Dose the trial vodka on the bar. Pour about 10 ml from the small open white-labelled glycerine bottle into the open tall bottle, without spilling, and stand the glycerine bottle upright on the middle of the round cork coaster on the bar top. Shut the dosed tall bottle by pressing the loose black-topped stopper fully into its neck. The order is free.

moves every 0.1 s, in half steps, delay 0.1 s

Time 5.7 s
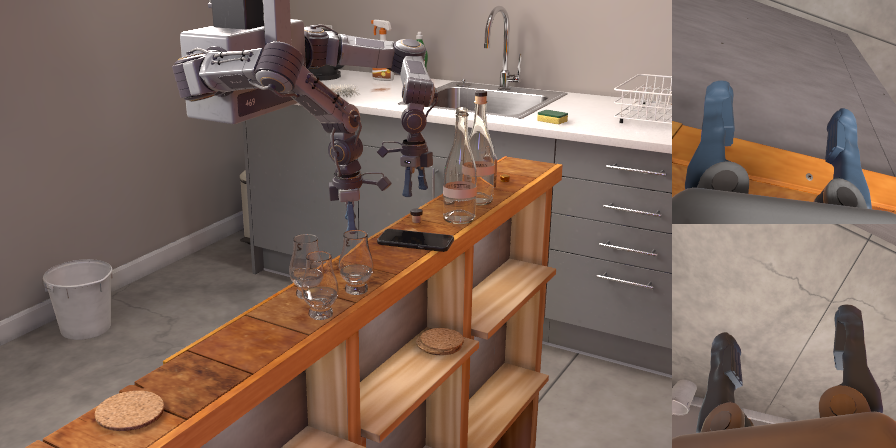C522 R508686719505600504503504400072e472588694 L549686776502600491554507584072e549609832

hold
B500504500
B500515500
B500529500
B500543500
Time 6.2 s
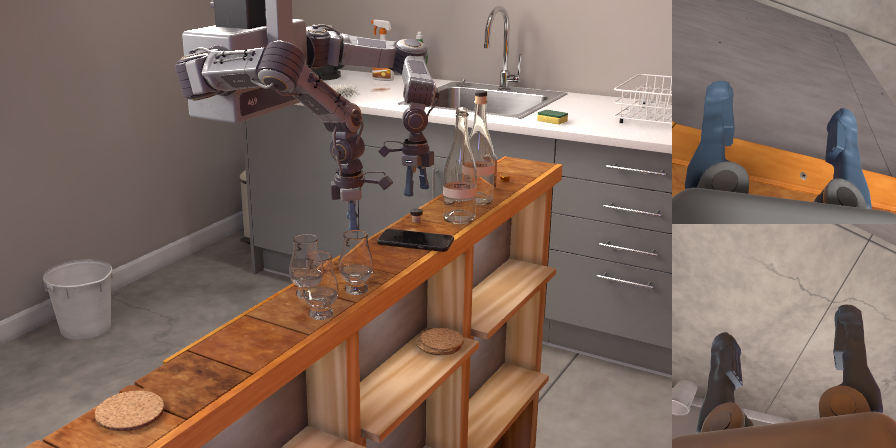C522 R510686722505600504503504400072e474588696 L551686779502600491554507584072e550609834

B500553500
B500558500
B500560500
B500558500
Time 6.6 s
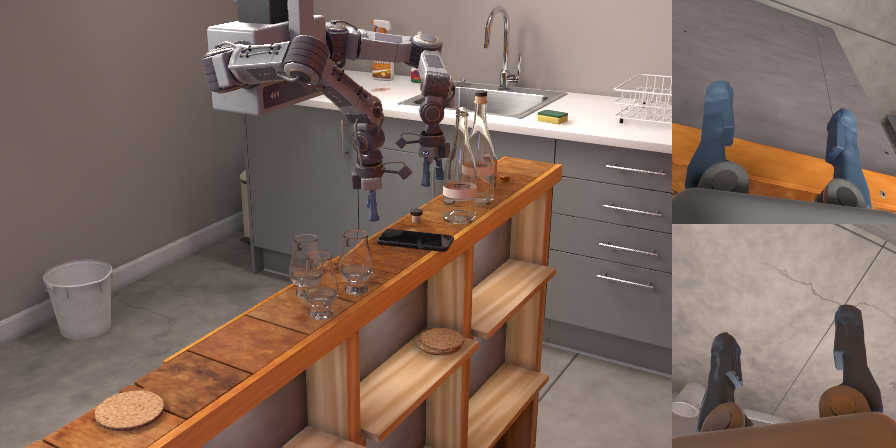C522 R523686741505600504503504400072e486588713 L565686798502600491554507584072e562609851

B500553500
B500543500
B500530500
B500516500
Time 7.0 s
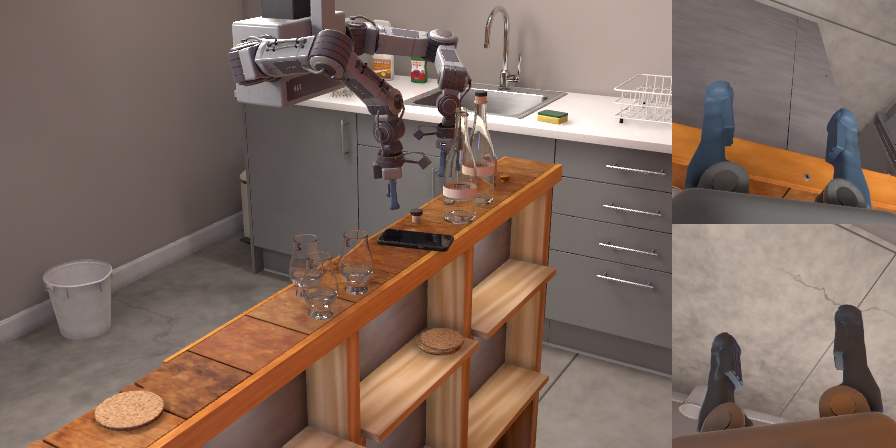C522 R535686760505600504503504400072e499588733 L577686817502600491554507584072e575609871

hold
hold
hold
hold
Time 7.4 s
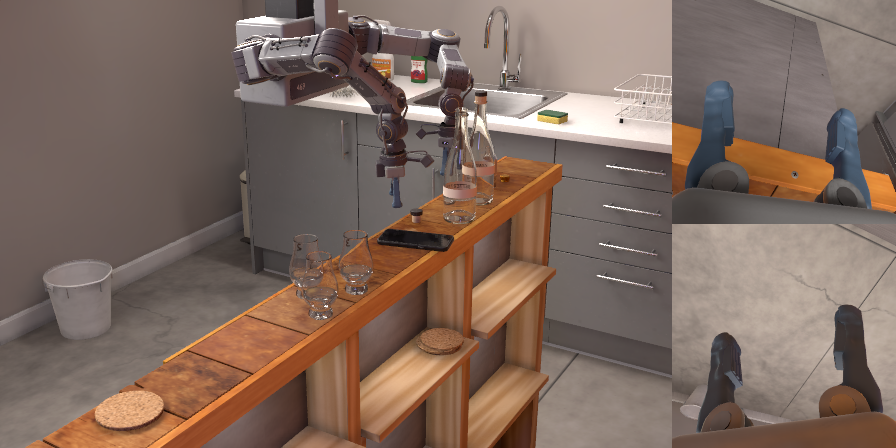C522 R536686761505600504503504400072e501588736 L578686818502600491554507584072e577609874

hold
hold
R517490506500500494486 L508492503499518496473
R536480513501500485500 L515482505501538492500
R553470518500500475500 L525474509500562487500
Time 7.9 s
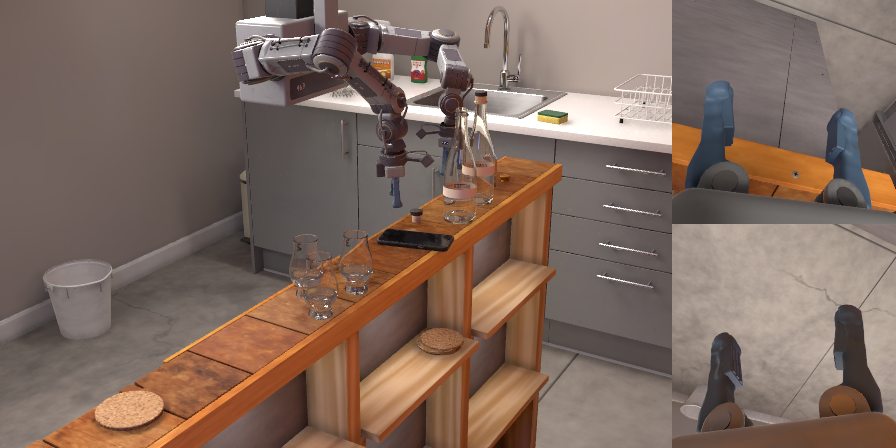C522 R537686761506600504503504400072e501587736 L578686818503600491556506582072e577608874

R560466523500502468500 L528470510502576484500
R563462526501502462500 L530470511503590480500
R564460529499502460500 L530470511506598477500
R562458528500500458500e499494502 L531470509507604475500e498480518
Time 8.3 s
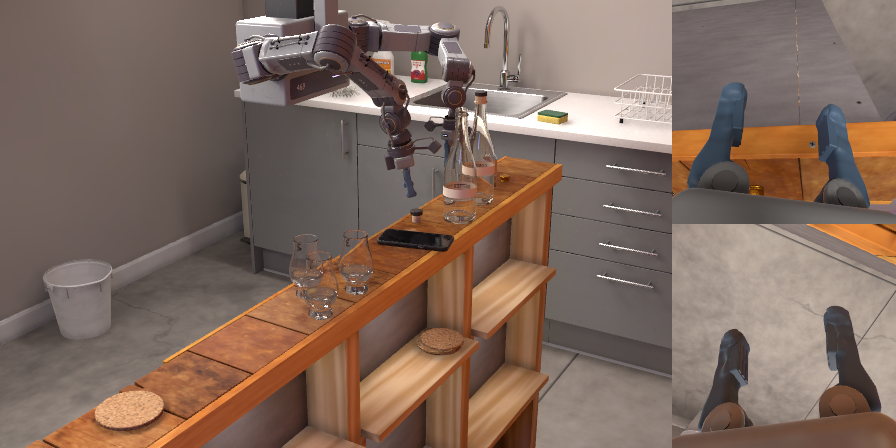C522 R547680765523597504503503400058e501585737 L583681820508599489586499550050e577604877

R560458527500500458500e498494499 L531470509509606474500
R559458525501502456500e498496499 L531472509511606474500
R558458522501502456500 L531474509514604473500
R559460520501502456500 L531476509516604472500
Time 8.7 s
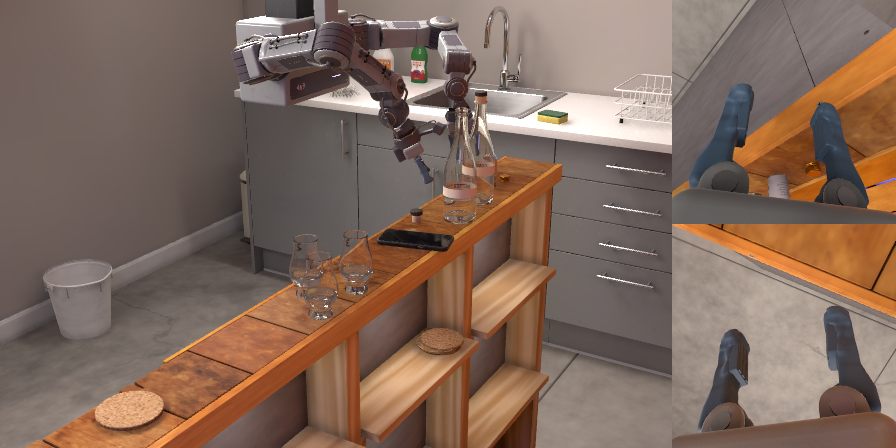C522 R558672770548588503503502400058e501584737 L588675822515598486598483487045e577600880

R559458519500500458500 L531476509519604471500
R561458513500500458500 L531474509521604471500
R562456509500502458500 L531474509523602472500
R563456503500502458500 L531474509523602470500e495484515
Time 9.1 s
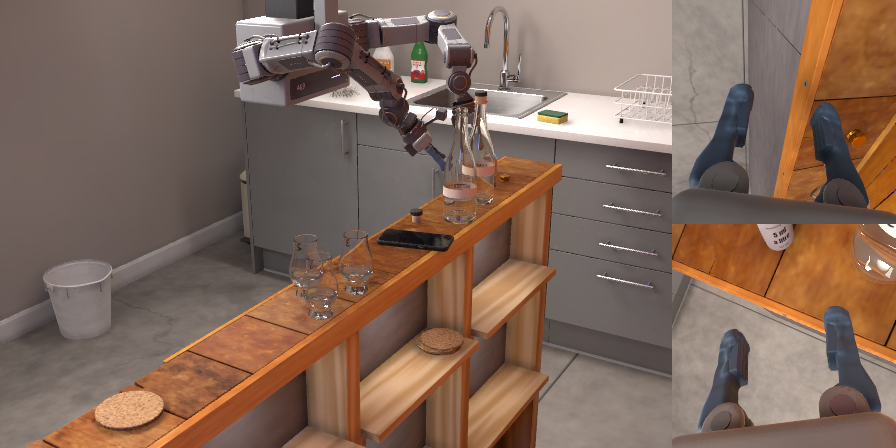C522 R569665773569572503503501400058e501585737 L594671823523596484565472430045e576596883

R563456501501502460500 L533474507526602469500e494486517
R561460496500500464500 L533472509528598469500e494488517
R554462496500500468500 L533472509528592469500
R544470494500500477500 L532474507524580473500
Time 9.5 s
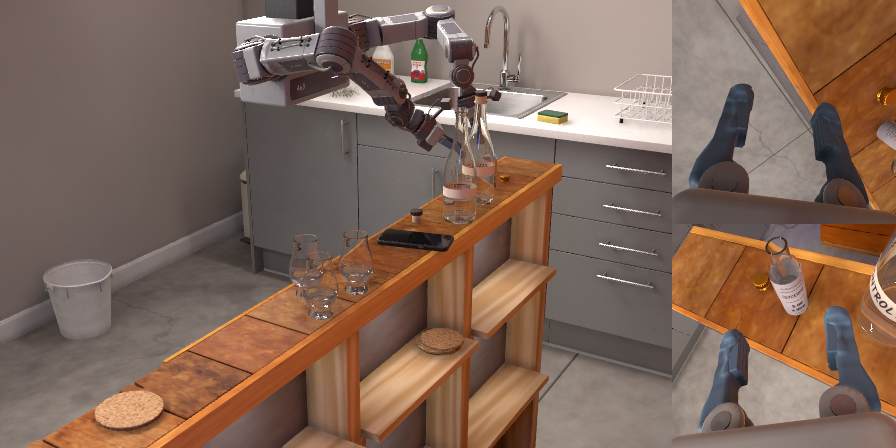C522 R580657774585553502502500400058e502587738 L600666825530593482505479402045e575593886

R536478494500500483500 L529476508522566478500
R523486495 L523480506519552483500
L520484505513538486500
R503498499501500498500 L512492502507522492500
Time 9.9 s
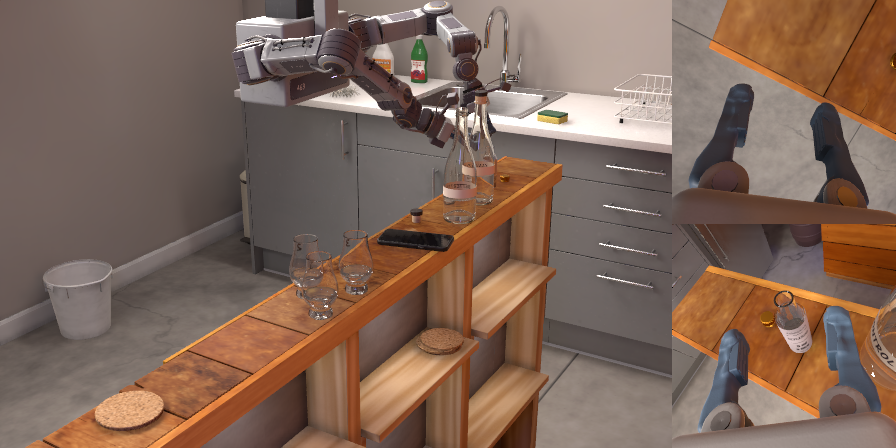C522 R587652773590543502502500400058e503588739 L605661826536591480461495408045e574590888

R500500500
hold
hold
hold
hold
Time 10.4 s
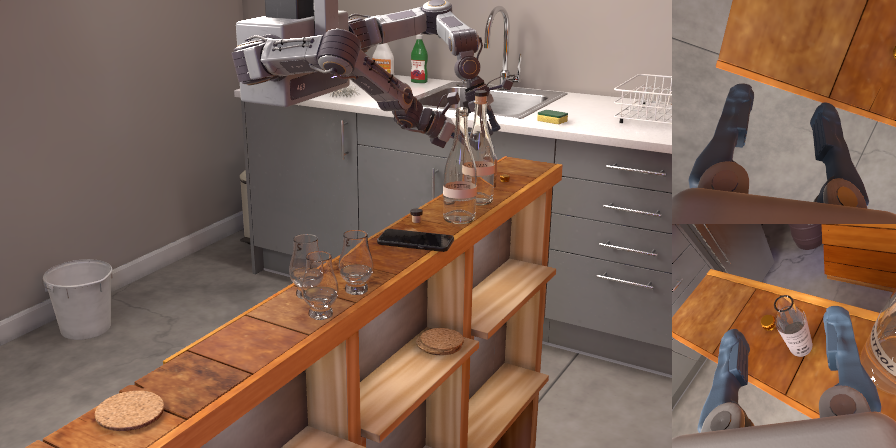C522 R588652773591542502502500400058e503588739 L606660826537591479452499412045e574590889

hold
L498500499
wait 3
R506512500
R513526500
R521540501
R525548502
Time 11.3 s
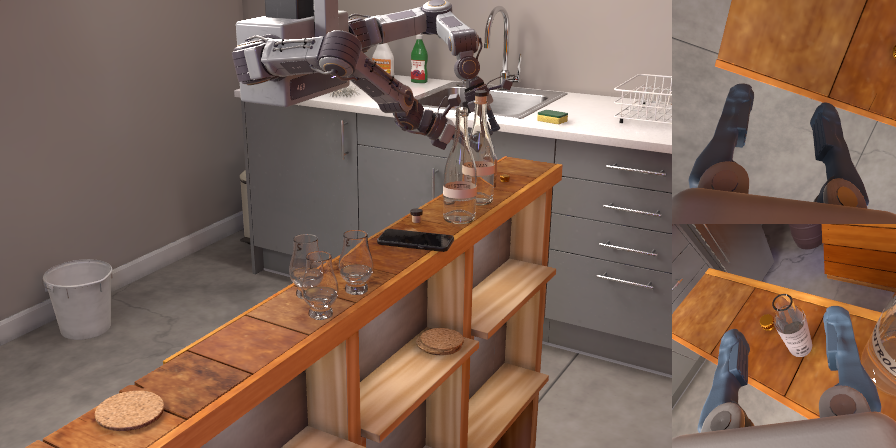C522 R589654773591542502502500400058e504590739 L606660826537591479452499412045e574590889

R532552500
R535554502
R535548502
R533538503
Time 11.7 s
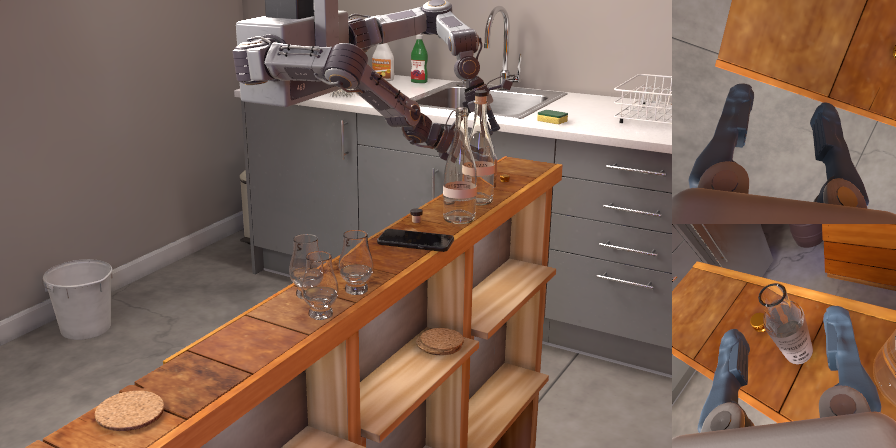C522 R595664773591542502502500400058e508600745 L606660826537591479452500412045e574590889

R527528501
R521518501
R513508500
R506504500
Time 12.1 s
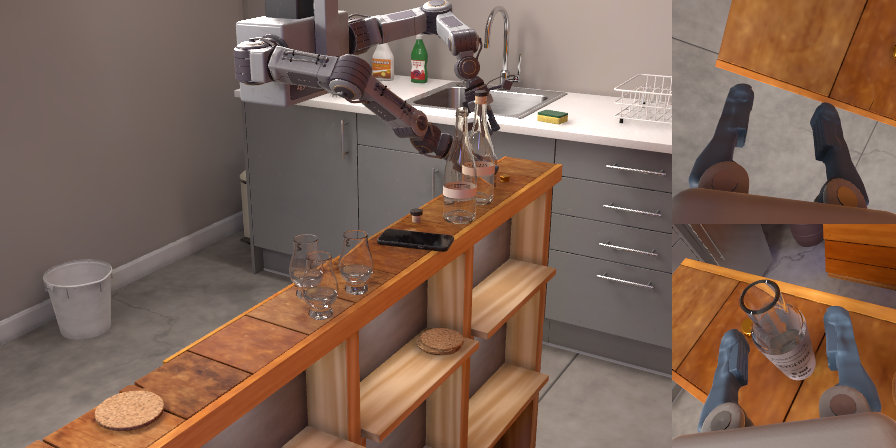C522 R599669773591542502502500400058e509605748 L606660826537591479452500412045e574590889

R503500499
hold
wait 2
R500500500500500500460
R500500500500500500460
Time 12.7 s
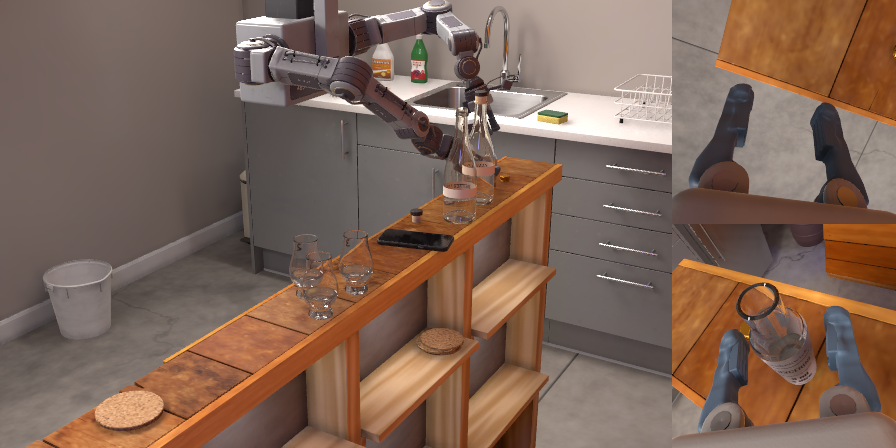C522 R600669773591542502502500400058e510605749 L606660826537591479452499412045e574590889

R500500500500500500460
R500500500500500500460
R500500500500500500460
R500500500500500500465
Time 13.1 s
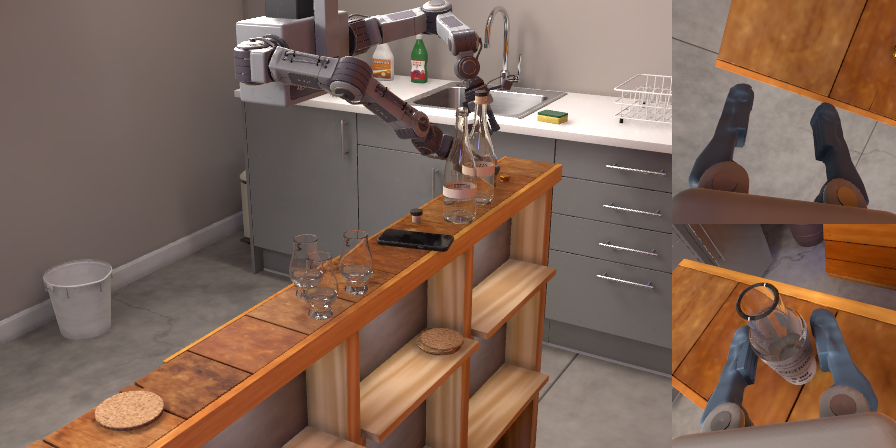C522 R600669773591542502502500400035e510606749 L606660826537591479452499412045e574590889

hold
hold
R500498500
R497488501
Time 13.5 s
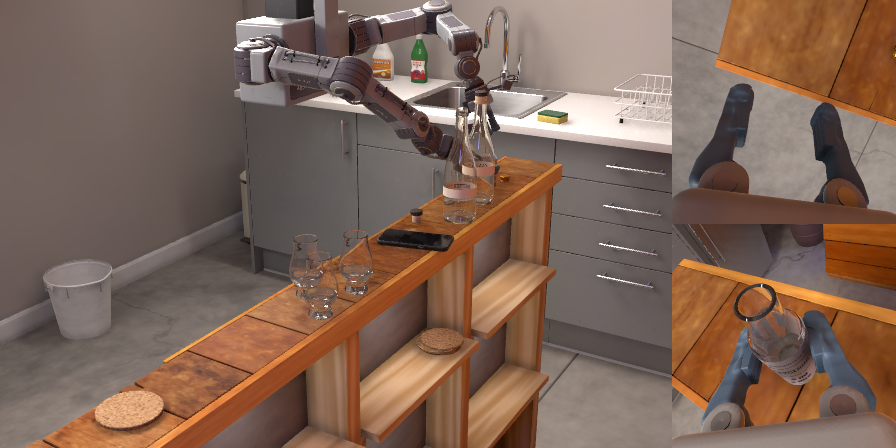C522 R600669773591542502502500400028e510606749 L606660826537591479452499412045e574590889

R494472500
R485454501
R470442500e486438474
R450430497
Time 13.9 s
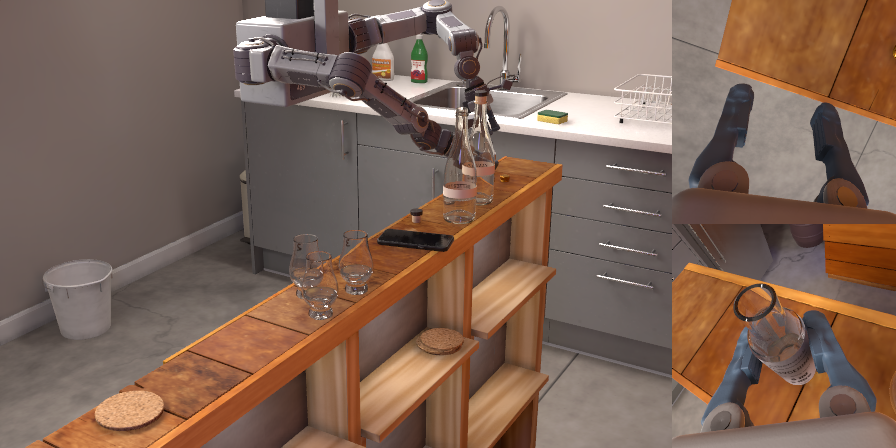C522 R599665773591542502502500400028e509602747 L606660826537591479452499412045e574590889

R432426489
R418426474
R410430460
R408436442491502501500
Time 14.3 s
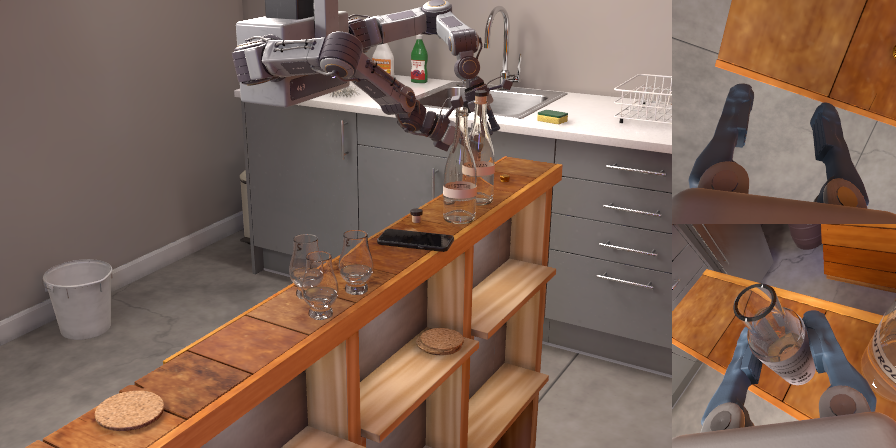C522 R588652771591542502502500400028e503588738 L606660826537591479452499412045e574590889

R410444430483502500500
R418450418472504501500
R427454411465506503500e425438472
R437458406459506503500
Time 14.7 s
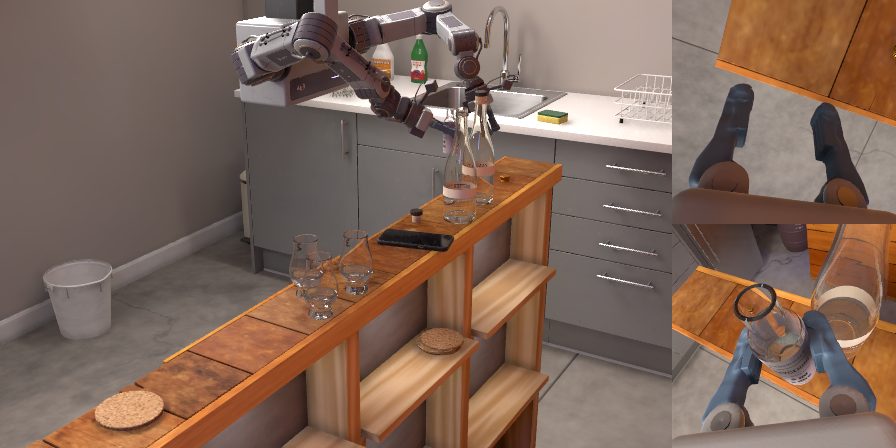C522 R570641758591542496501488401028e485574727 L606660826537591479452499412045e574590889

R446462405456506504500
R457466405454508503500
R465466405454508503500
R472468405454508503500
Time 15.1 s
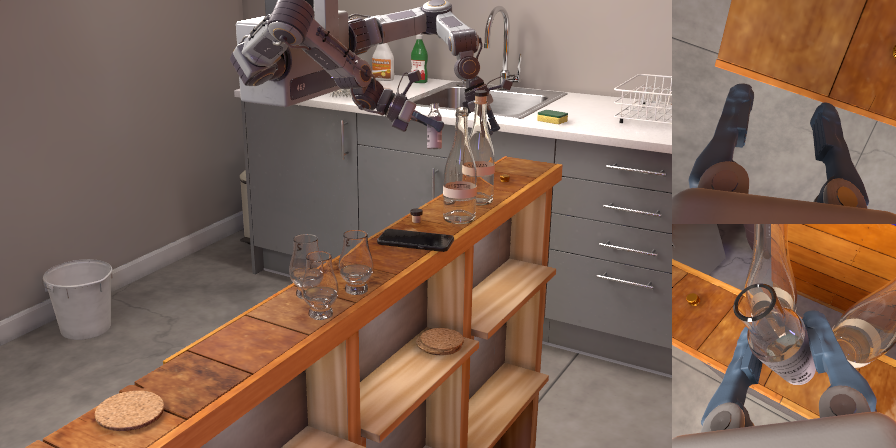C522 R561635743589541483498466406028e476567725 L606660826537591479452499412045e574590889

R479468404456508504500
R485468404457508502500
R494468403457506502500
R503468401454506503500
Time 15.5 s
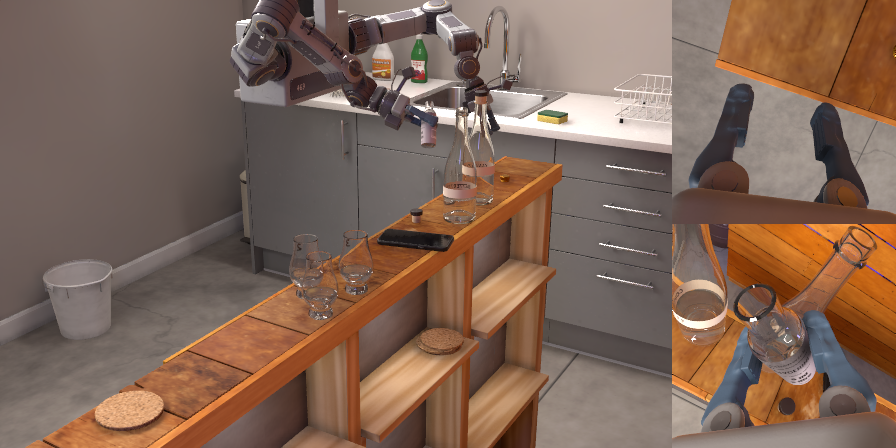C522 R557629726588536469495442419028e469564724 L606660826537591479452499412045e574590889

R514466399454506503500
R528464402457508502500
R541464408460506501500
R550468429466506501500
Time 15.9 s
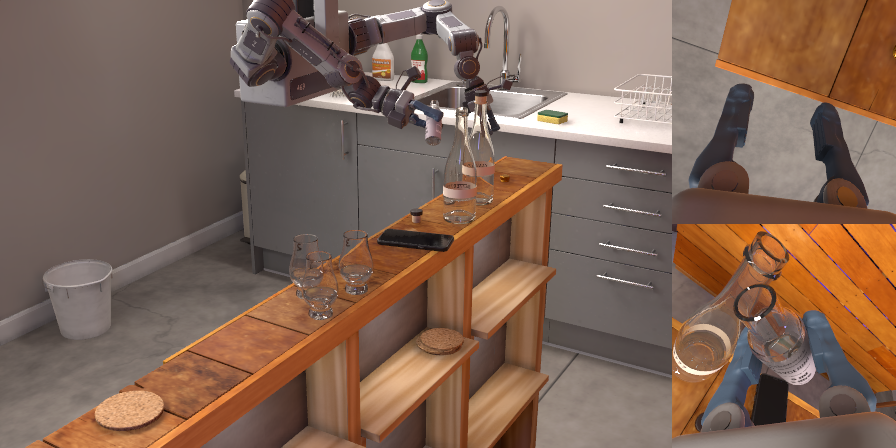C522 R559623709586528457494422438028e468563724 L606660826537591479452499412045e574590889

R558472450472504501500
R552482478480504502500
R541490497487502500500
R525496507
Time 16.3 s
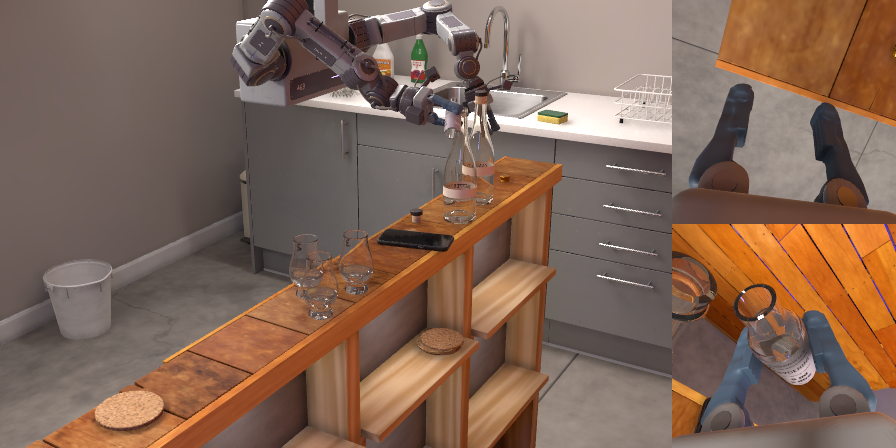C522 R568618698584520450493412454028e475565726 L606660826537591479452500412045e574590889

hold
hold
hold
R499498502491500501500
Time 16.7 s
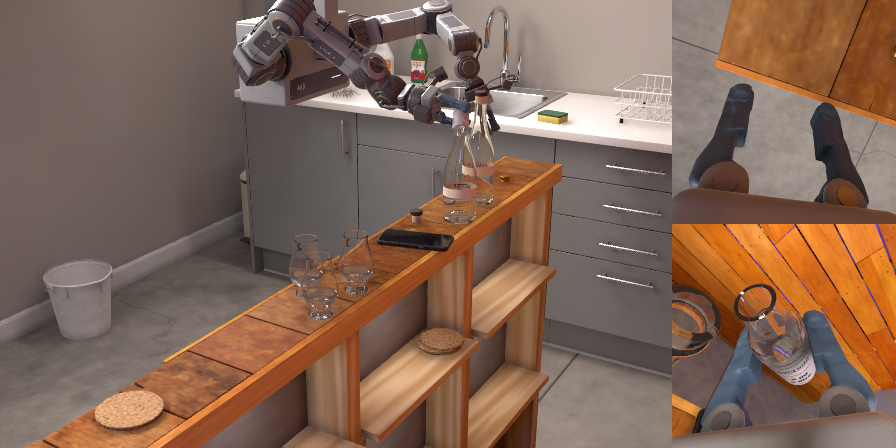C522 R571617699584518449493410456028e478565727 L606660826537591479452499412045e574590889

R499496502482500502500e514492513
R501494503473500505500
R501490503466500505500
R501488504462500506500
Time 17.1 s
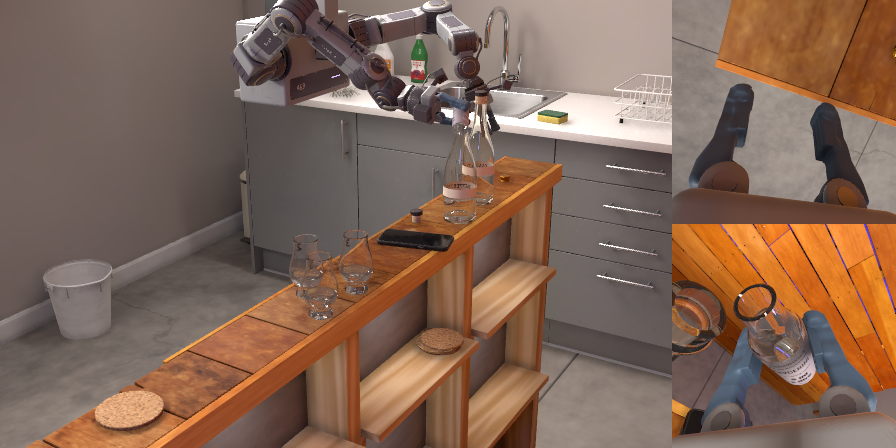C522 R571617699584515448494407464028e480564729 L606660826537591479452499412045e574589889

R501488504460500505500
R501486504460502505500
R501482503460502505500
R501480503462500506500
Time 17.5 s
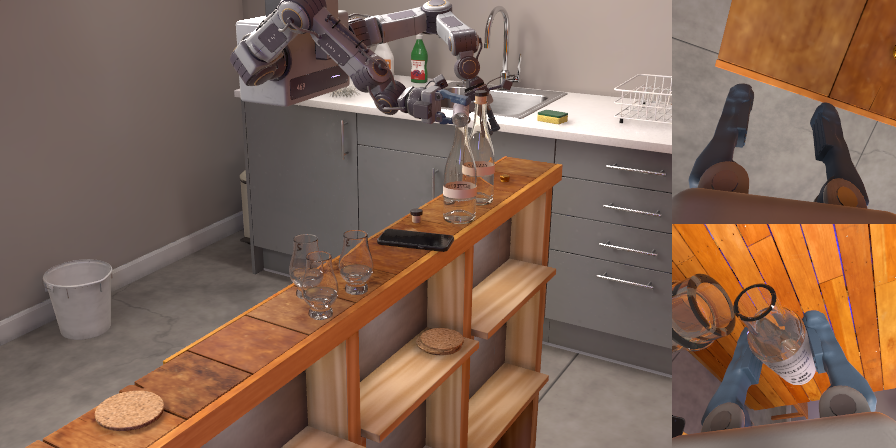C522 R571615700583505445498401488028e484563733 L606660826537591479452500412045e574589889

R501480503462500506500
R501484503466500505500
R501488503473500503500
R501492503484500503500
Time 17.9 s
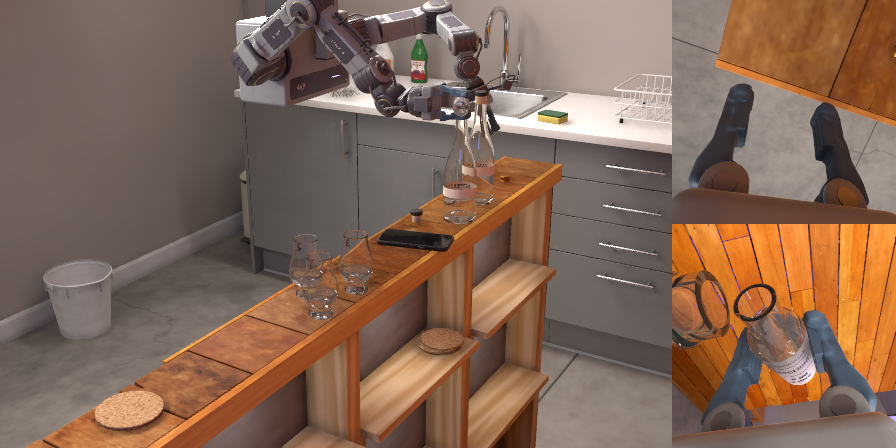C522 R572611700583495445502401511028e488562738 L606660826537591479452500412045e574589889

hold
hold
hold
hold
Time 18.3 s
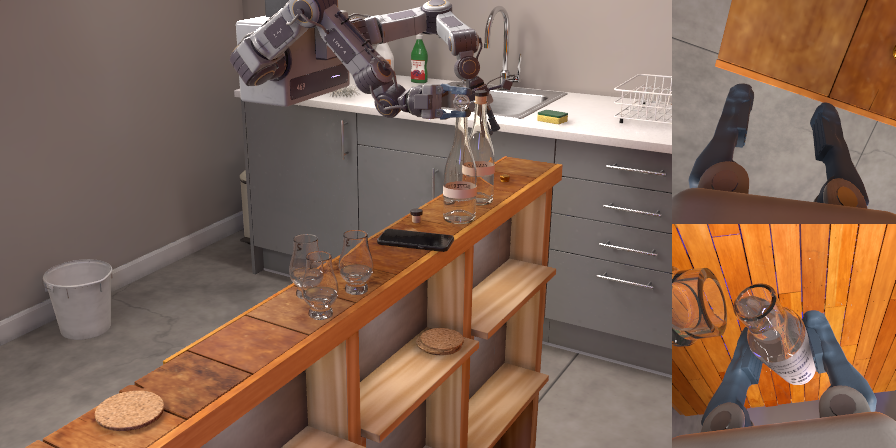C522 R572610701583492445503402519028e489562739 L606660826537591479452499412045e574589889

hold
hold
hold
hold
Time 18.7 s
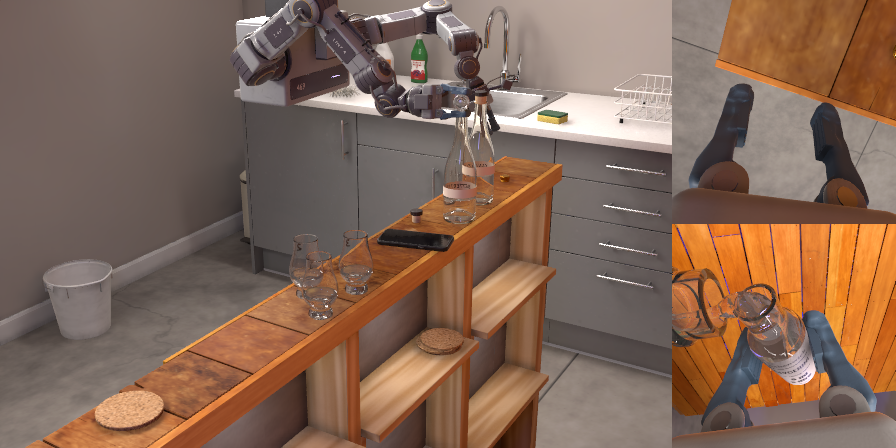C522 R572610701583492445503402518028e489562739 L606660826537591479452499412045e574589889

hold
hold
hold
hold
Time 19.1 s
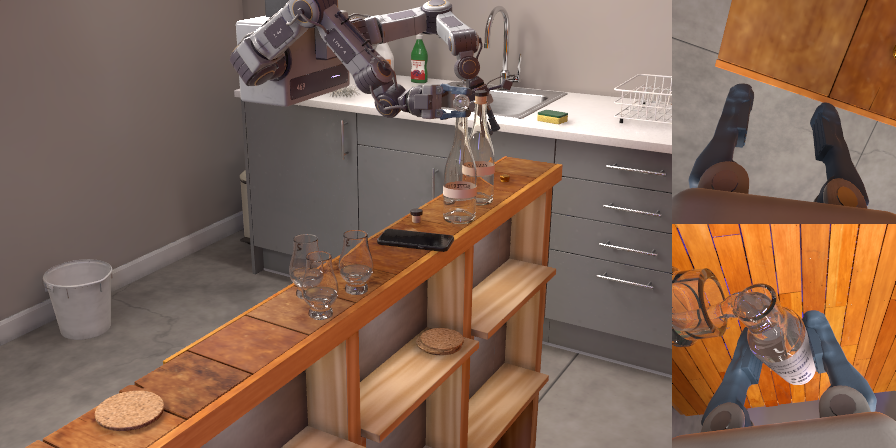C522 R572610701583492445503402518028e489562739 L606660826537591479452499412045e574589889

hold
hold
hold
hold
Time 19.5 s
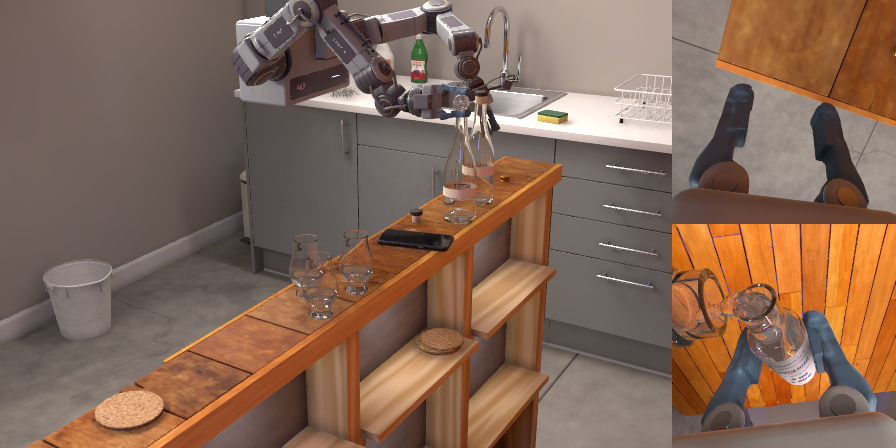C522 R572610701583492445503402518028e489562739 L606660826537591479452499412045e574589889

hold
hold
hold
hold
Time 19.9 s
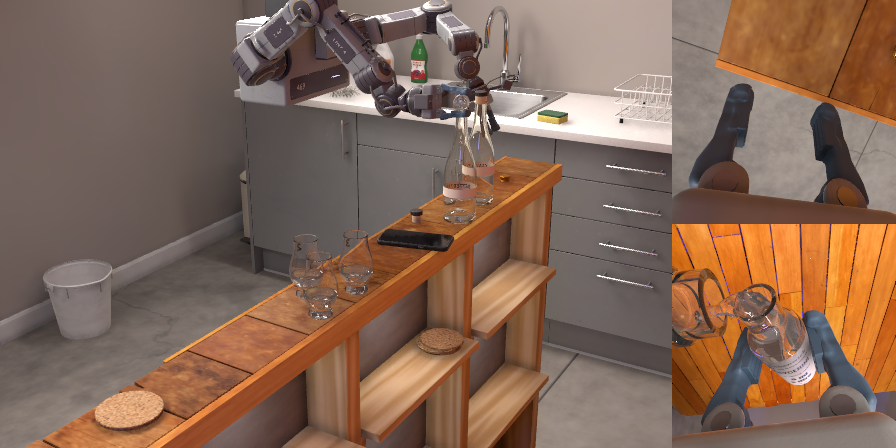C522 R572610701583492445503402518028e489562739 L606660826537591479452499412045e574589889

hold
R499504497510500497500
R499510497520500496500
R499516496531500496500
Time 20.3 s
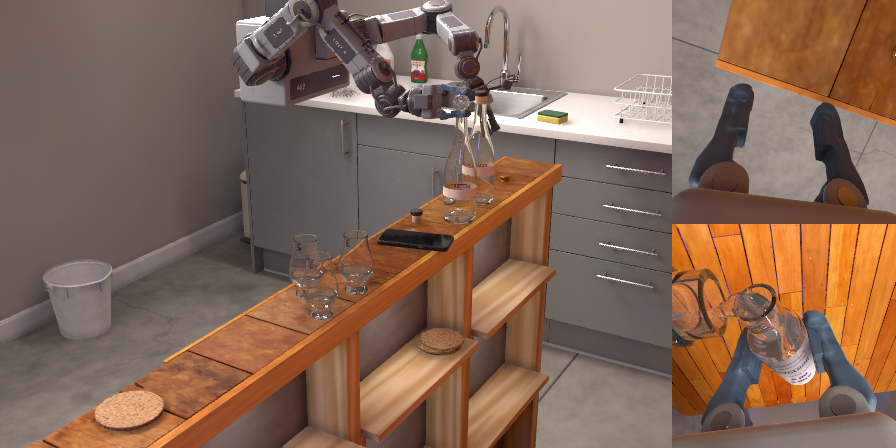C522 R572611700583493445502401515028e488562738 L606660826537591479452499412045e574589889

R499518496535500495500
R499518496538500494500
R499518497541500493500
R499516497541500493500
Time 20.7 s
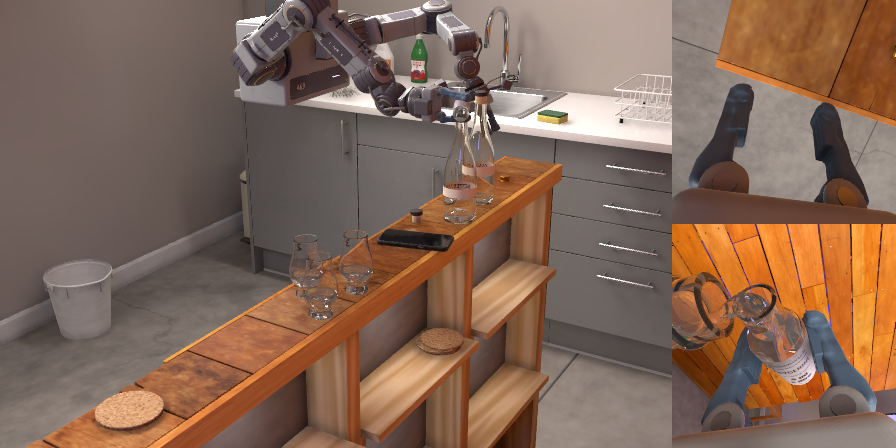C522 R571614700583503444499400493028e484563733 L606660826537591479452499412045e574589889

R499512496540500495500e478504479
R499510496538500494500
R501508496535498495500
R499508497529500495500
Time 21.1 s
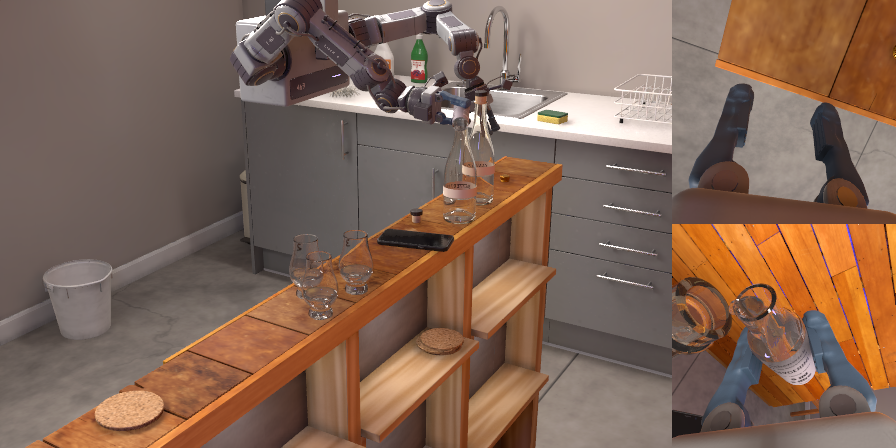C522 R571616699583512446495404472028e481564730 L606660826537591479452499412045e574589889

R499506497522500497500
R500504500513500498500
hold
hold
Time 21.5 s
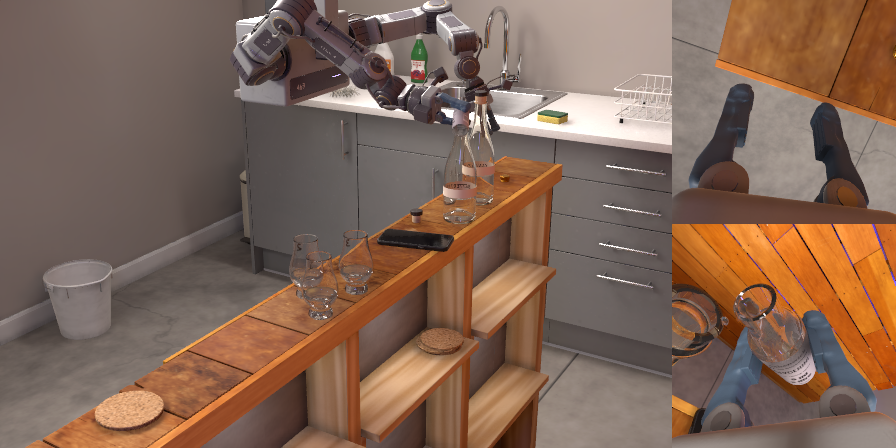C522 R571617699584518448493410457028e479565728 L606660826537591479452499412045e574589889

hold
hold
R496498488505502498500
R490500475513506494500
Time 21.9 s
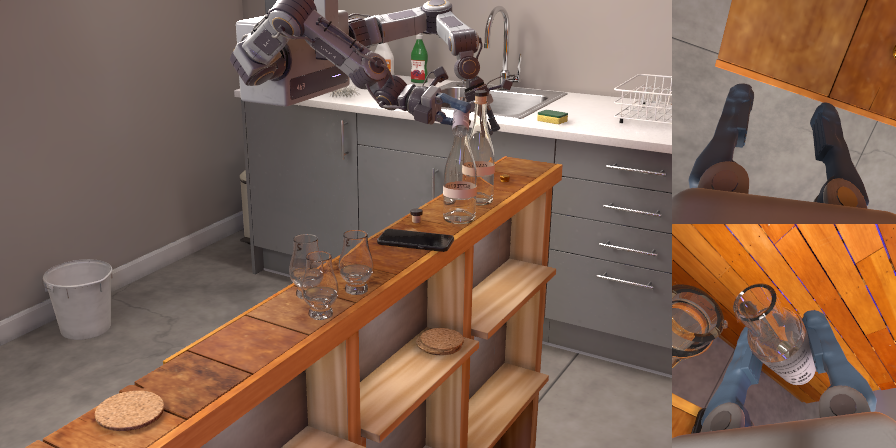C522 R571617699584518449493410457028e478565727 L606660826537591479452499412045e574589889

R479502469520510490500
R468508470525514488500
R460512480528516486500
R456516487531518485500
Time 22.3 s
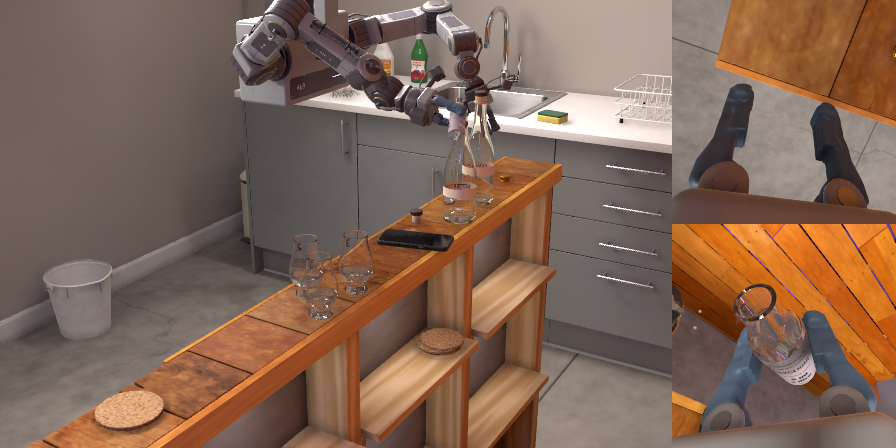C522 R568618694582520446486416448028e475567725 L606660826537591479452499412045e574589889

R455518495533518484500
R456518499536518483500
R457518502536518483500
R460518505534518482500
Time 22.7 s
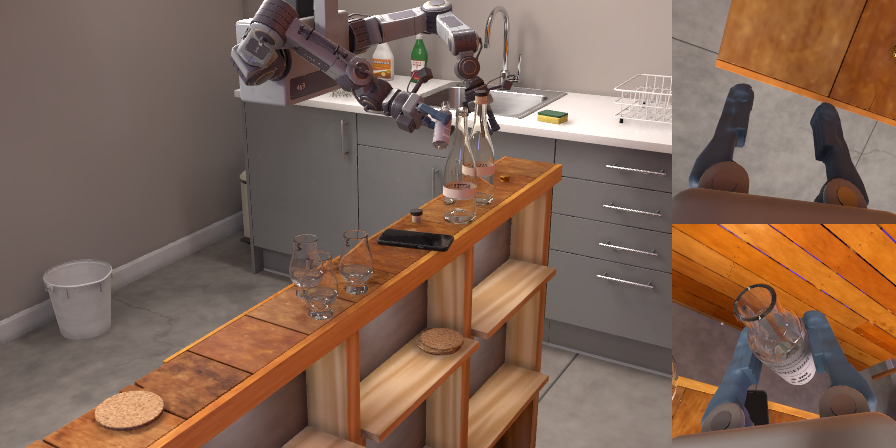C522 R560621693578523442472430434028e468569721 L606660826537591479452499412045e574589889

R460518505533520484500
R461518508533520484500
R461518508535518485500
R461520508536518483500
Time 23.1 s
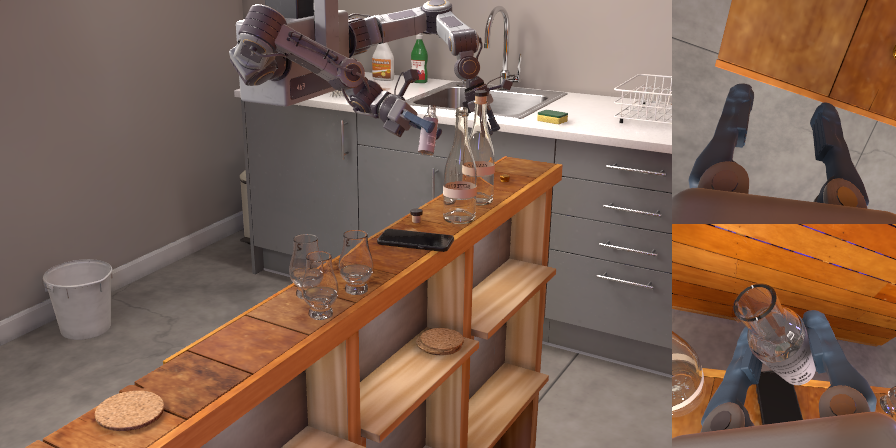C522 R553624694573528438457449426028e462572718 L606660826537591479452499412045e574589889

R461520510534518482500
R459520509533518484500
R458520511533518484500
R456520512535518485500
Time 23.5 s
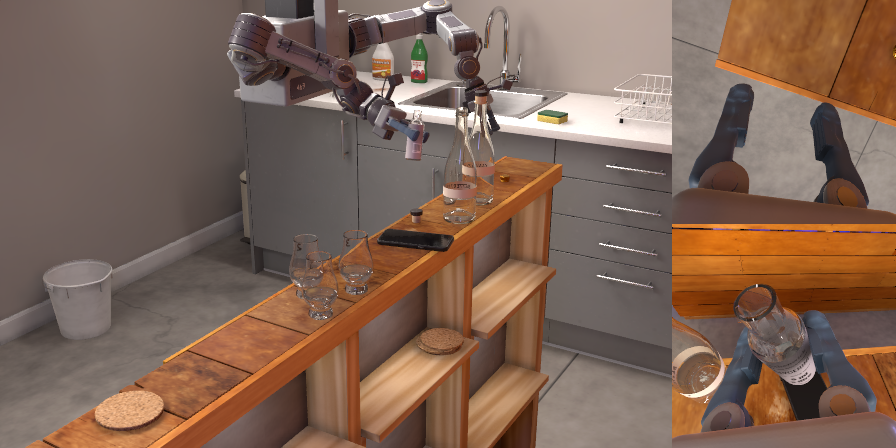C522 R544628696570534437442474422028e455576715 L606660826537591479452499412045e574589889

R457522513531518485500
R460520511527516488500
R465518509520512490500
R472514507517508493500
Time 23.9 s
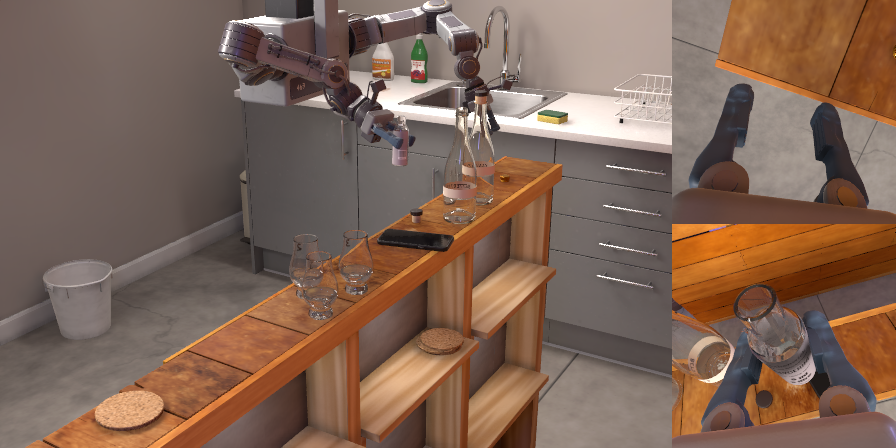C522 R537631698567540437434492425028e451579714 L606660826537591479452499412045e574589889

R482510504510506495500
hold
hold
hold
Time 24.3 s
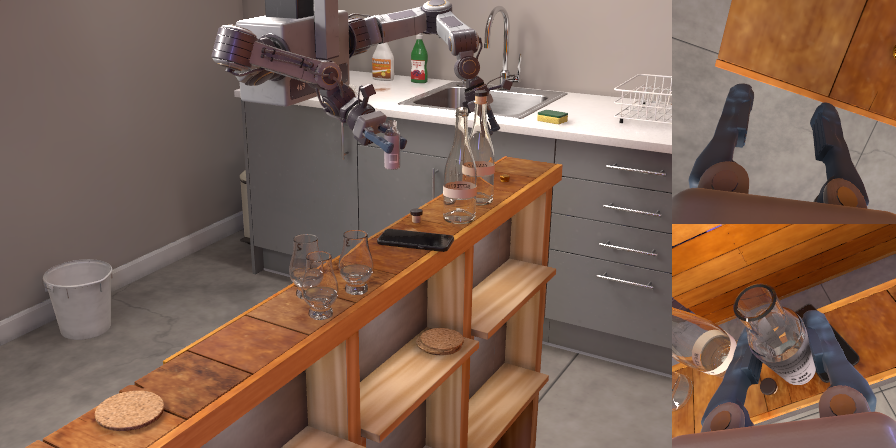C522 R534633699565542437431500428028e448580713 L606660826537591479452499412045e574589889

hold
hold
hold
hold
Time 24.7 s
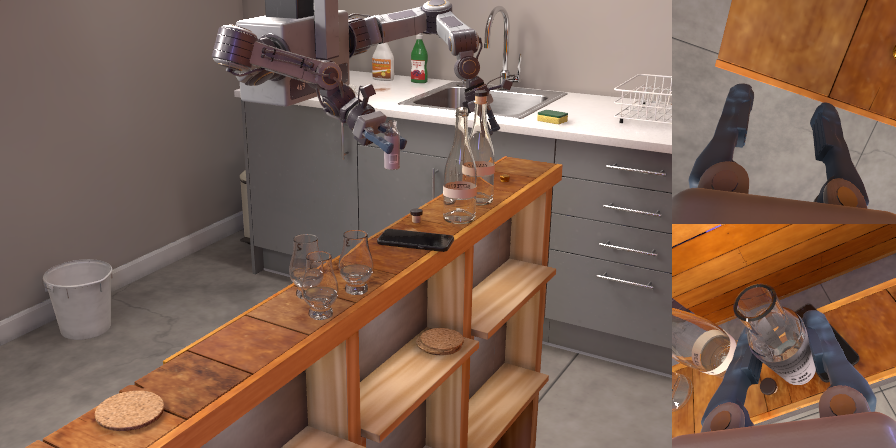C522 R534633699565542437430500428028e448580713 L606660826537591479452499412045e574589889

R499500497
hold
hold
R500498500
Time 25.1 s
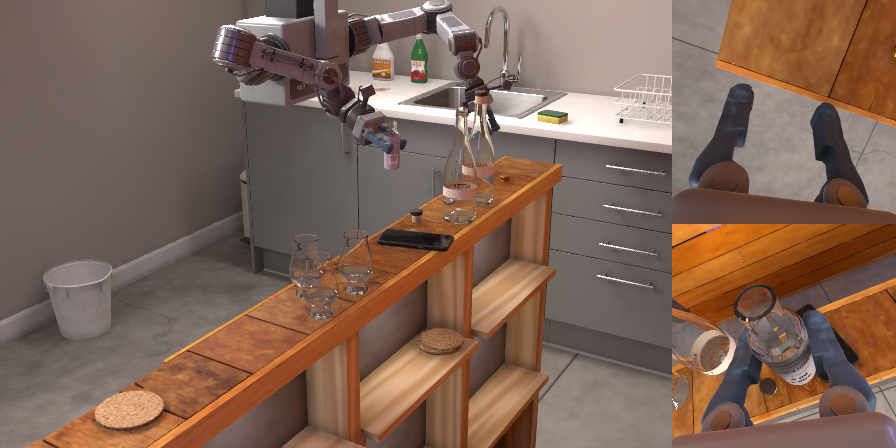C522 R533633699565542437430500428028e447580713 L606660826537591479452499412045e574589889

hold
hold
hold
hold
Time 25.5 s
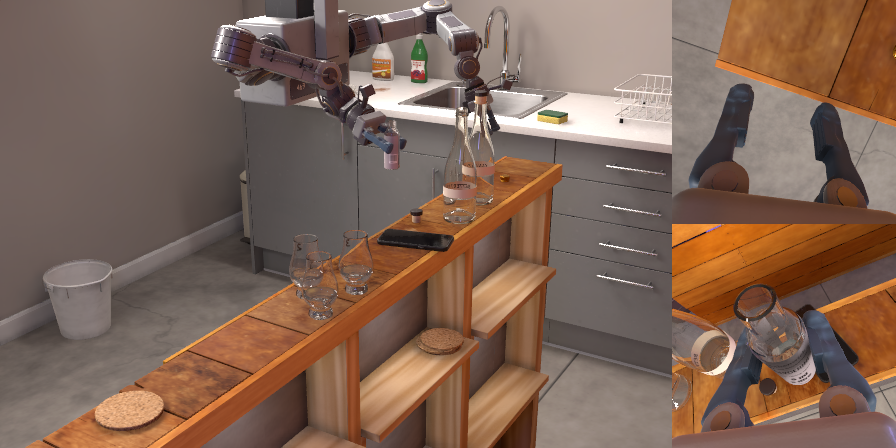C522 R533633699565542437430500428028e447580713 L606660826537591479452499412045e574589889

hold
hold
hold
B500499500
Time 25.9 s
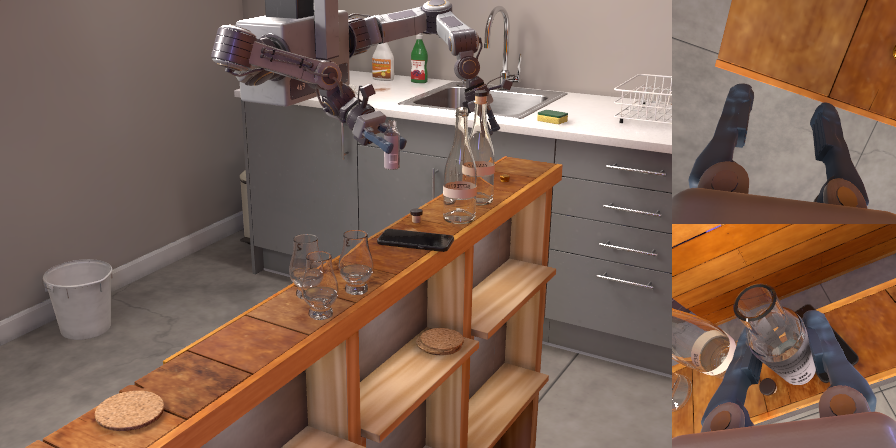C522 R533633699565542437430500428028e447580713 L606660826537591479452499412045e574589889

B500496500
R500500500 B501489500
B502480500
B502471500
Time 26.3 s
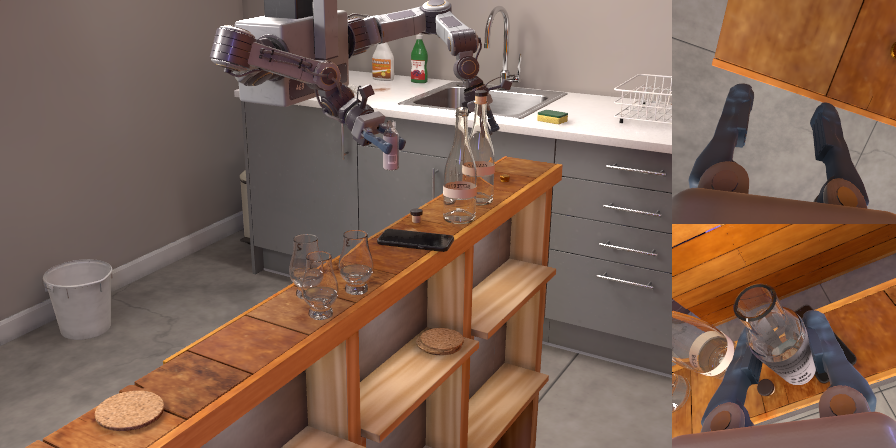C522 R533633697565542437430500428028e446580712 L605660825537591479452500412045e573589887

B503463500
B503455500
B504448500
B504443500
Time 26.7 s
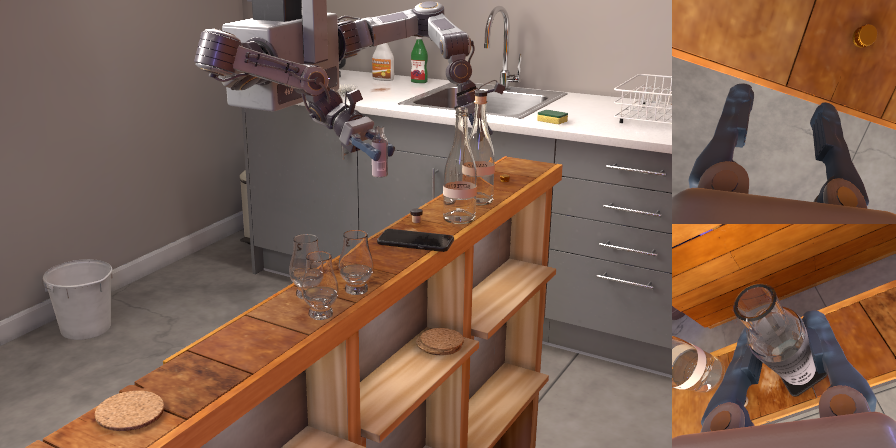C522 R525633684565542437430500428028e439580698 L598660811537591479452499412045e565589874

B505438500
B505435500
B505432500
B505431500
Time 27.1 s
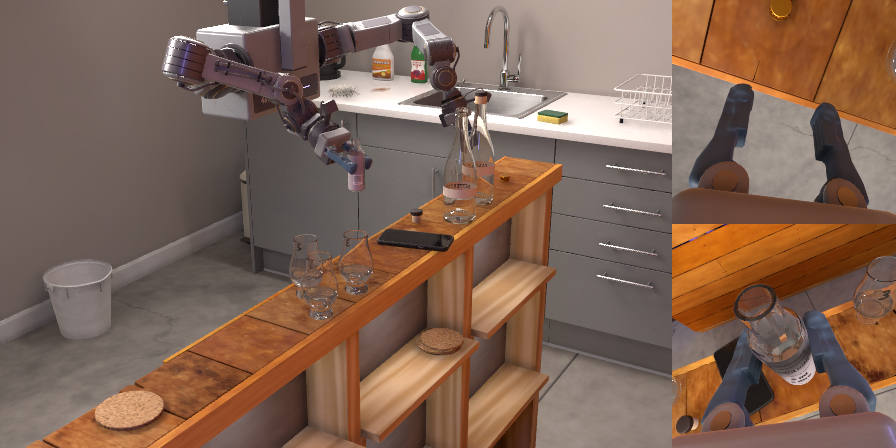C522 R512633660565542437430500428028e426580675 L585660788537591479452499412045e552589850

B505431500
B505432500
B505434500
B505438500
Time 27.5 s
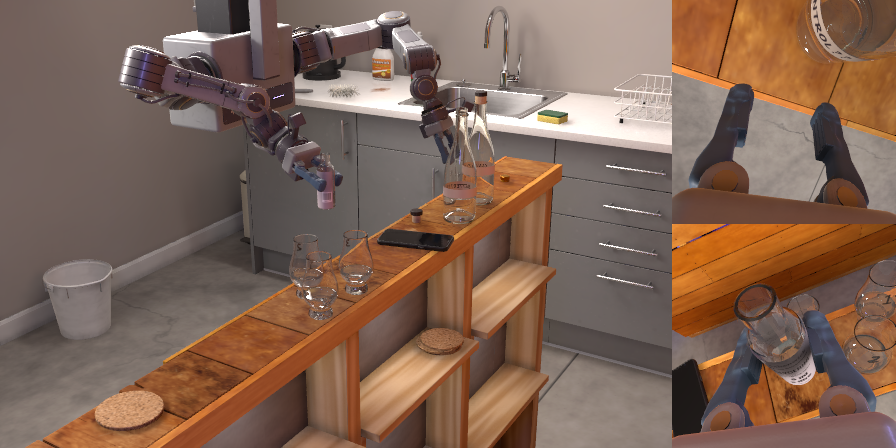C522 R495633631565542437430500428028e407580643 L568660758537591479452499412045e534589818

B504443500
B504449500
B503455500
B503463500
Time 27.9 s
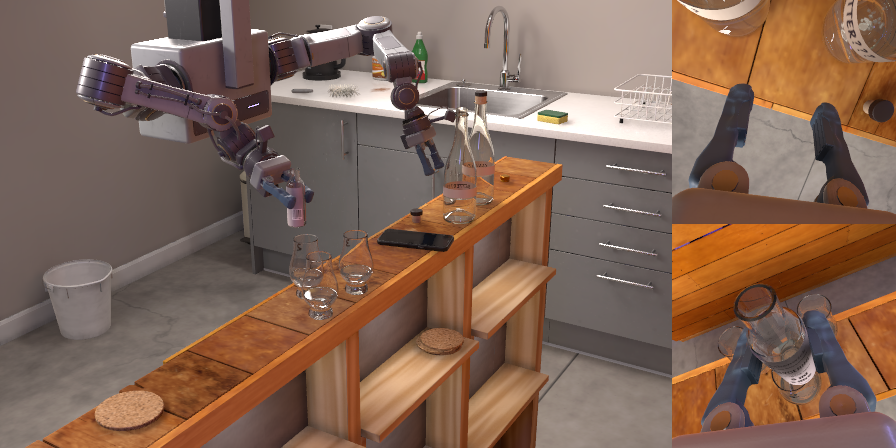C522 R484633612565542437430500428028e398580627 L557660739537591479452499412045e525589802

B502471500
B502479500
B501488500
hold
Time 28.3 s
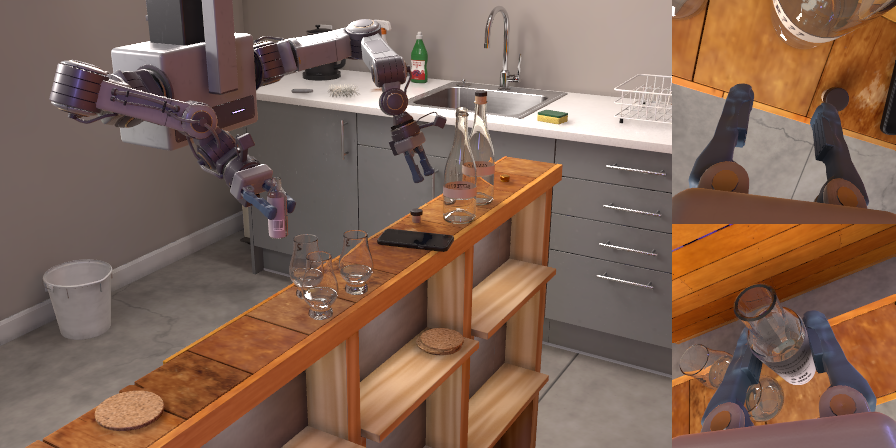C522 R478633600565542437431500428028e392580615 L550660727537591479452499412045e518589790

hold
hold
hold
hold
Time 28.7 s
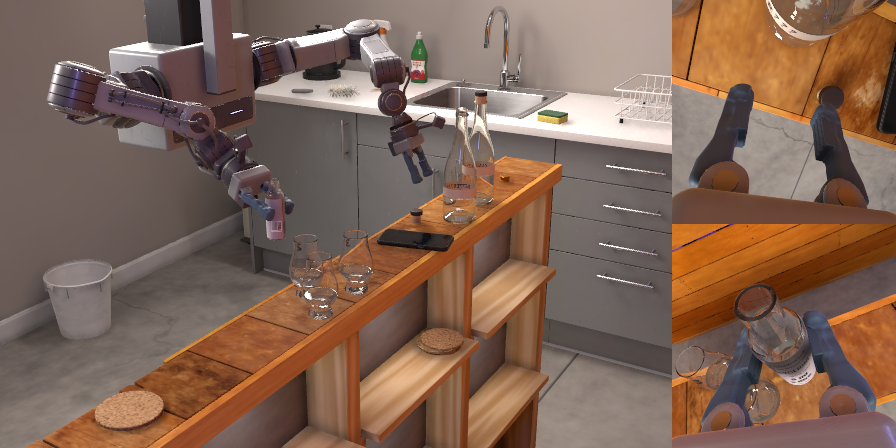C522 R477633599565542437430500428028e391580614 L550660727537591479452500412045e518589789

hold
hold
hold
hold
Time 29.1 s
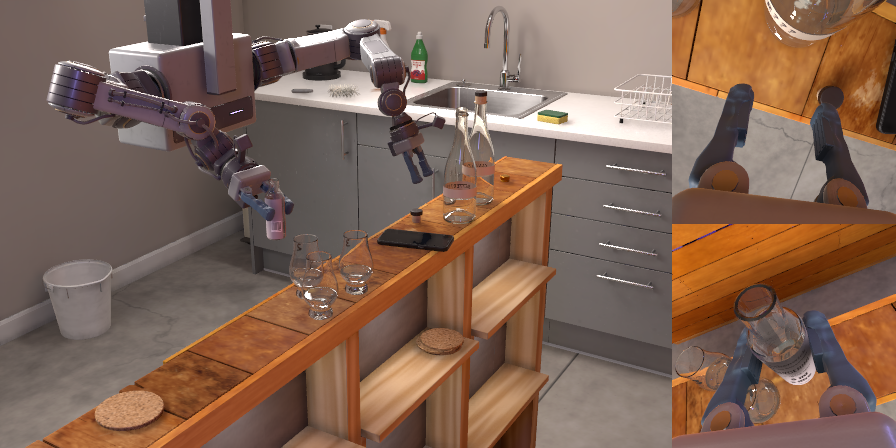C522 R477633599565542437430500428028e391580614 L550660727537591479452499412045e518589789

hold
hold
hold
hold
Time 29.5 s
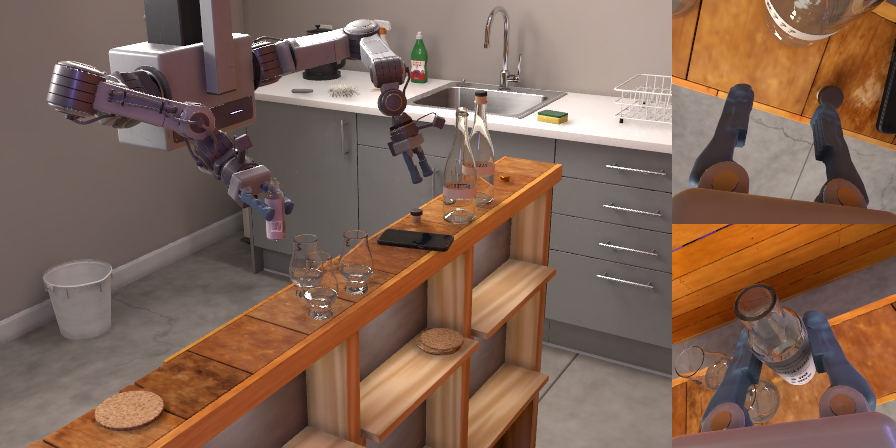C522 R477633599565542437430500428028e391580614 L550660727537591479452499412045e518589789

hold
hold
R488502481500504500500
R475506462500508500500
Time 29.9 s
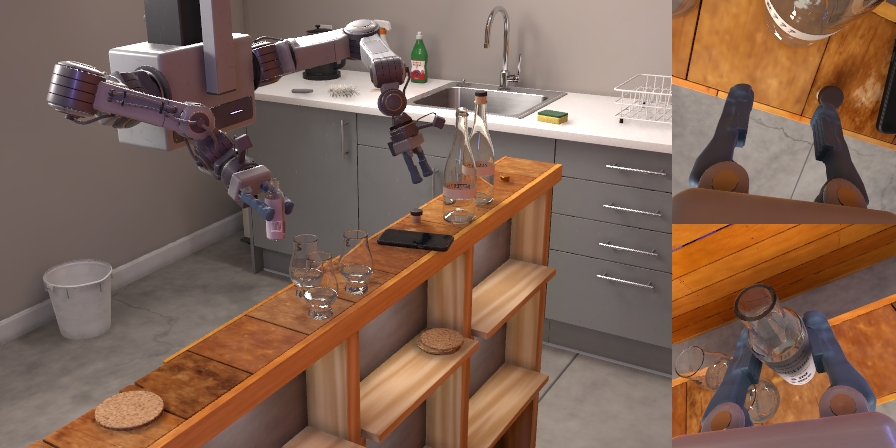C522 R477633599565542437430500428028e391580614 L550660727537591479452499412045e518589789

R462510438500512500500
R452514424500518500500
R442514410500524500500
R435516401500528500500
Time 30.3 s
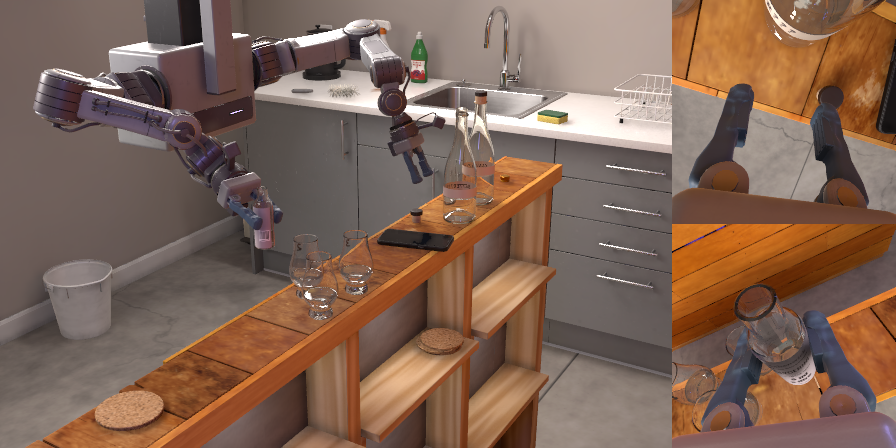C522 R472635590561542433426500433028e384584614 L550660727537591479452499412045e518589789

R433518396500532500500
R431520393500534500500
R431520393498536499500
R431520393500536500500
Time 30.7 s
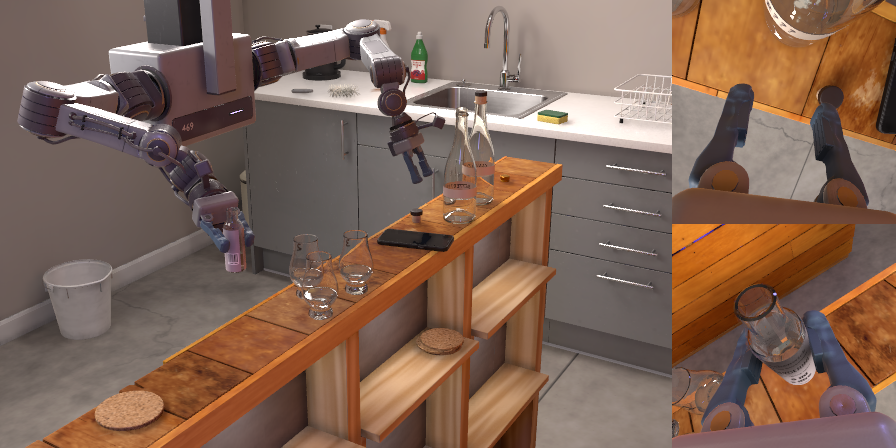C522 R458639569545542422413501450028e376590614 L550660727537591479452499412045e518589789

R431520395500536500500
R431522395500534500500
R433524396499530502500
R434526397499526502500
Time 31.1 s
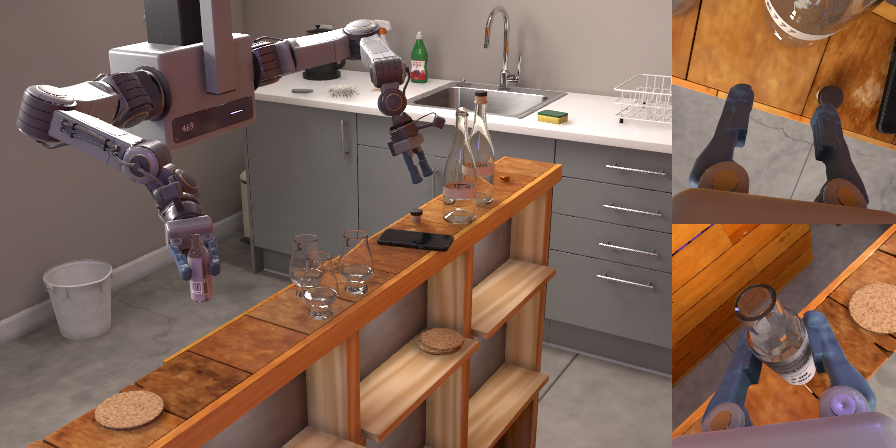C522 R447642553530542415406501467028e377591614 L550660727537591479452499412045e518589789

R436530399500520500500
R437536402498512499500
R438544404
R442552410
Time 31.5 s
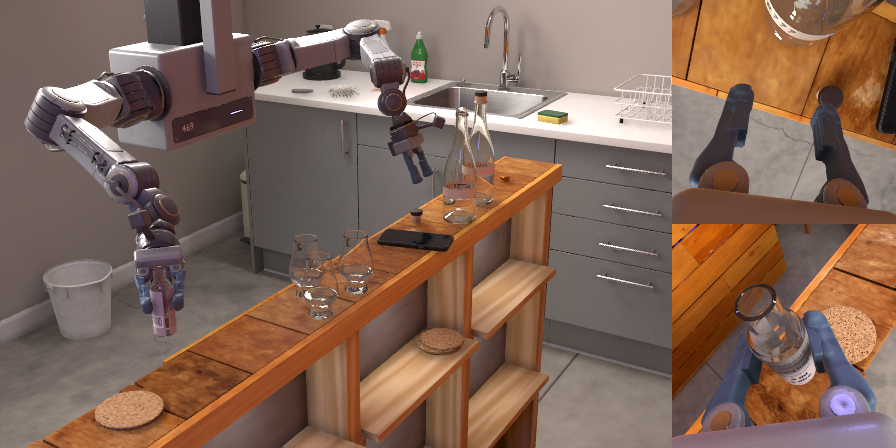C522 R435648534518543411402500480028e382592613 L550660727537591479452499412045e518589789

R454558425500500500500
R467562444
R481560468
R493554485
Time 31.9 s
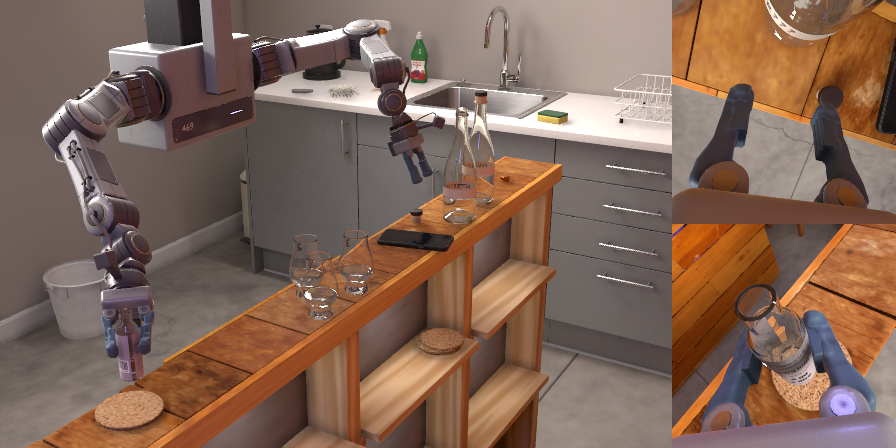C522 R426659519518542411402500481028e392601611 L550660727537591479452500412045e518589789

R499544496
R502532501
R502522501
R500514500
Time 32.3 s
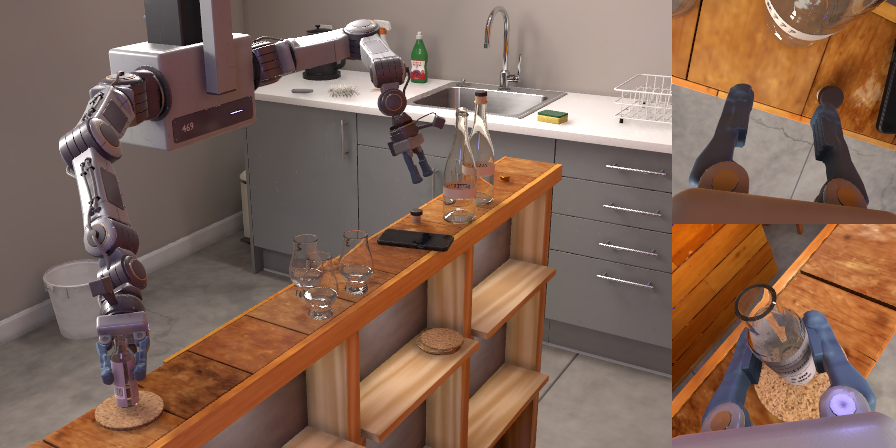C522 R425666518518542411402500480028e395607612 L550660727537591479452500412045e518589789

R500508500
R500504500
hold
hold
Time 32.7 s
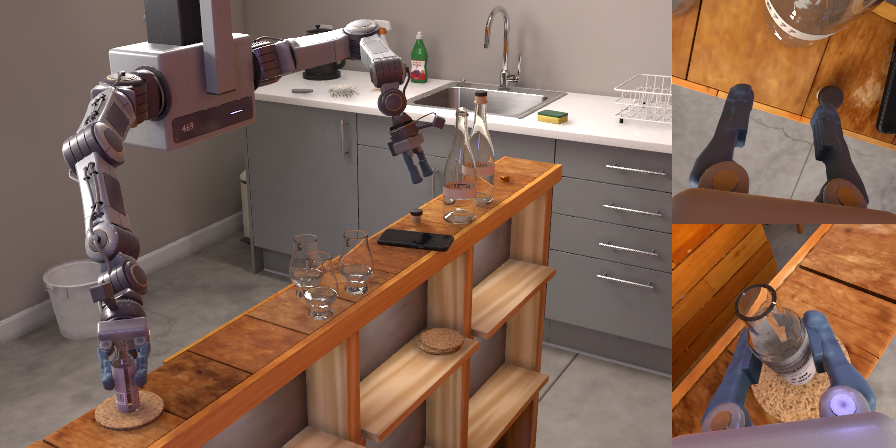C522 R425668518518542411402500480028e396608612 L550660727537591479452499412045e518589789

hold
hold
hold
hold
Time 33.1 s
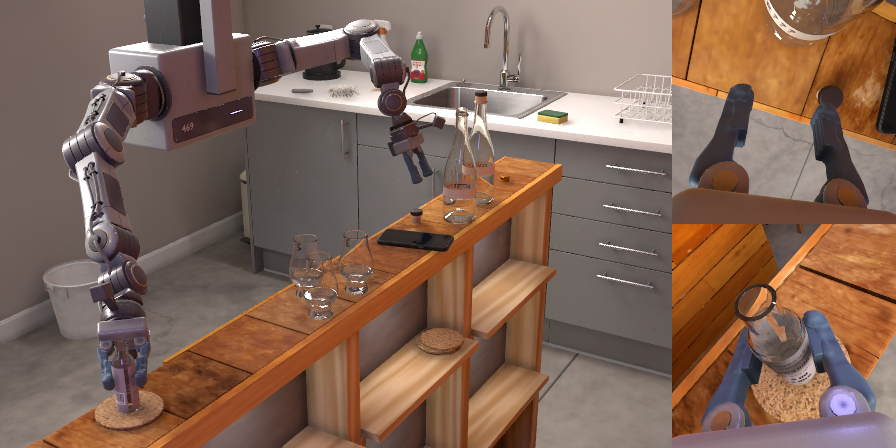C522 R425668518518542411402500480028e396608612 L550660727537591479452499412045e518589789

R502502501500500500530
hold
hold
hold
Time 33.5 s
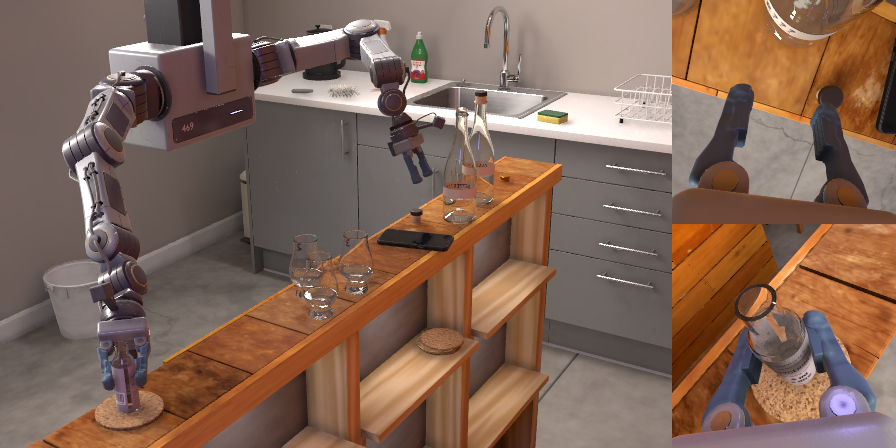C522 R425668518518542411402500481028e396608612 L550660727537591479452499412045e518589789

hold
hold
hold
hold
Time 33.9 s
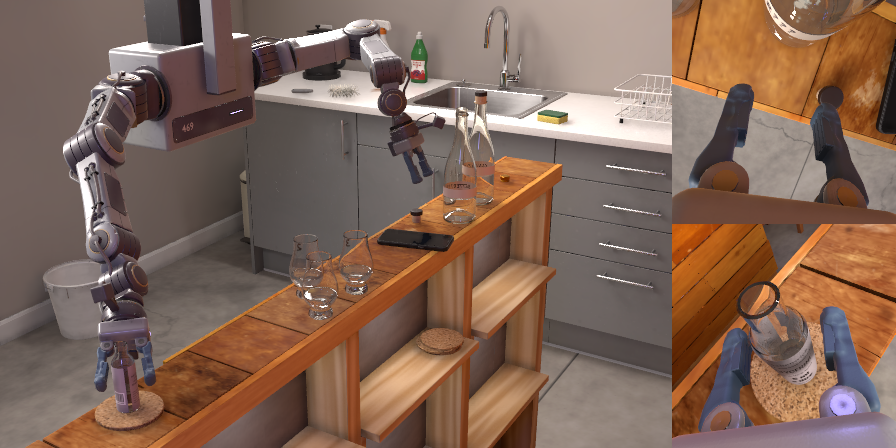C522 R425668518518542411402500480057e396608612 L550660727537591479452499412045e518589789

R499498504 L498502495
R495494520 L486510478
R489488537 L475518462
R485482554 L465526448
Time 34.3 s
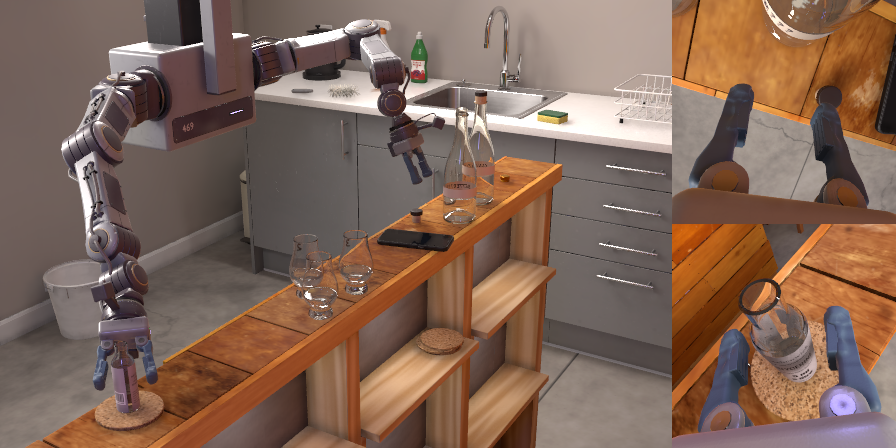C522 R425667520518542411402500481058e392604611 L549661725537591479452499412045e519589786

R485474567 L466526446
R485468573 L470522453
R485462573 L478516465
R488462566 L488510481
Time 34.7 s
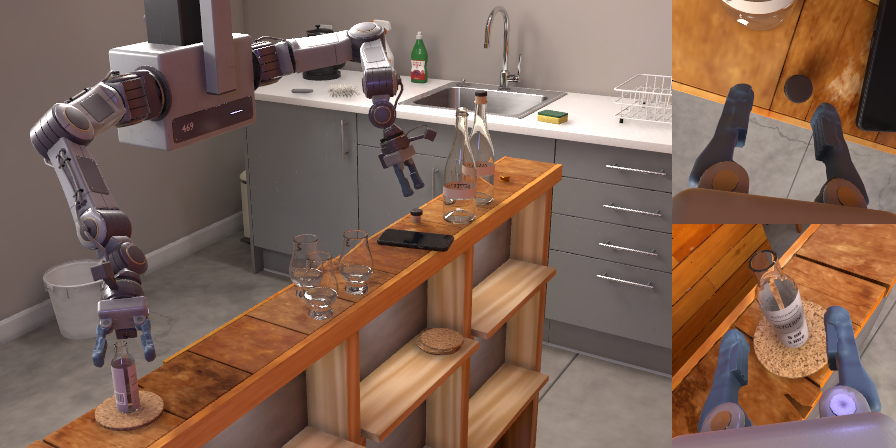C522 R422663530517542411402500481058e381599613 L544665716537591479452500412045e520590779

R492466554
R494474540
R496480528
R497488514
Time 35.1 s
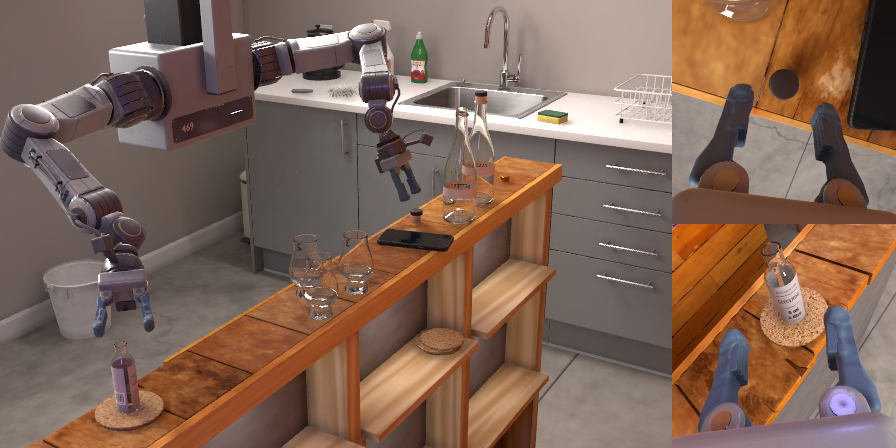C522 R420657540518542411402500481058e366601618 L542667714537591479452500412045e521590776

hold
R500498500
hold
hold
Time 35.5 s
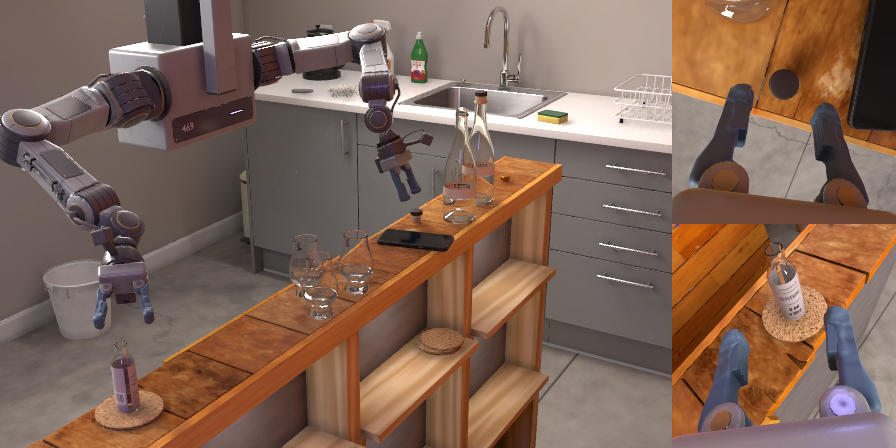C522 R420655542518542411402500480058e363603619 L542667714537591479452499412045e521590776

hold
hold
R501500503
L501500503
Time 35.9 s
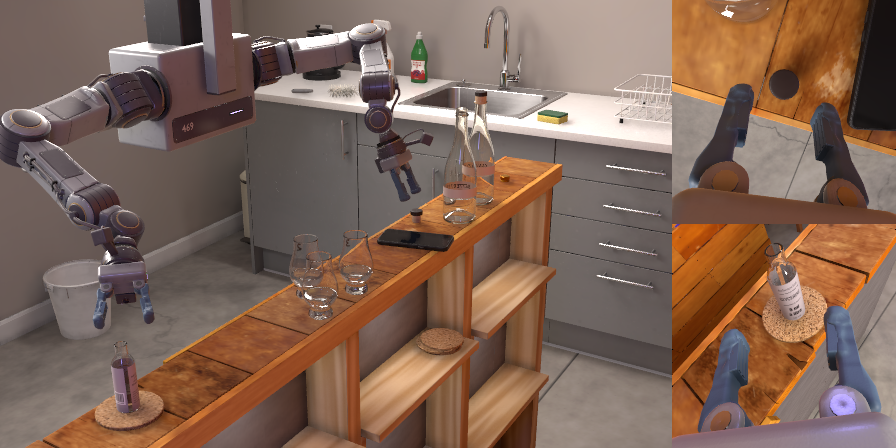C522 R420655542518542411402500480058e363603619 L542667714537591479452499412045e521590776

hold
hold
hold
hold
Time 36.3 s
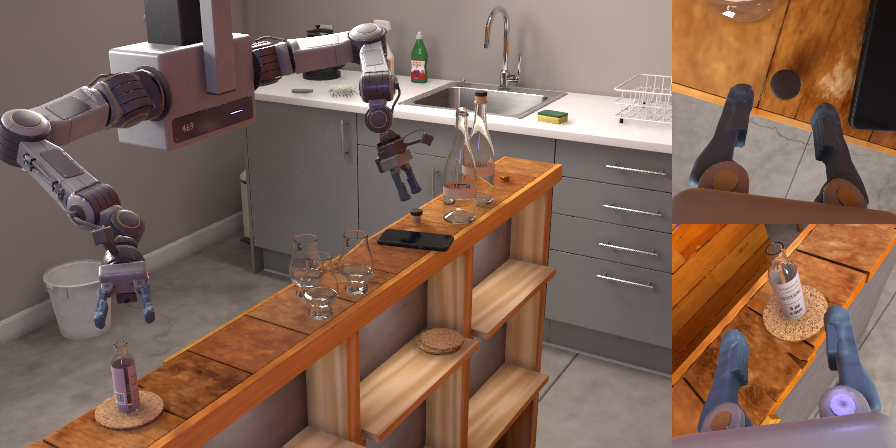C522 R420655542518542411402500480058e363603619 L542667714537591479452499412045e521590776

hold
hold
hold
hold
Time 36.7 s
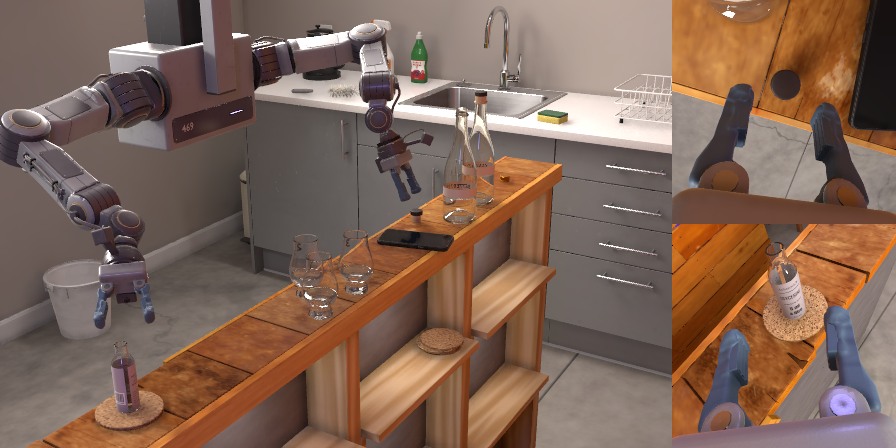C522 R420655542518542411402500480058e363603619 L542667714537591479452499412045e521590776

hold
hold
hold
hold
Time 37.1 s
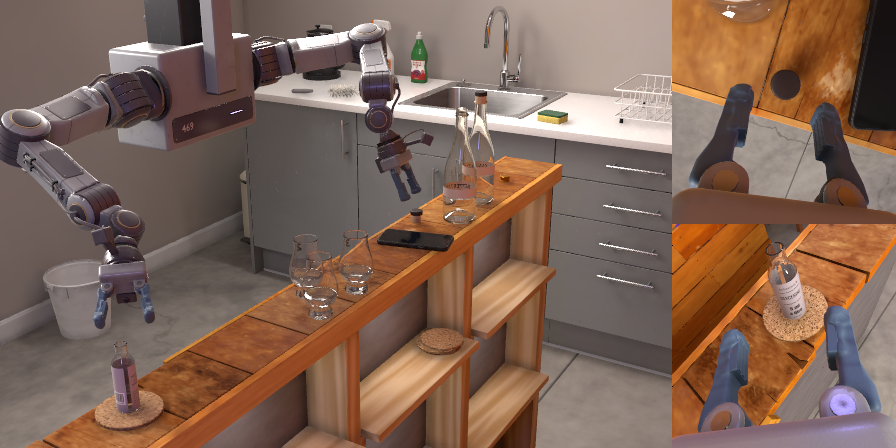C522 R420655542518542411402500480058e363603619 L542667714537591479452499412045e521590776

L506506496
L513514492
L518526490
L518534490
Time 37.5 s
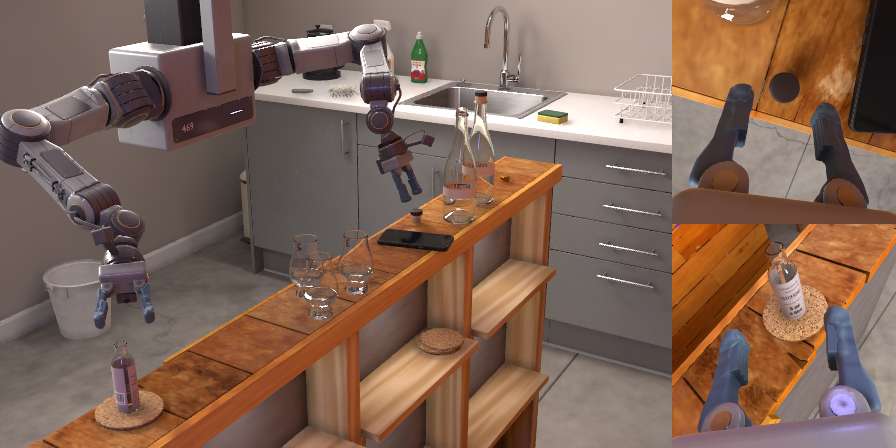C522 R420655542518542411402500480058e363603619 L543667714537591479452499412045e521591775

L516536491
L511534493
L508526496501500498500
L503520497
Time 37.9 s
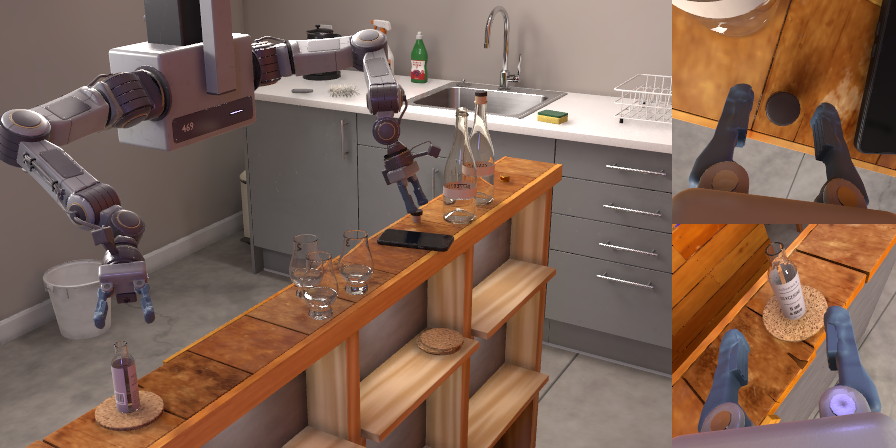C522 R420655542518542411402500481058e363603619 L546674712537591479452500412045e521595772

L503512499
hold
hold
hold
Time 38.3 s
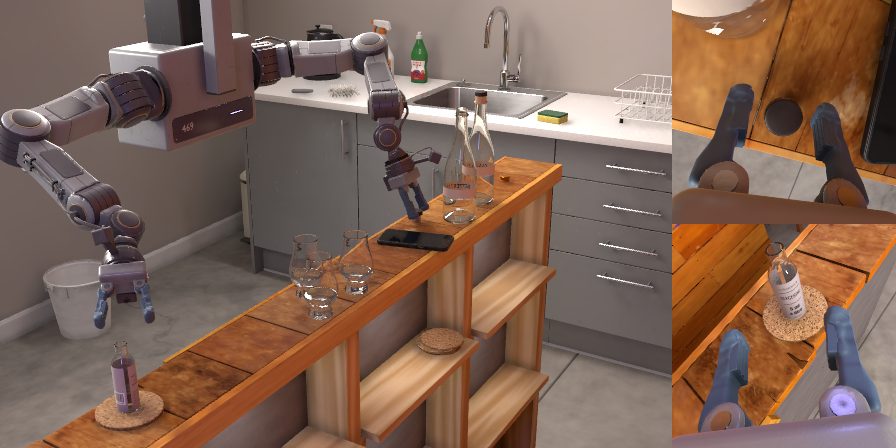C522 R420655542518542411402500480058e363603619 L547676712537591480452500412045e521595771

L500500500500500500460
L500500500500500500460
L500500500500500500460
L500500500500500500460
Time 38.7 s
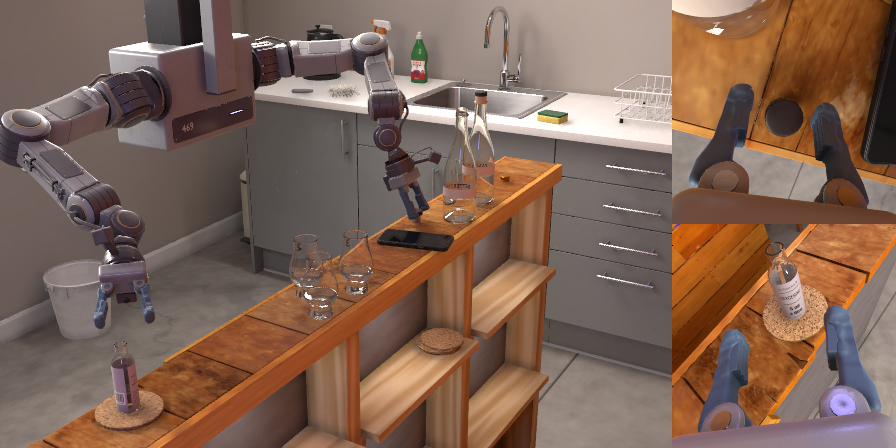C522 R420655542518542411402500480058e363603619 L547676712537591480452500412044e521595771

L500500500500500500463
hold
hold
hold
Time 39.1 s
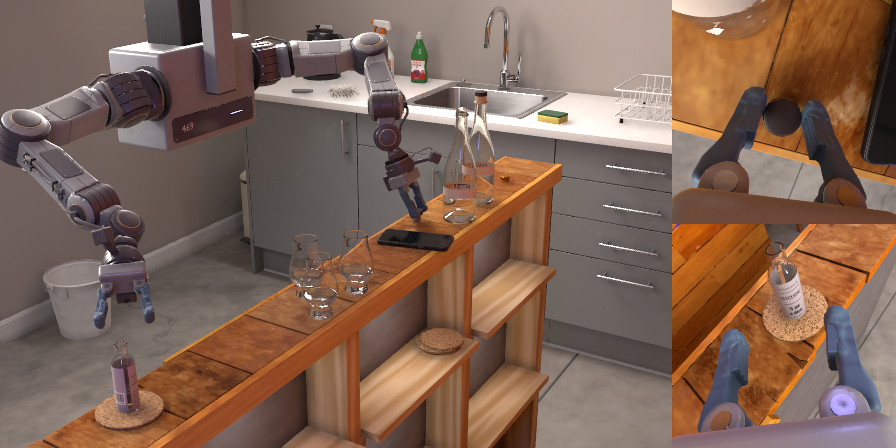C522 R420655542518542411402500480058e363603619 L547676712537591480452500412026e521595771

L500498500
L500484500
L502466501e499488510
L506442502499500502500e497476514
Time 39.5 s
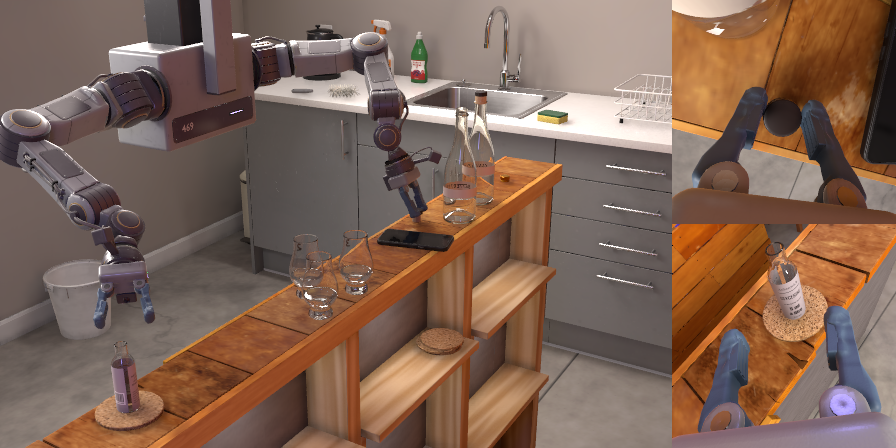C522 R420655542518542411402500480058e363603619 L547676712537591480452500412026e521595771

L509426503501500504500e495466513
L514406507504498508500e493452508
L520390509507496511500e490446503
L524378510507494515500e486434491
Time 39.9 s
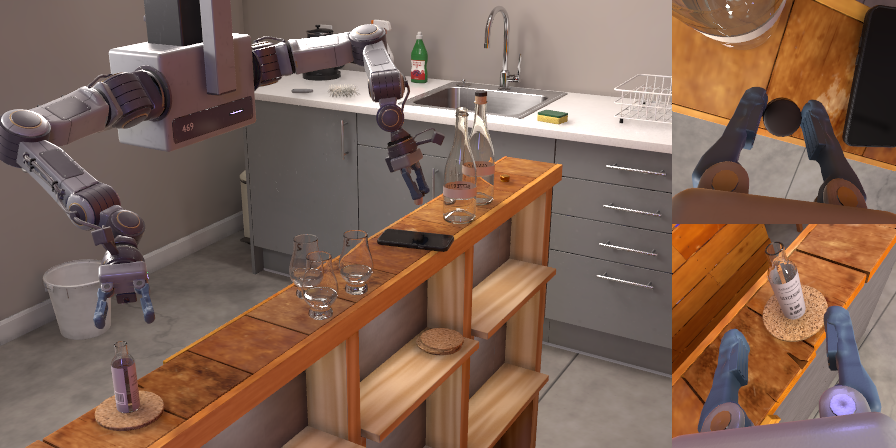C522 R420655542518542411402500480058e363603619 L548663712535591480452499412026e521589774

L524372510509494518500e479422480
L524370510510492518500e471410467
L526370509510492518500e461404453
L531372509511492517500e452406437
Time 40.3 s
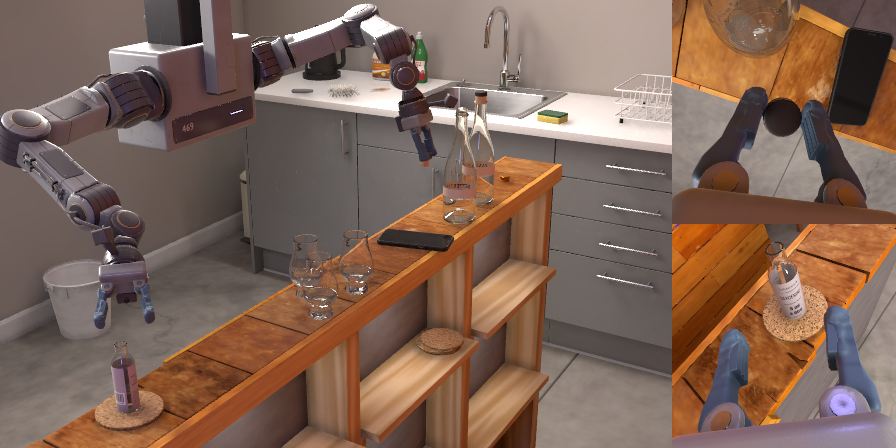C522 R420655542518542411402500480058e363603619 L552641714527595486455499411026e517576772

L535372508509494516500e445416420
L543378504507496511500e443434402
L551388499504496508500e446462388
L560414493
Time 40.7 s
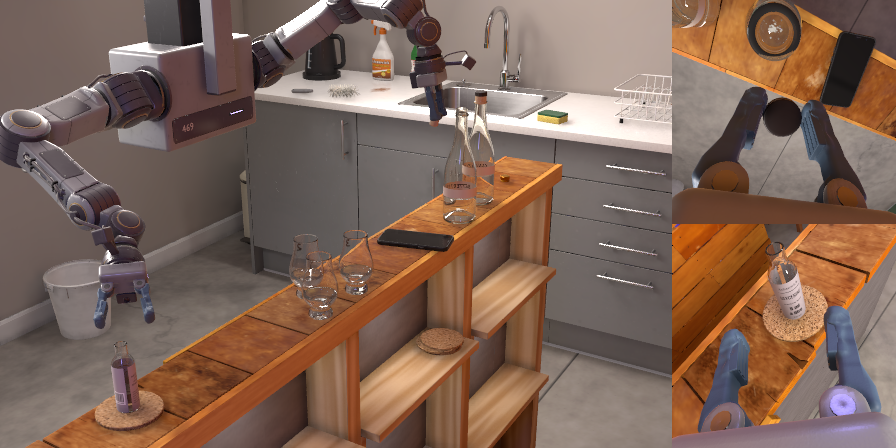C522 R420655542518542411402500480058e363603619 L558619716517598492459500409026e508561759

L565440491
L556474490501502496500
L542498494
L525514496
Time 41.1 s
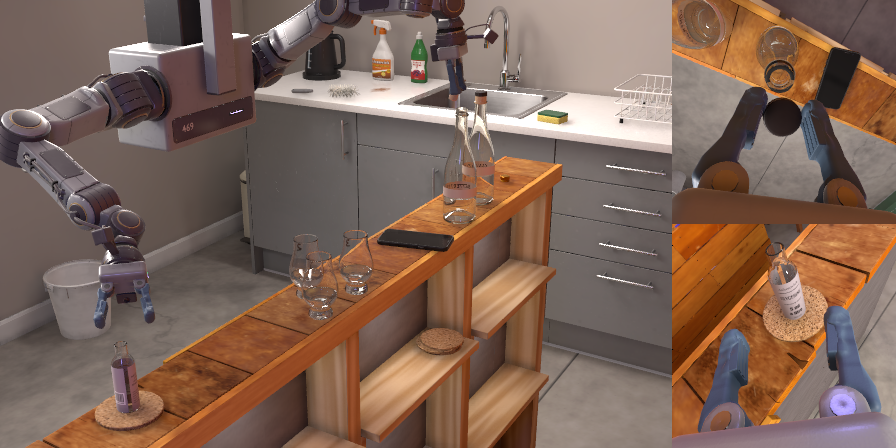C522 R420655542518542411402500481058e363603619 L569607715515599493460500408026e505565742

L513518498
L504514499
L502510501
L500506500
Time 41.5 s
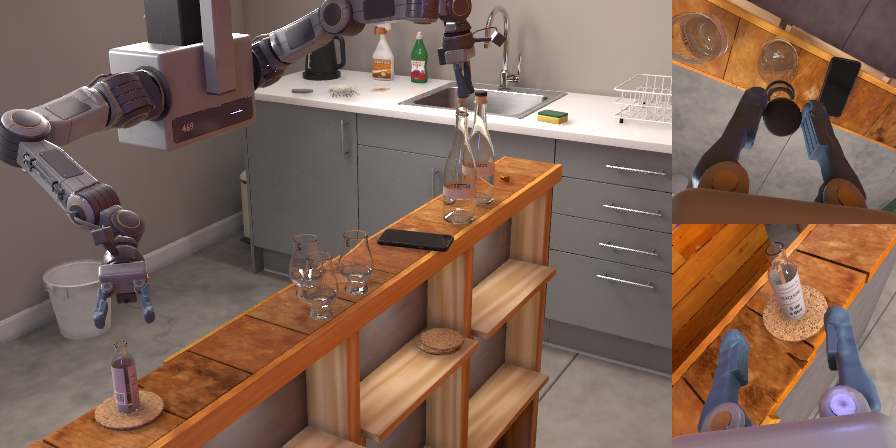C522 R420655542518542411402500480058e363603619 L572609714516598493459500409026e506568740

hold
hold
hold
hold
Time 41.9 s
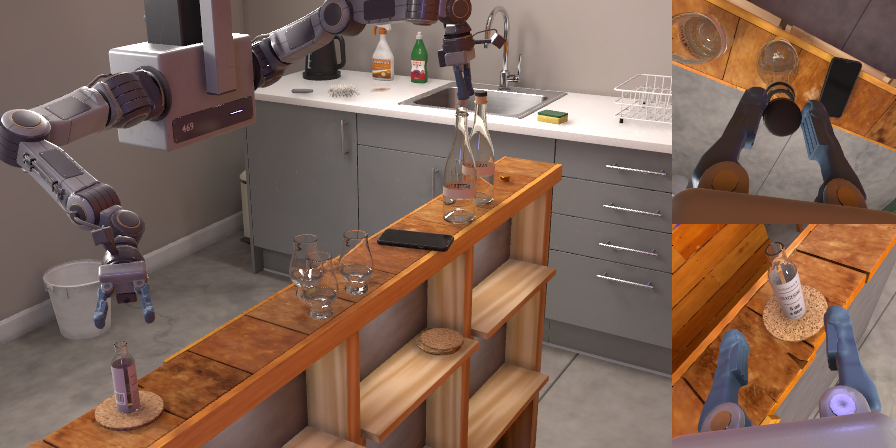C522 R420655542518542411402500480058e363603619 L572610714516598493459500409026e506568740

hold
hold
hold
L500502500
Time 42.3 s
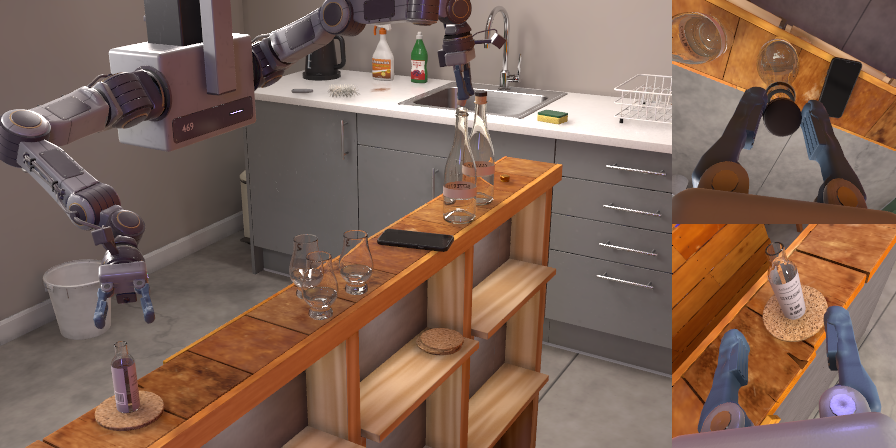C522 R420655542518542411402500480058e363603619 L572610714516598493459500409026e506568741

L500506500
L500508500
L500508500
L500508500
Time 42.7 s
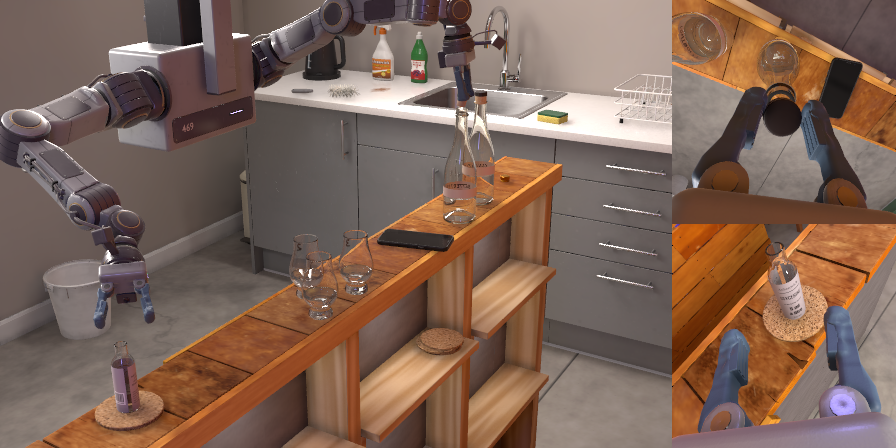C522 R420655542518542411402500480058e363603619 L572611714516598493459500409026e506568741

L503506499499500497500
L503504499498500495500
L503502499496500492500
L502502501496500488500
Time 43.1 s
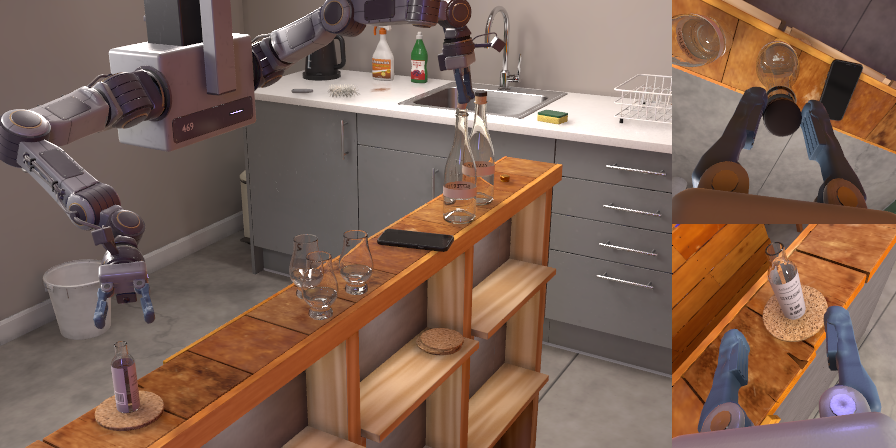C522 R420655542518542411402500480058e363603619 L572612714518598492459500409026e507568741

L501504503493498483500
L497502503491500478500
L495502502490500475500
L494502500489502477500
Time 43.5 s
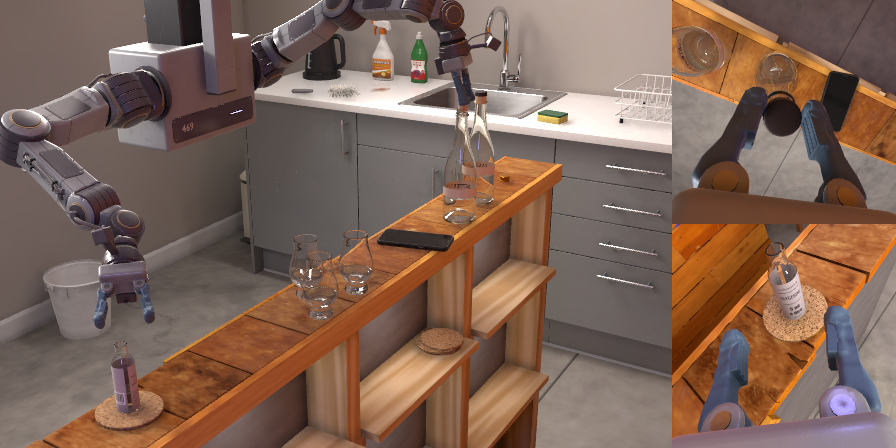C522 R420655542518542411402500480058e363603619 L573613714527596489460501408026e508564750

L496506499491500482500
L498510499494500487500
L498512499
L498510499
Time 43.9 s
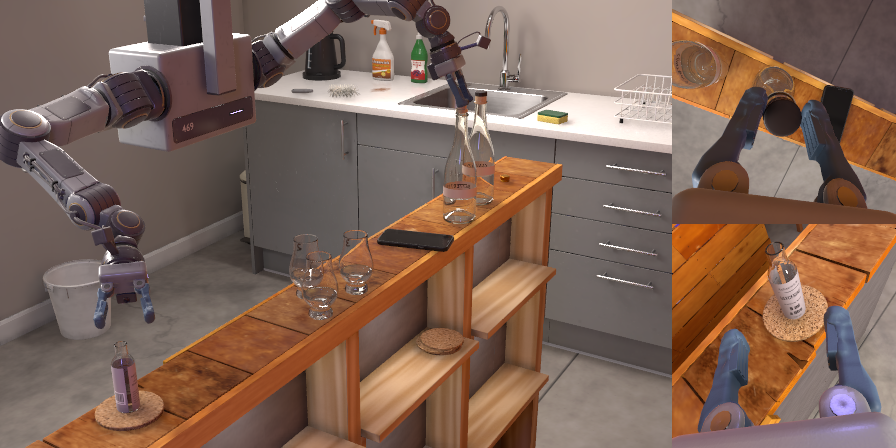C522 R420655542518542411402500480058e363603619 L572614714539591483460501408026e510562764

L500506500
hold
hold
hold
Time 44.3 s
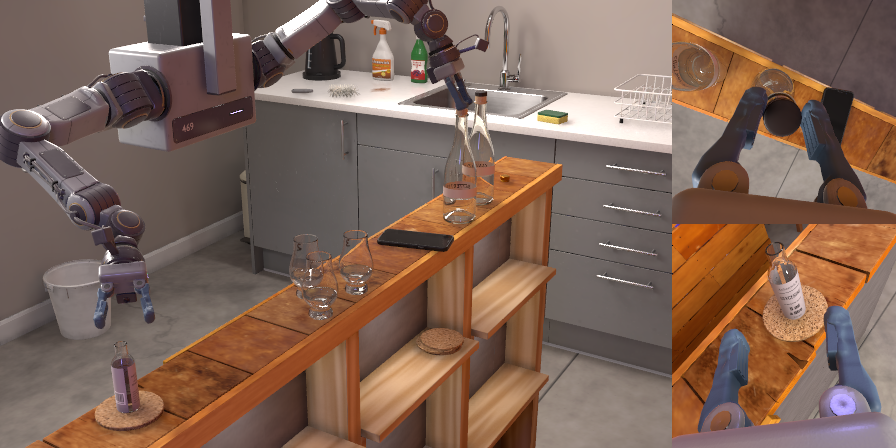C522 R420655542518542411402500480058e363603619 L572615714539590483460500408026e510562764

L500506500
L500510500
L497514501
L497518501
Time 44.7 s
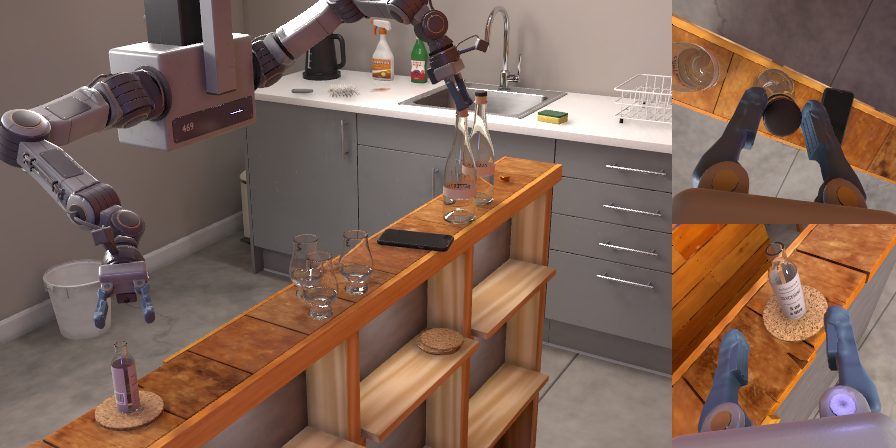C522 R420655542518542411402500480058e363603619 L572616714539590483460500408026e510562764

L497522501
L497524501
hold
R496500501
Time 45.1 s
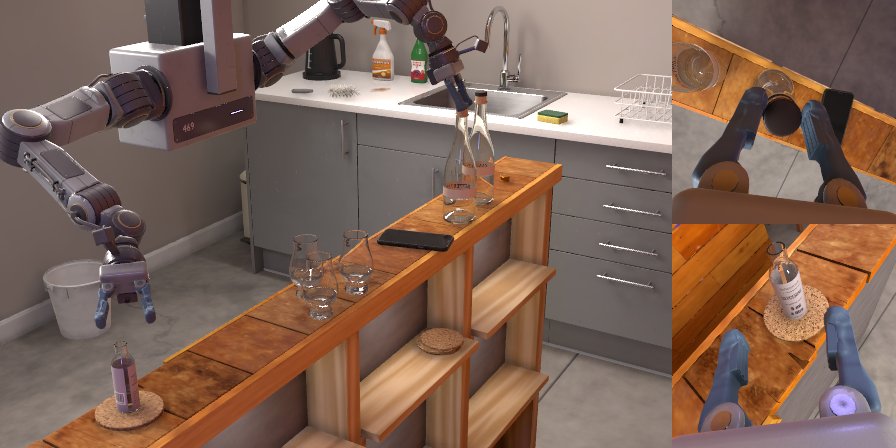C522 R421655542518542411402500480058e363603619 L572616714540590483460500408026e510562765

L499518502
L499512502
L499506502
L500502500
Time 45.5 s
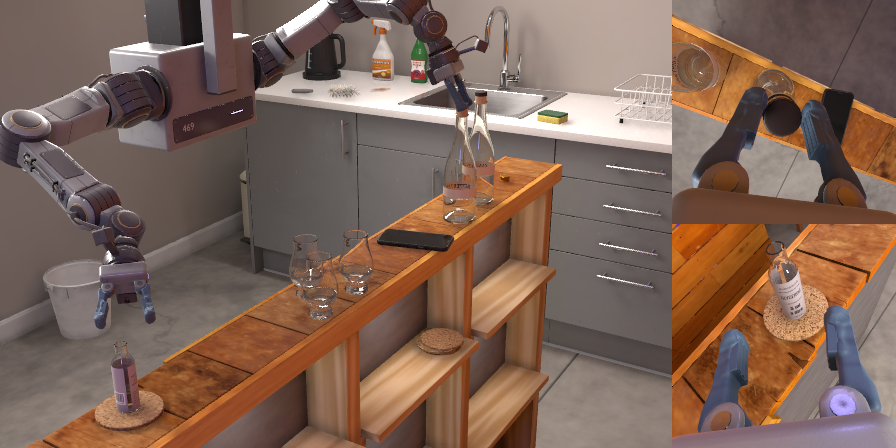C522 R420656542518542411402500480058e362603620 L572616714540590483460500408026e510562765

L500500500
hold
hold
hold
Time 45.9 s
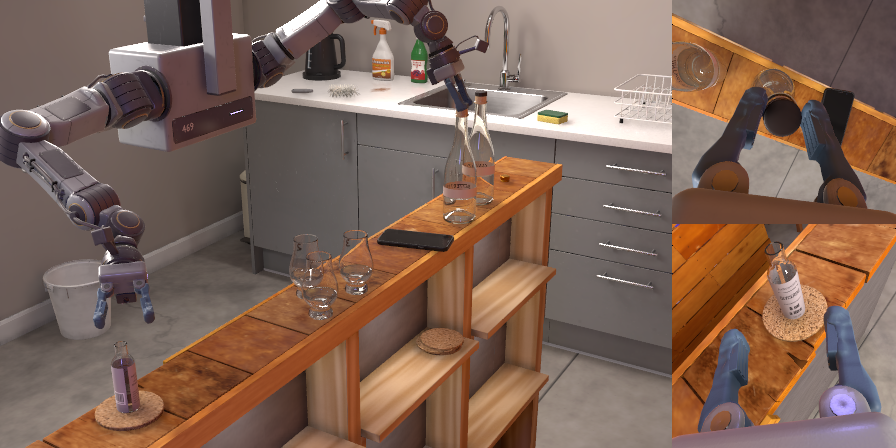C522 R420655542518542411402500480058e362603620 L572616714539590483460500408026e510562765

hold
hold
L499500502500500500519
hold
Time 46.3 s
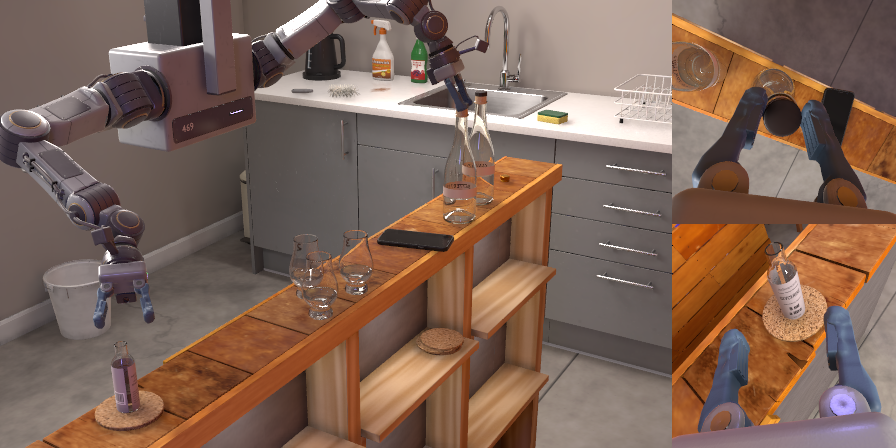C522 R420655542518542411402500480058e362603620 L572616714539590483460501408026e510562764

hold
hold
hold
hold
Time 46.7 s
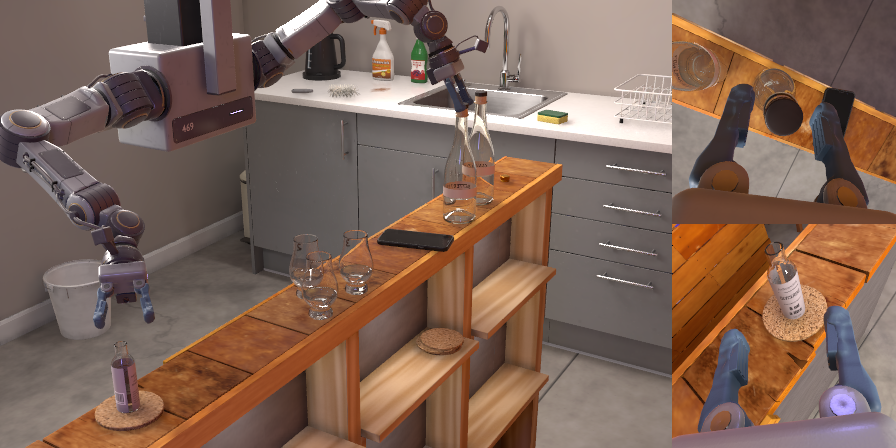C522 R420655542518542411402500480058e362603620 L572616715539590483460501408045e510562765

L498496499
L490480505
L475466510
L457458519
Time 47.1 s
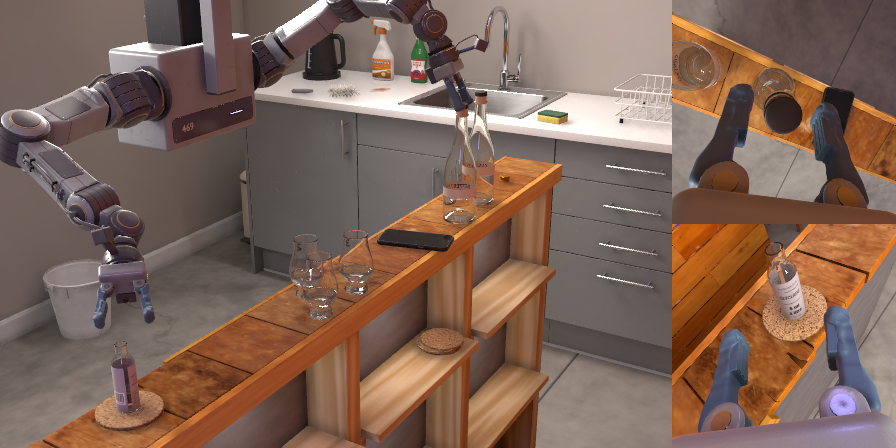C522 R420655542518542411402500480058e362603620 L571615715539590483460500408045e510562765

L438460525
L423470532
L417482537
L422492534e472480562
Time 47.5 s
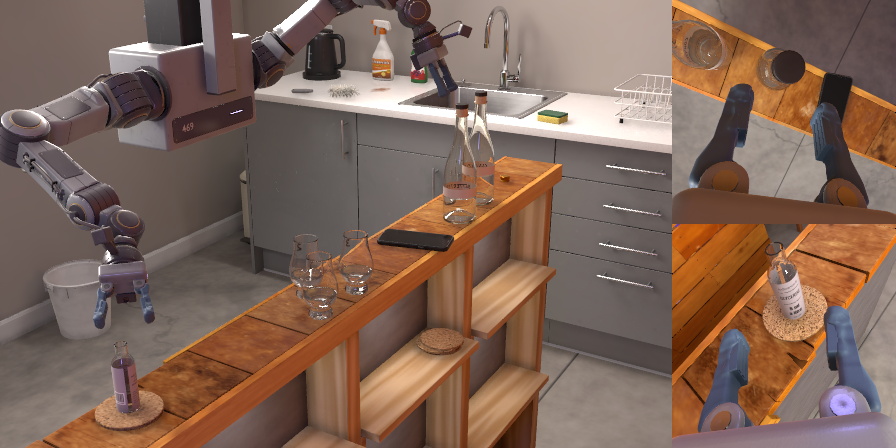C522 R420655542518542411402500480058e362603620 L561608719540590483460500408045e506557774

L434500530e472482550
L448504522
L463504515
L480504510
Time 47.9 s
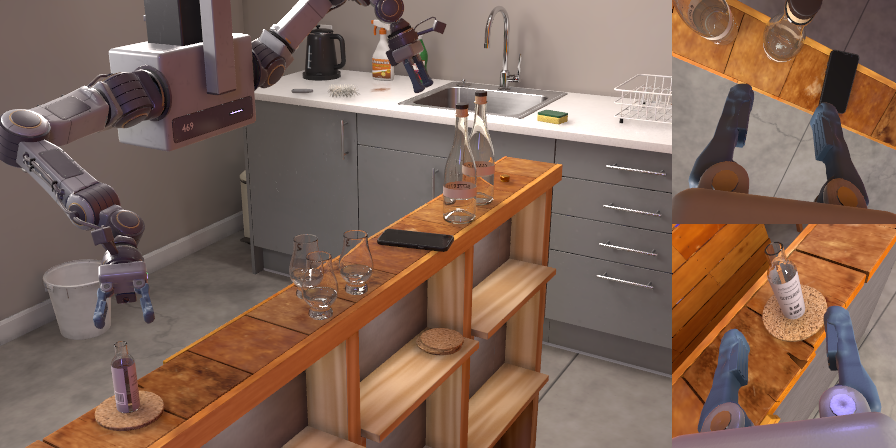C522 R420655542518542411402500480058e362603620 L549607725540590483460501408045e501554784

L492502504
hold
hold
hold
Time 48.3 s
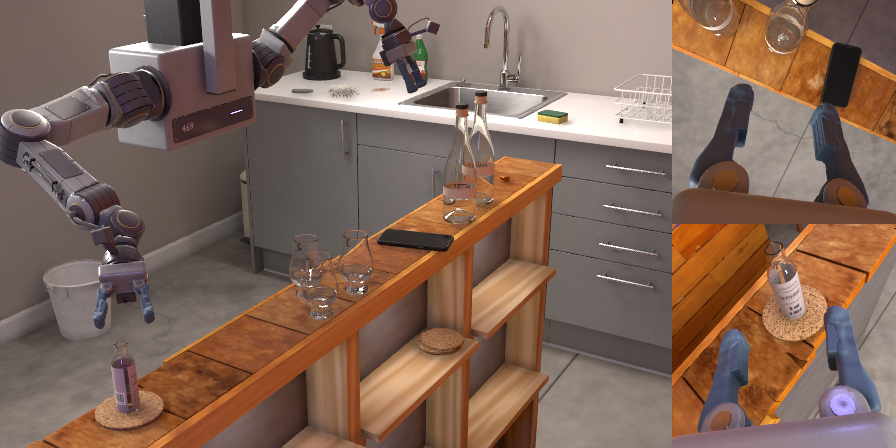C522 R420655542518542411402500480058e362603620 L547607726540590483460501408045e501554785

hold
hold
hold
hold
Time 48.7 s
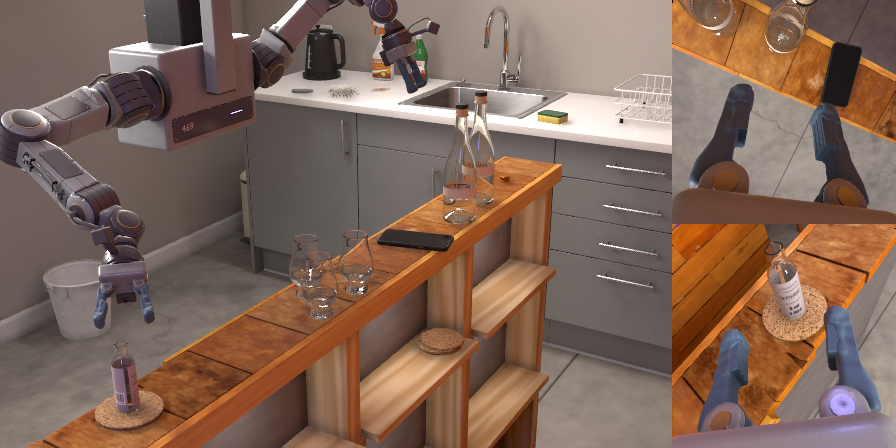C522 R420655542518542411402500480058e362603620 L547607726539590483460501408045e501554785

hold
hold
hold
hold
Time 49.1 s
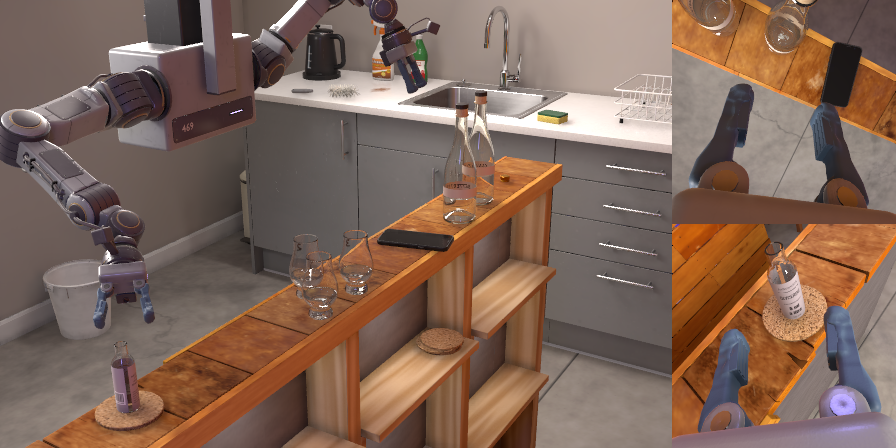C522 R420655542518542411402500480058e362603620 L547607726539590483460501408045e501554785

hold
hold
hold
hold
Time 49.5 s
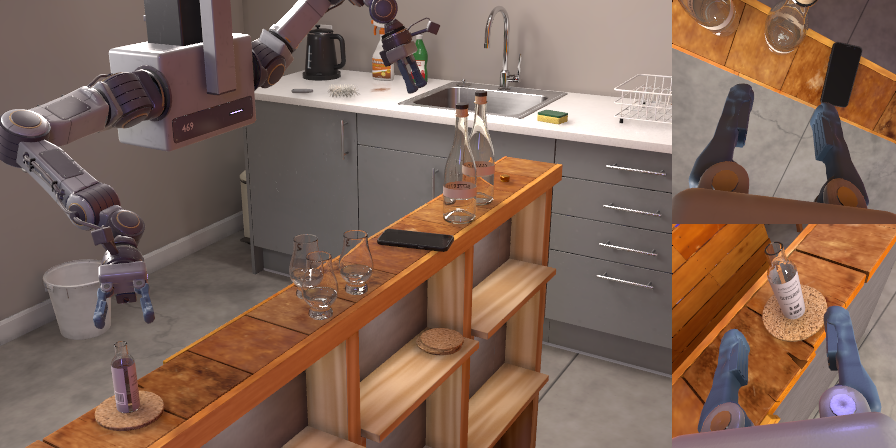C522 R420655542518542411402500480058e362603620 L547607726539590483460501408045e501554785

done
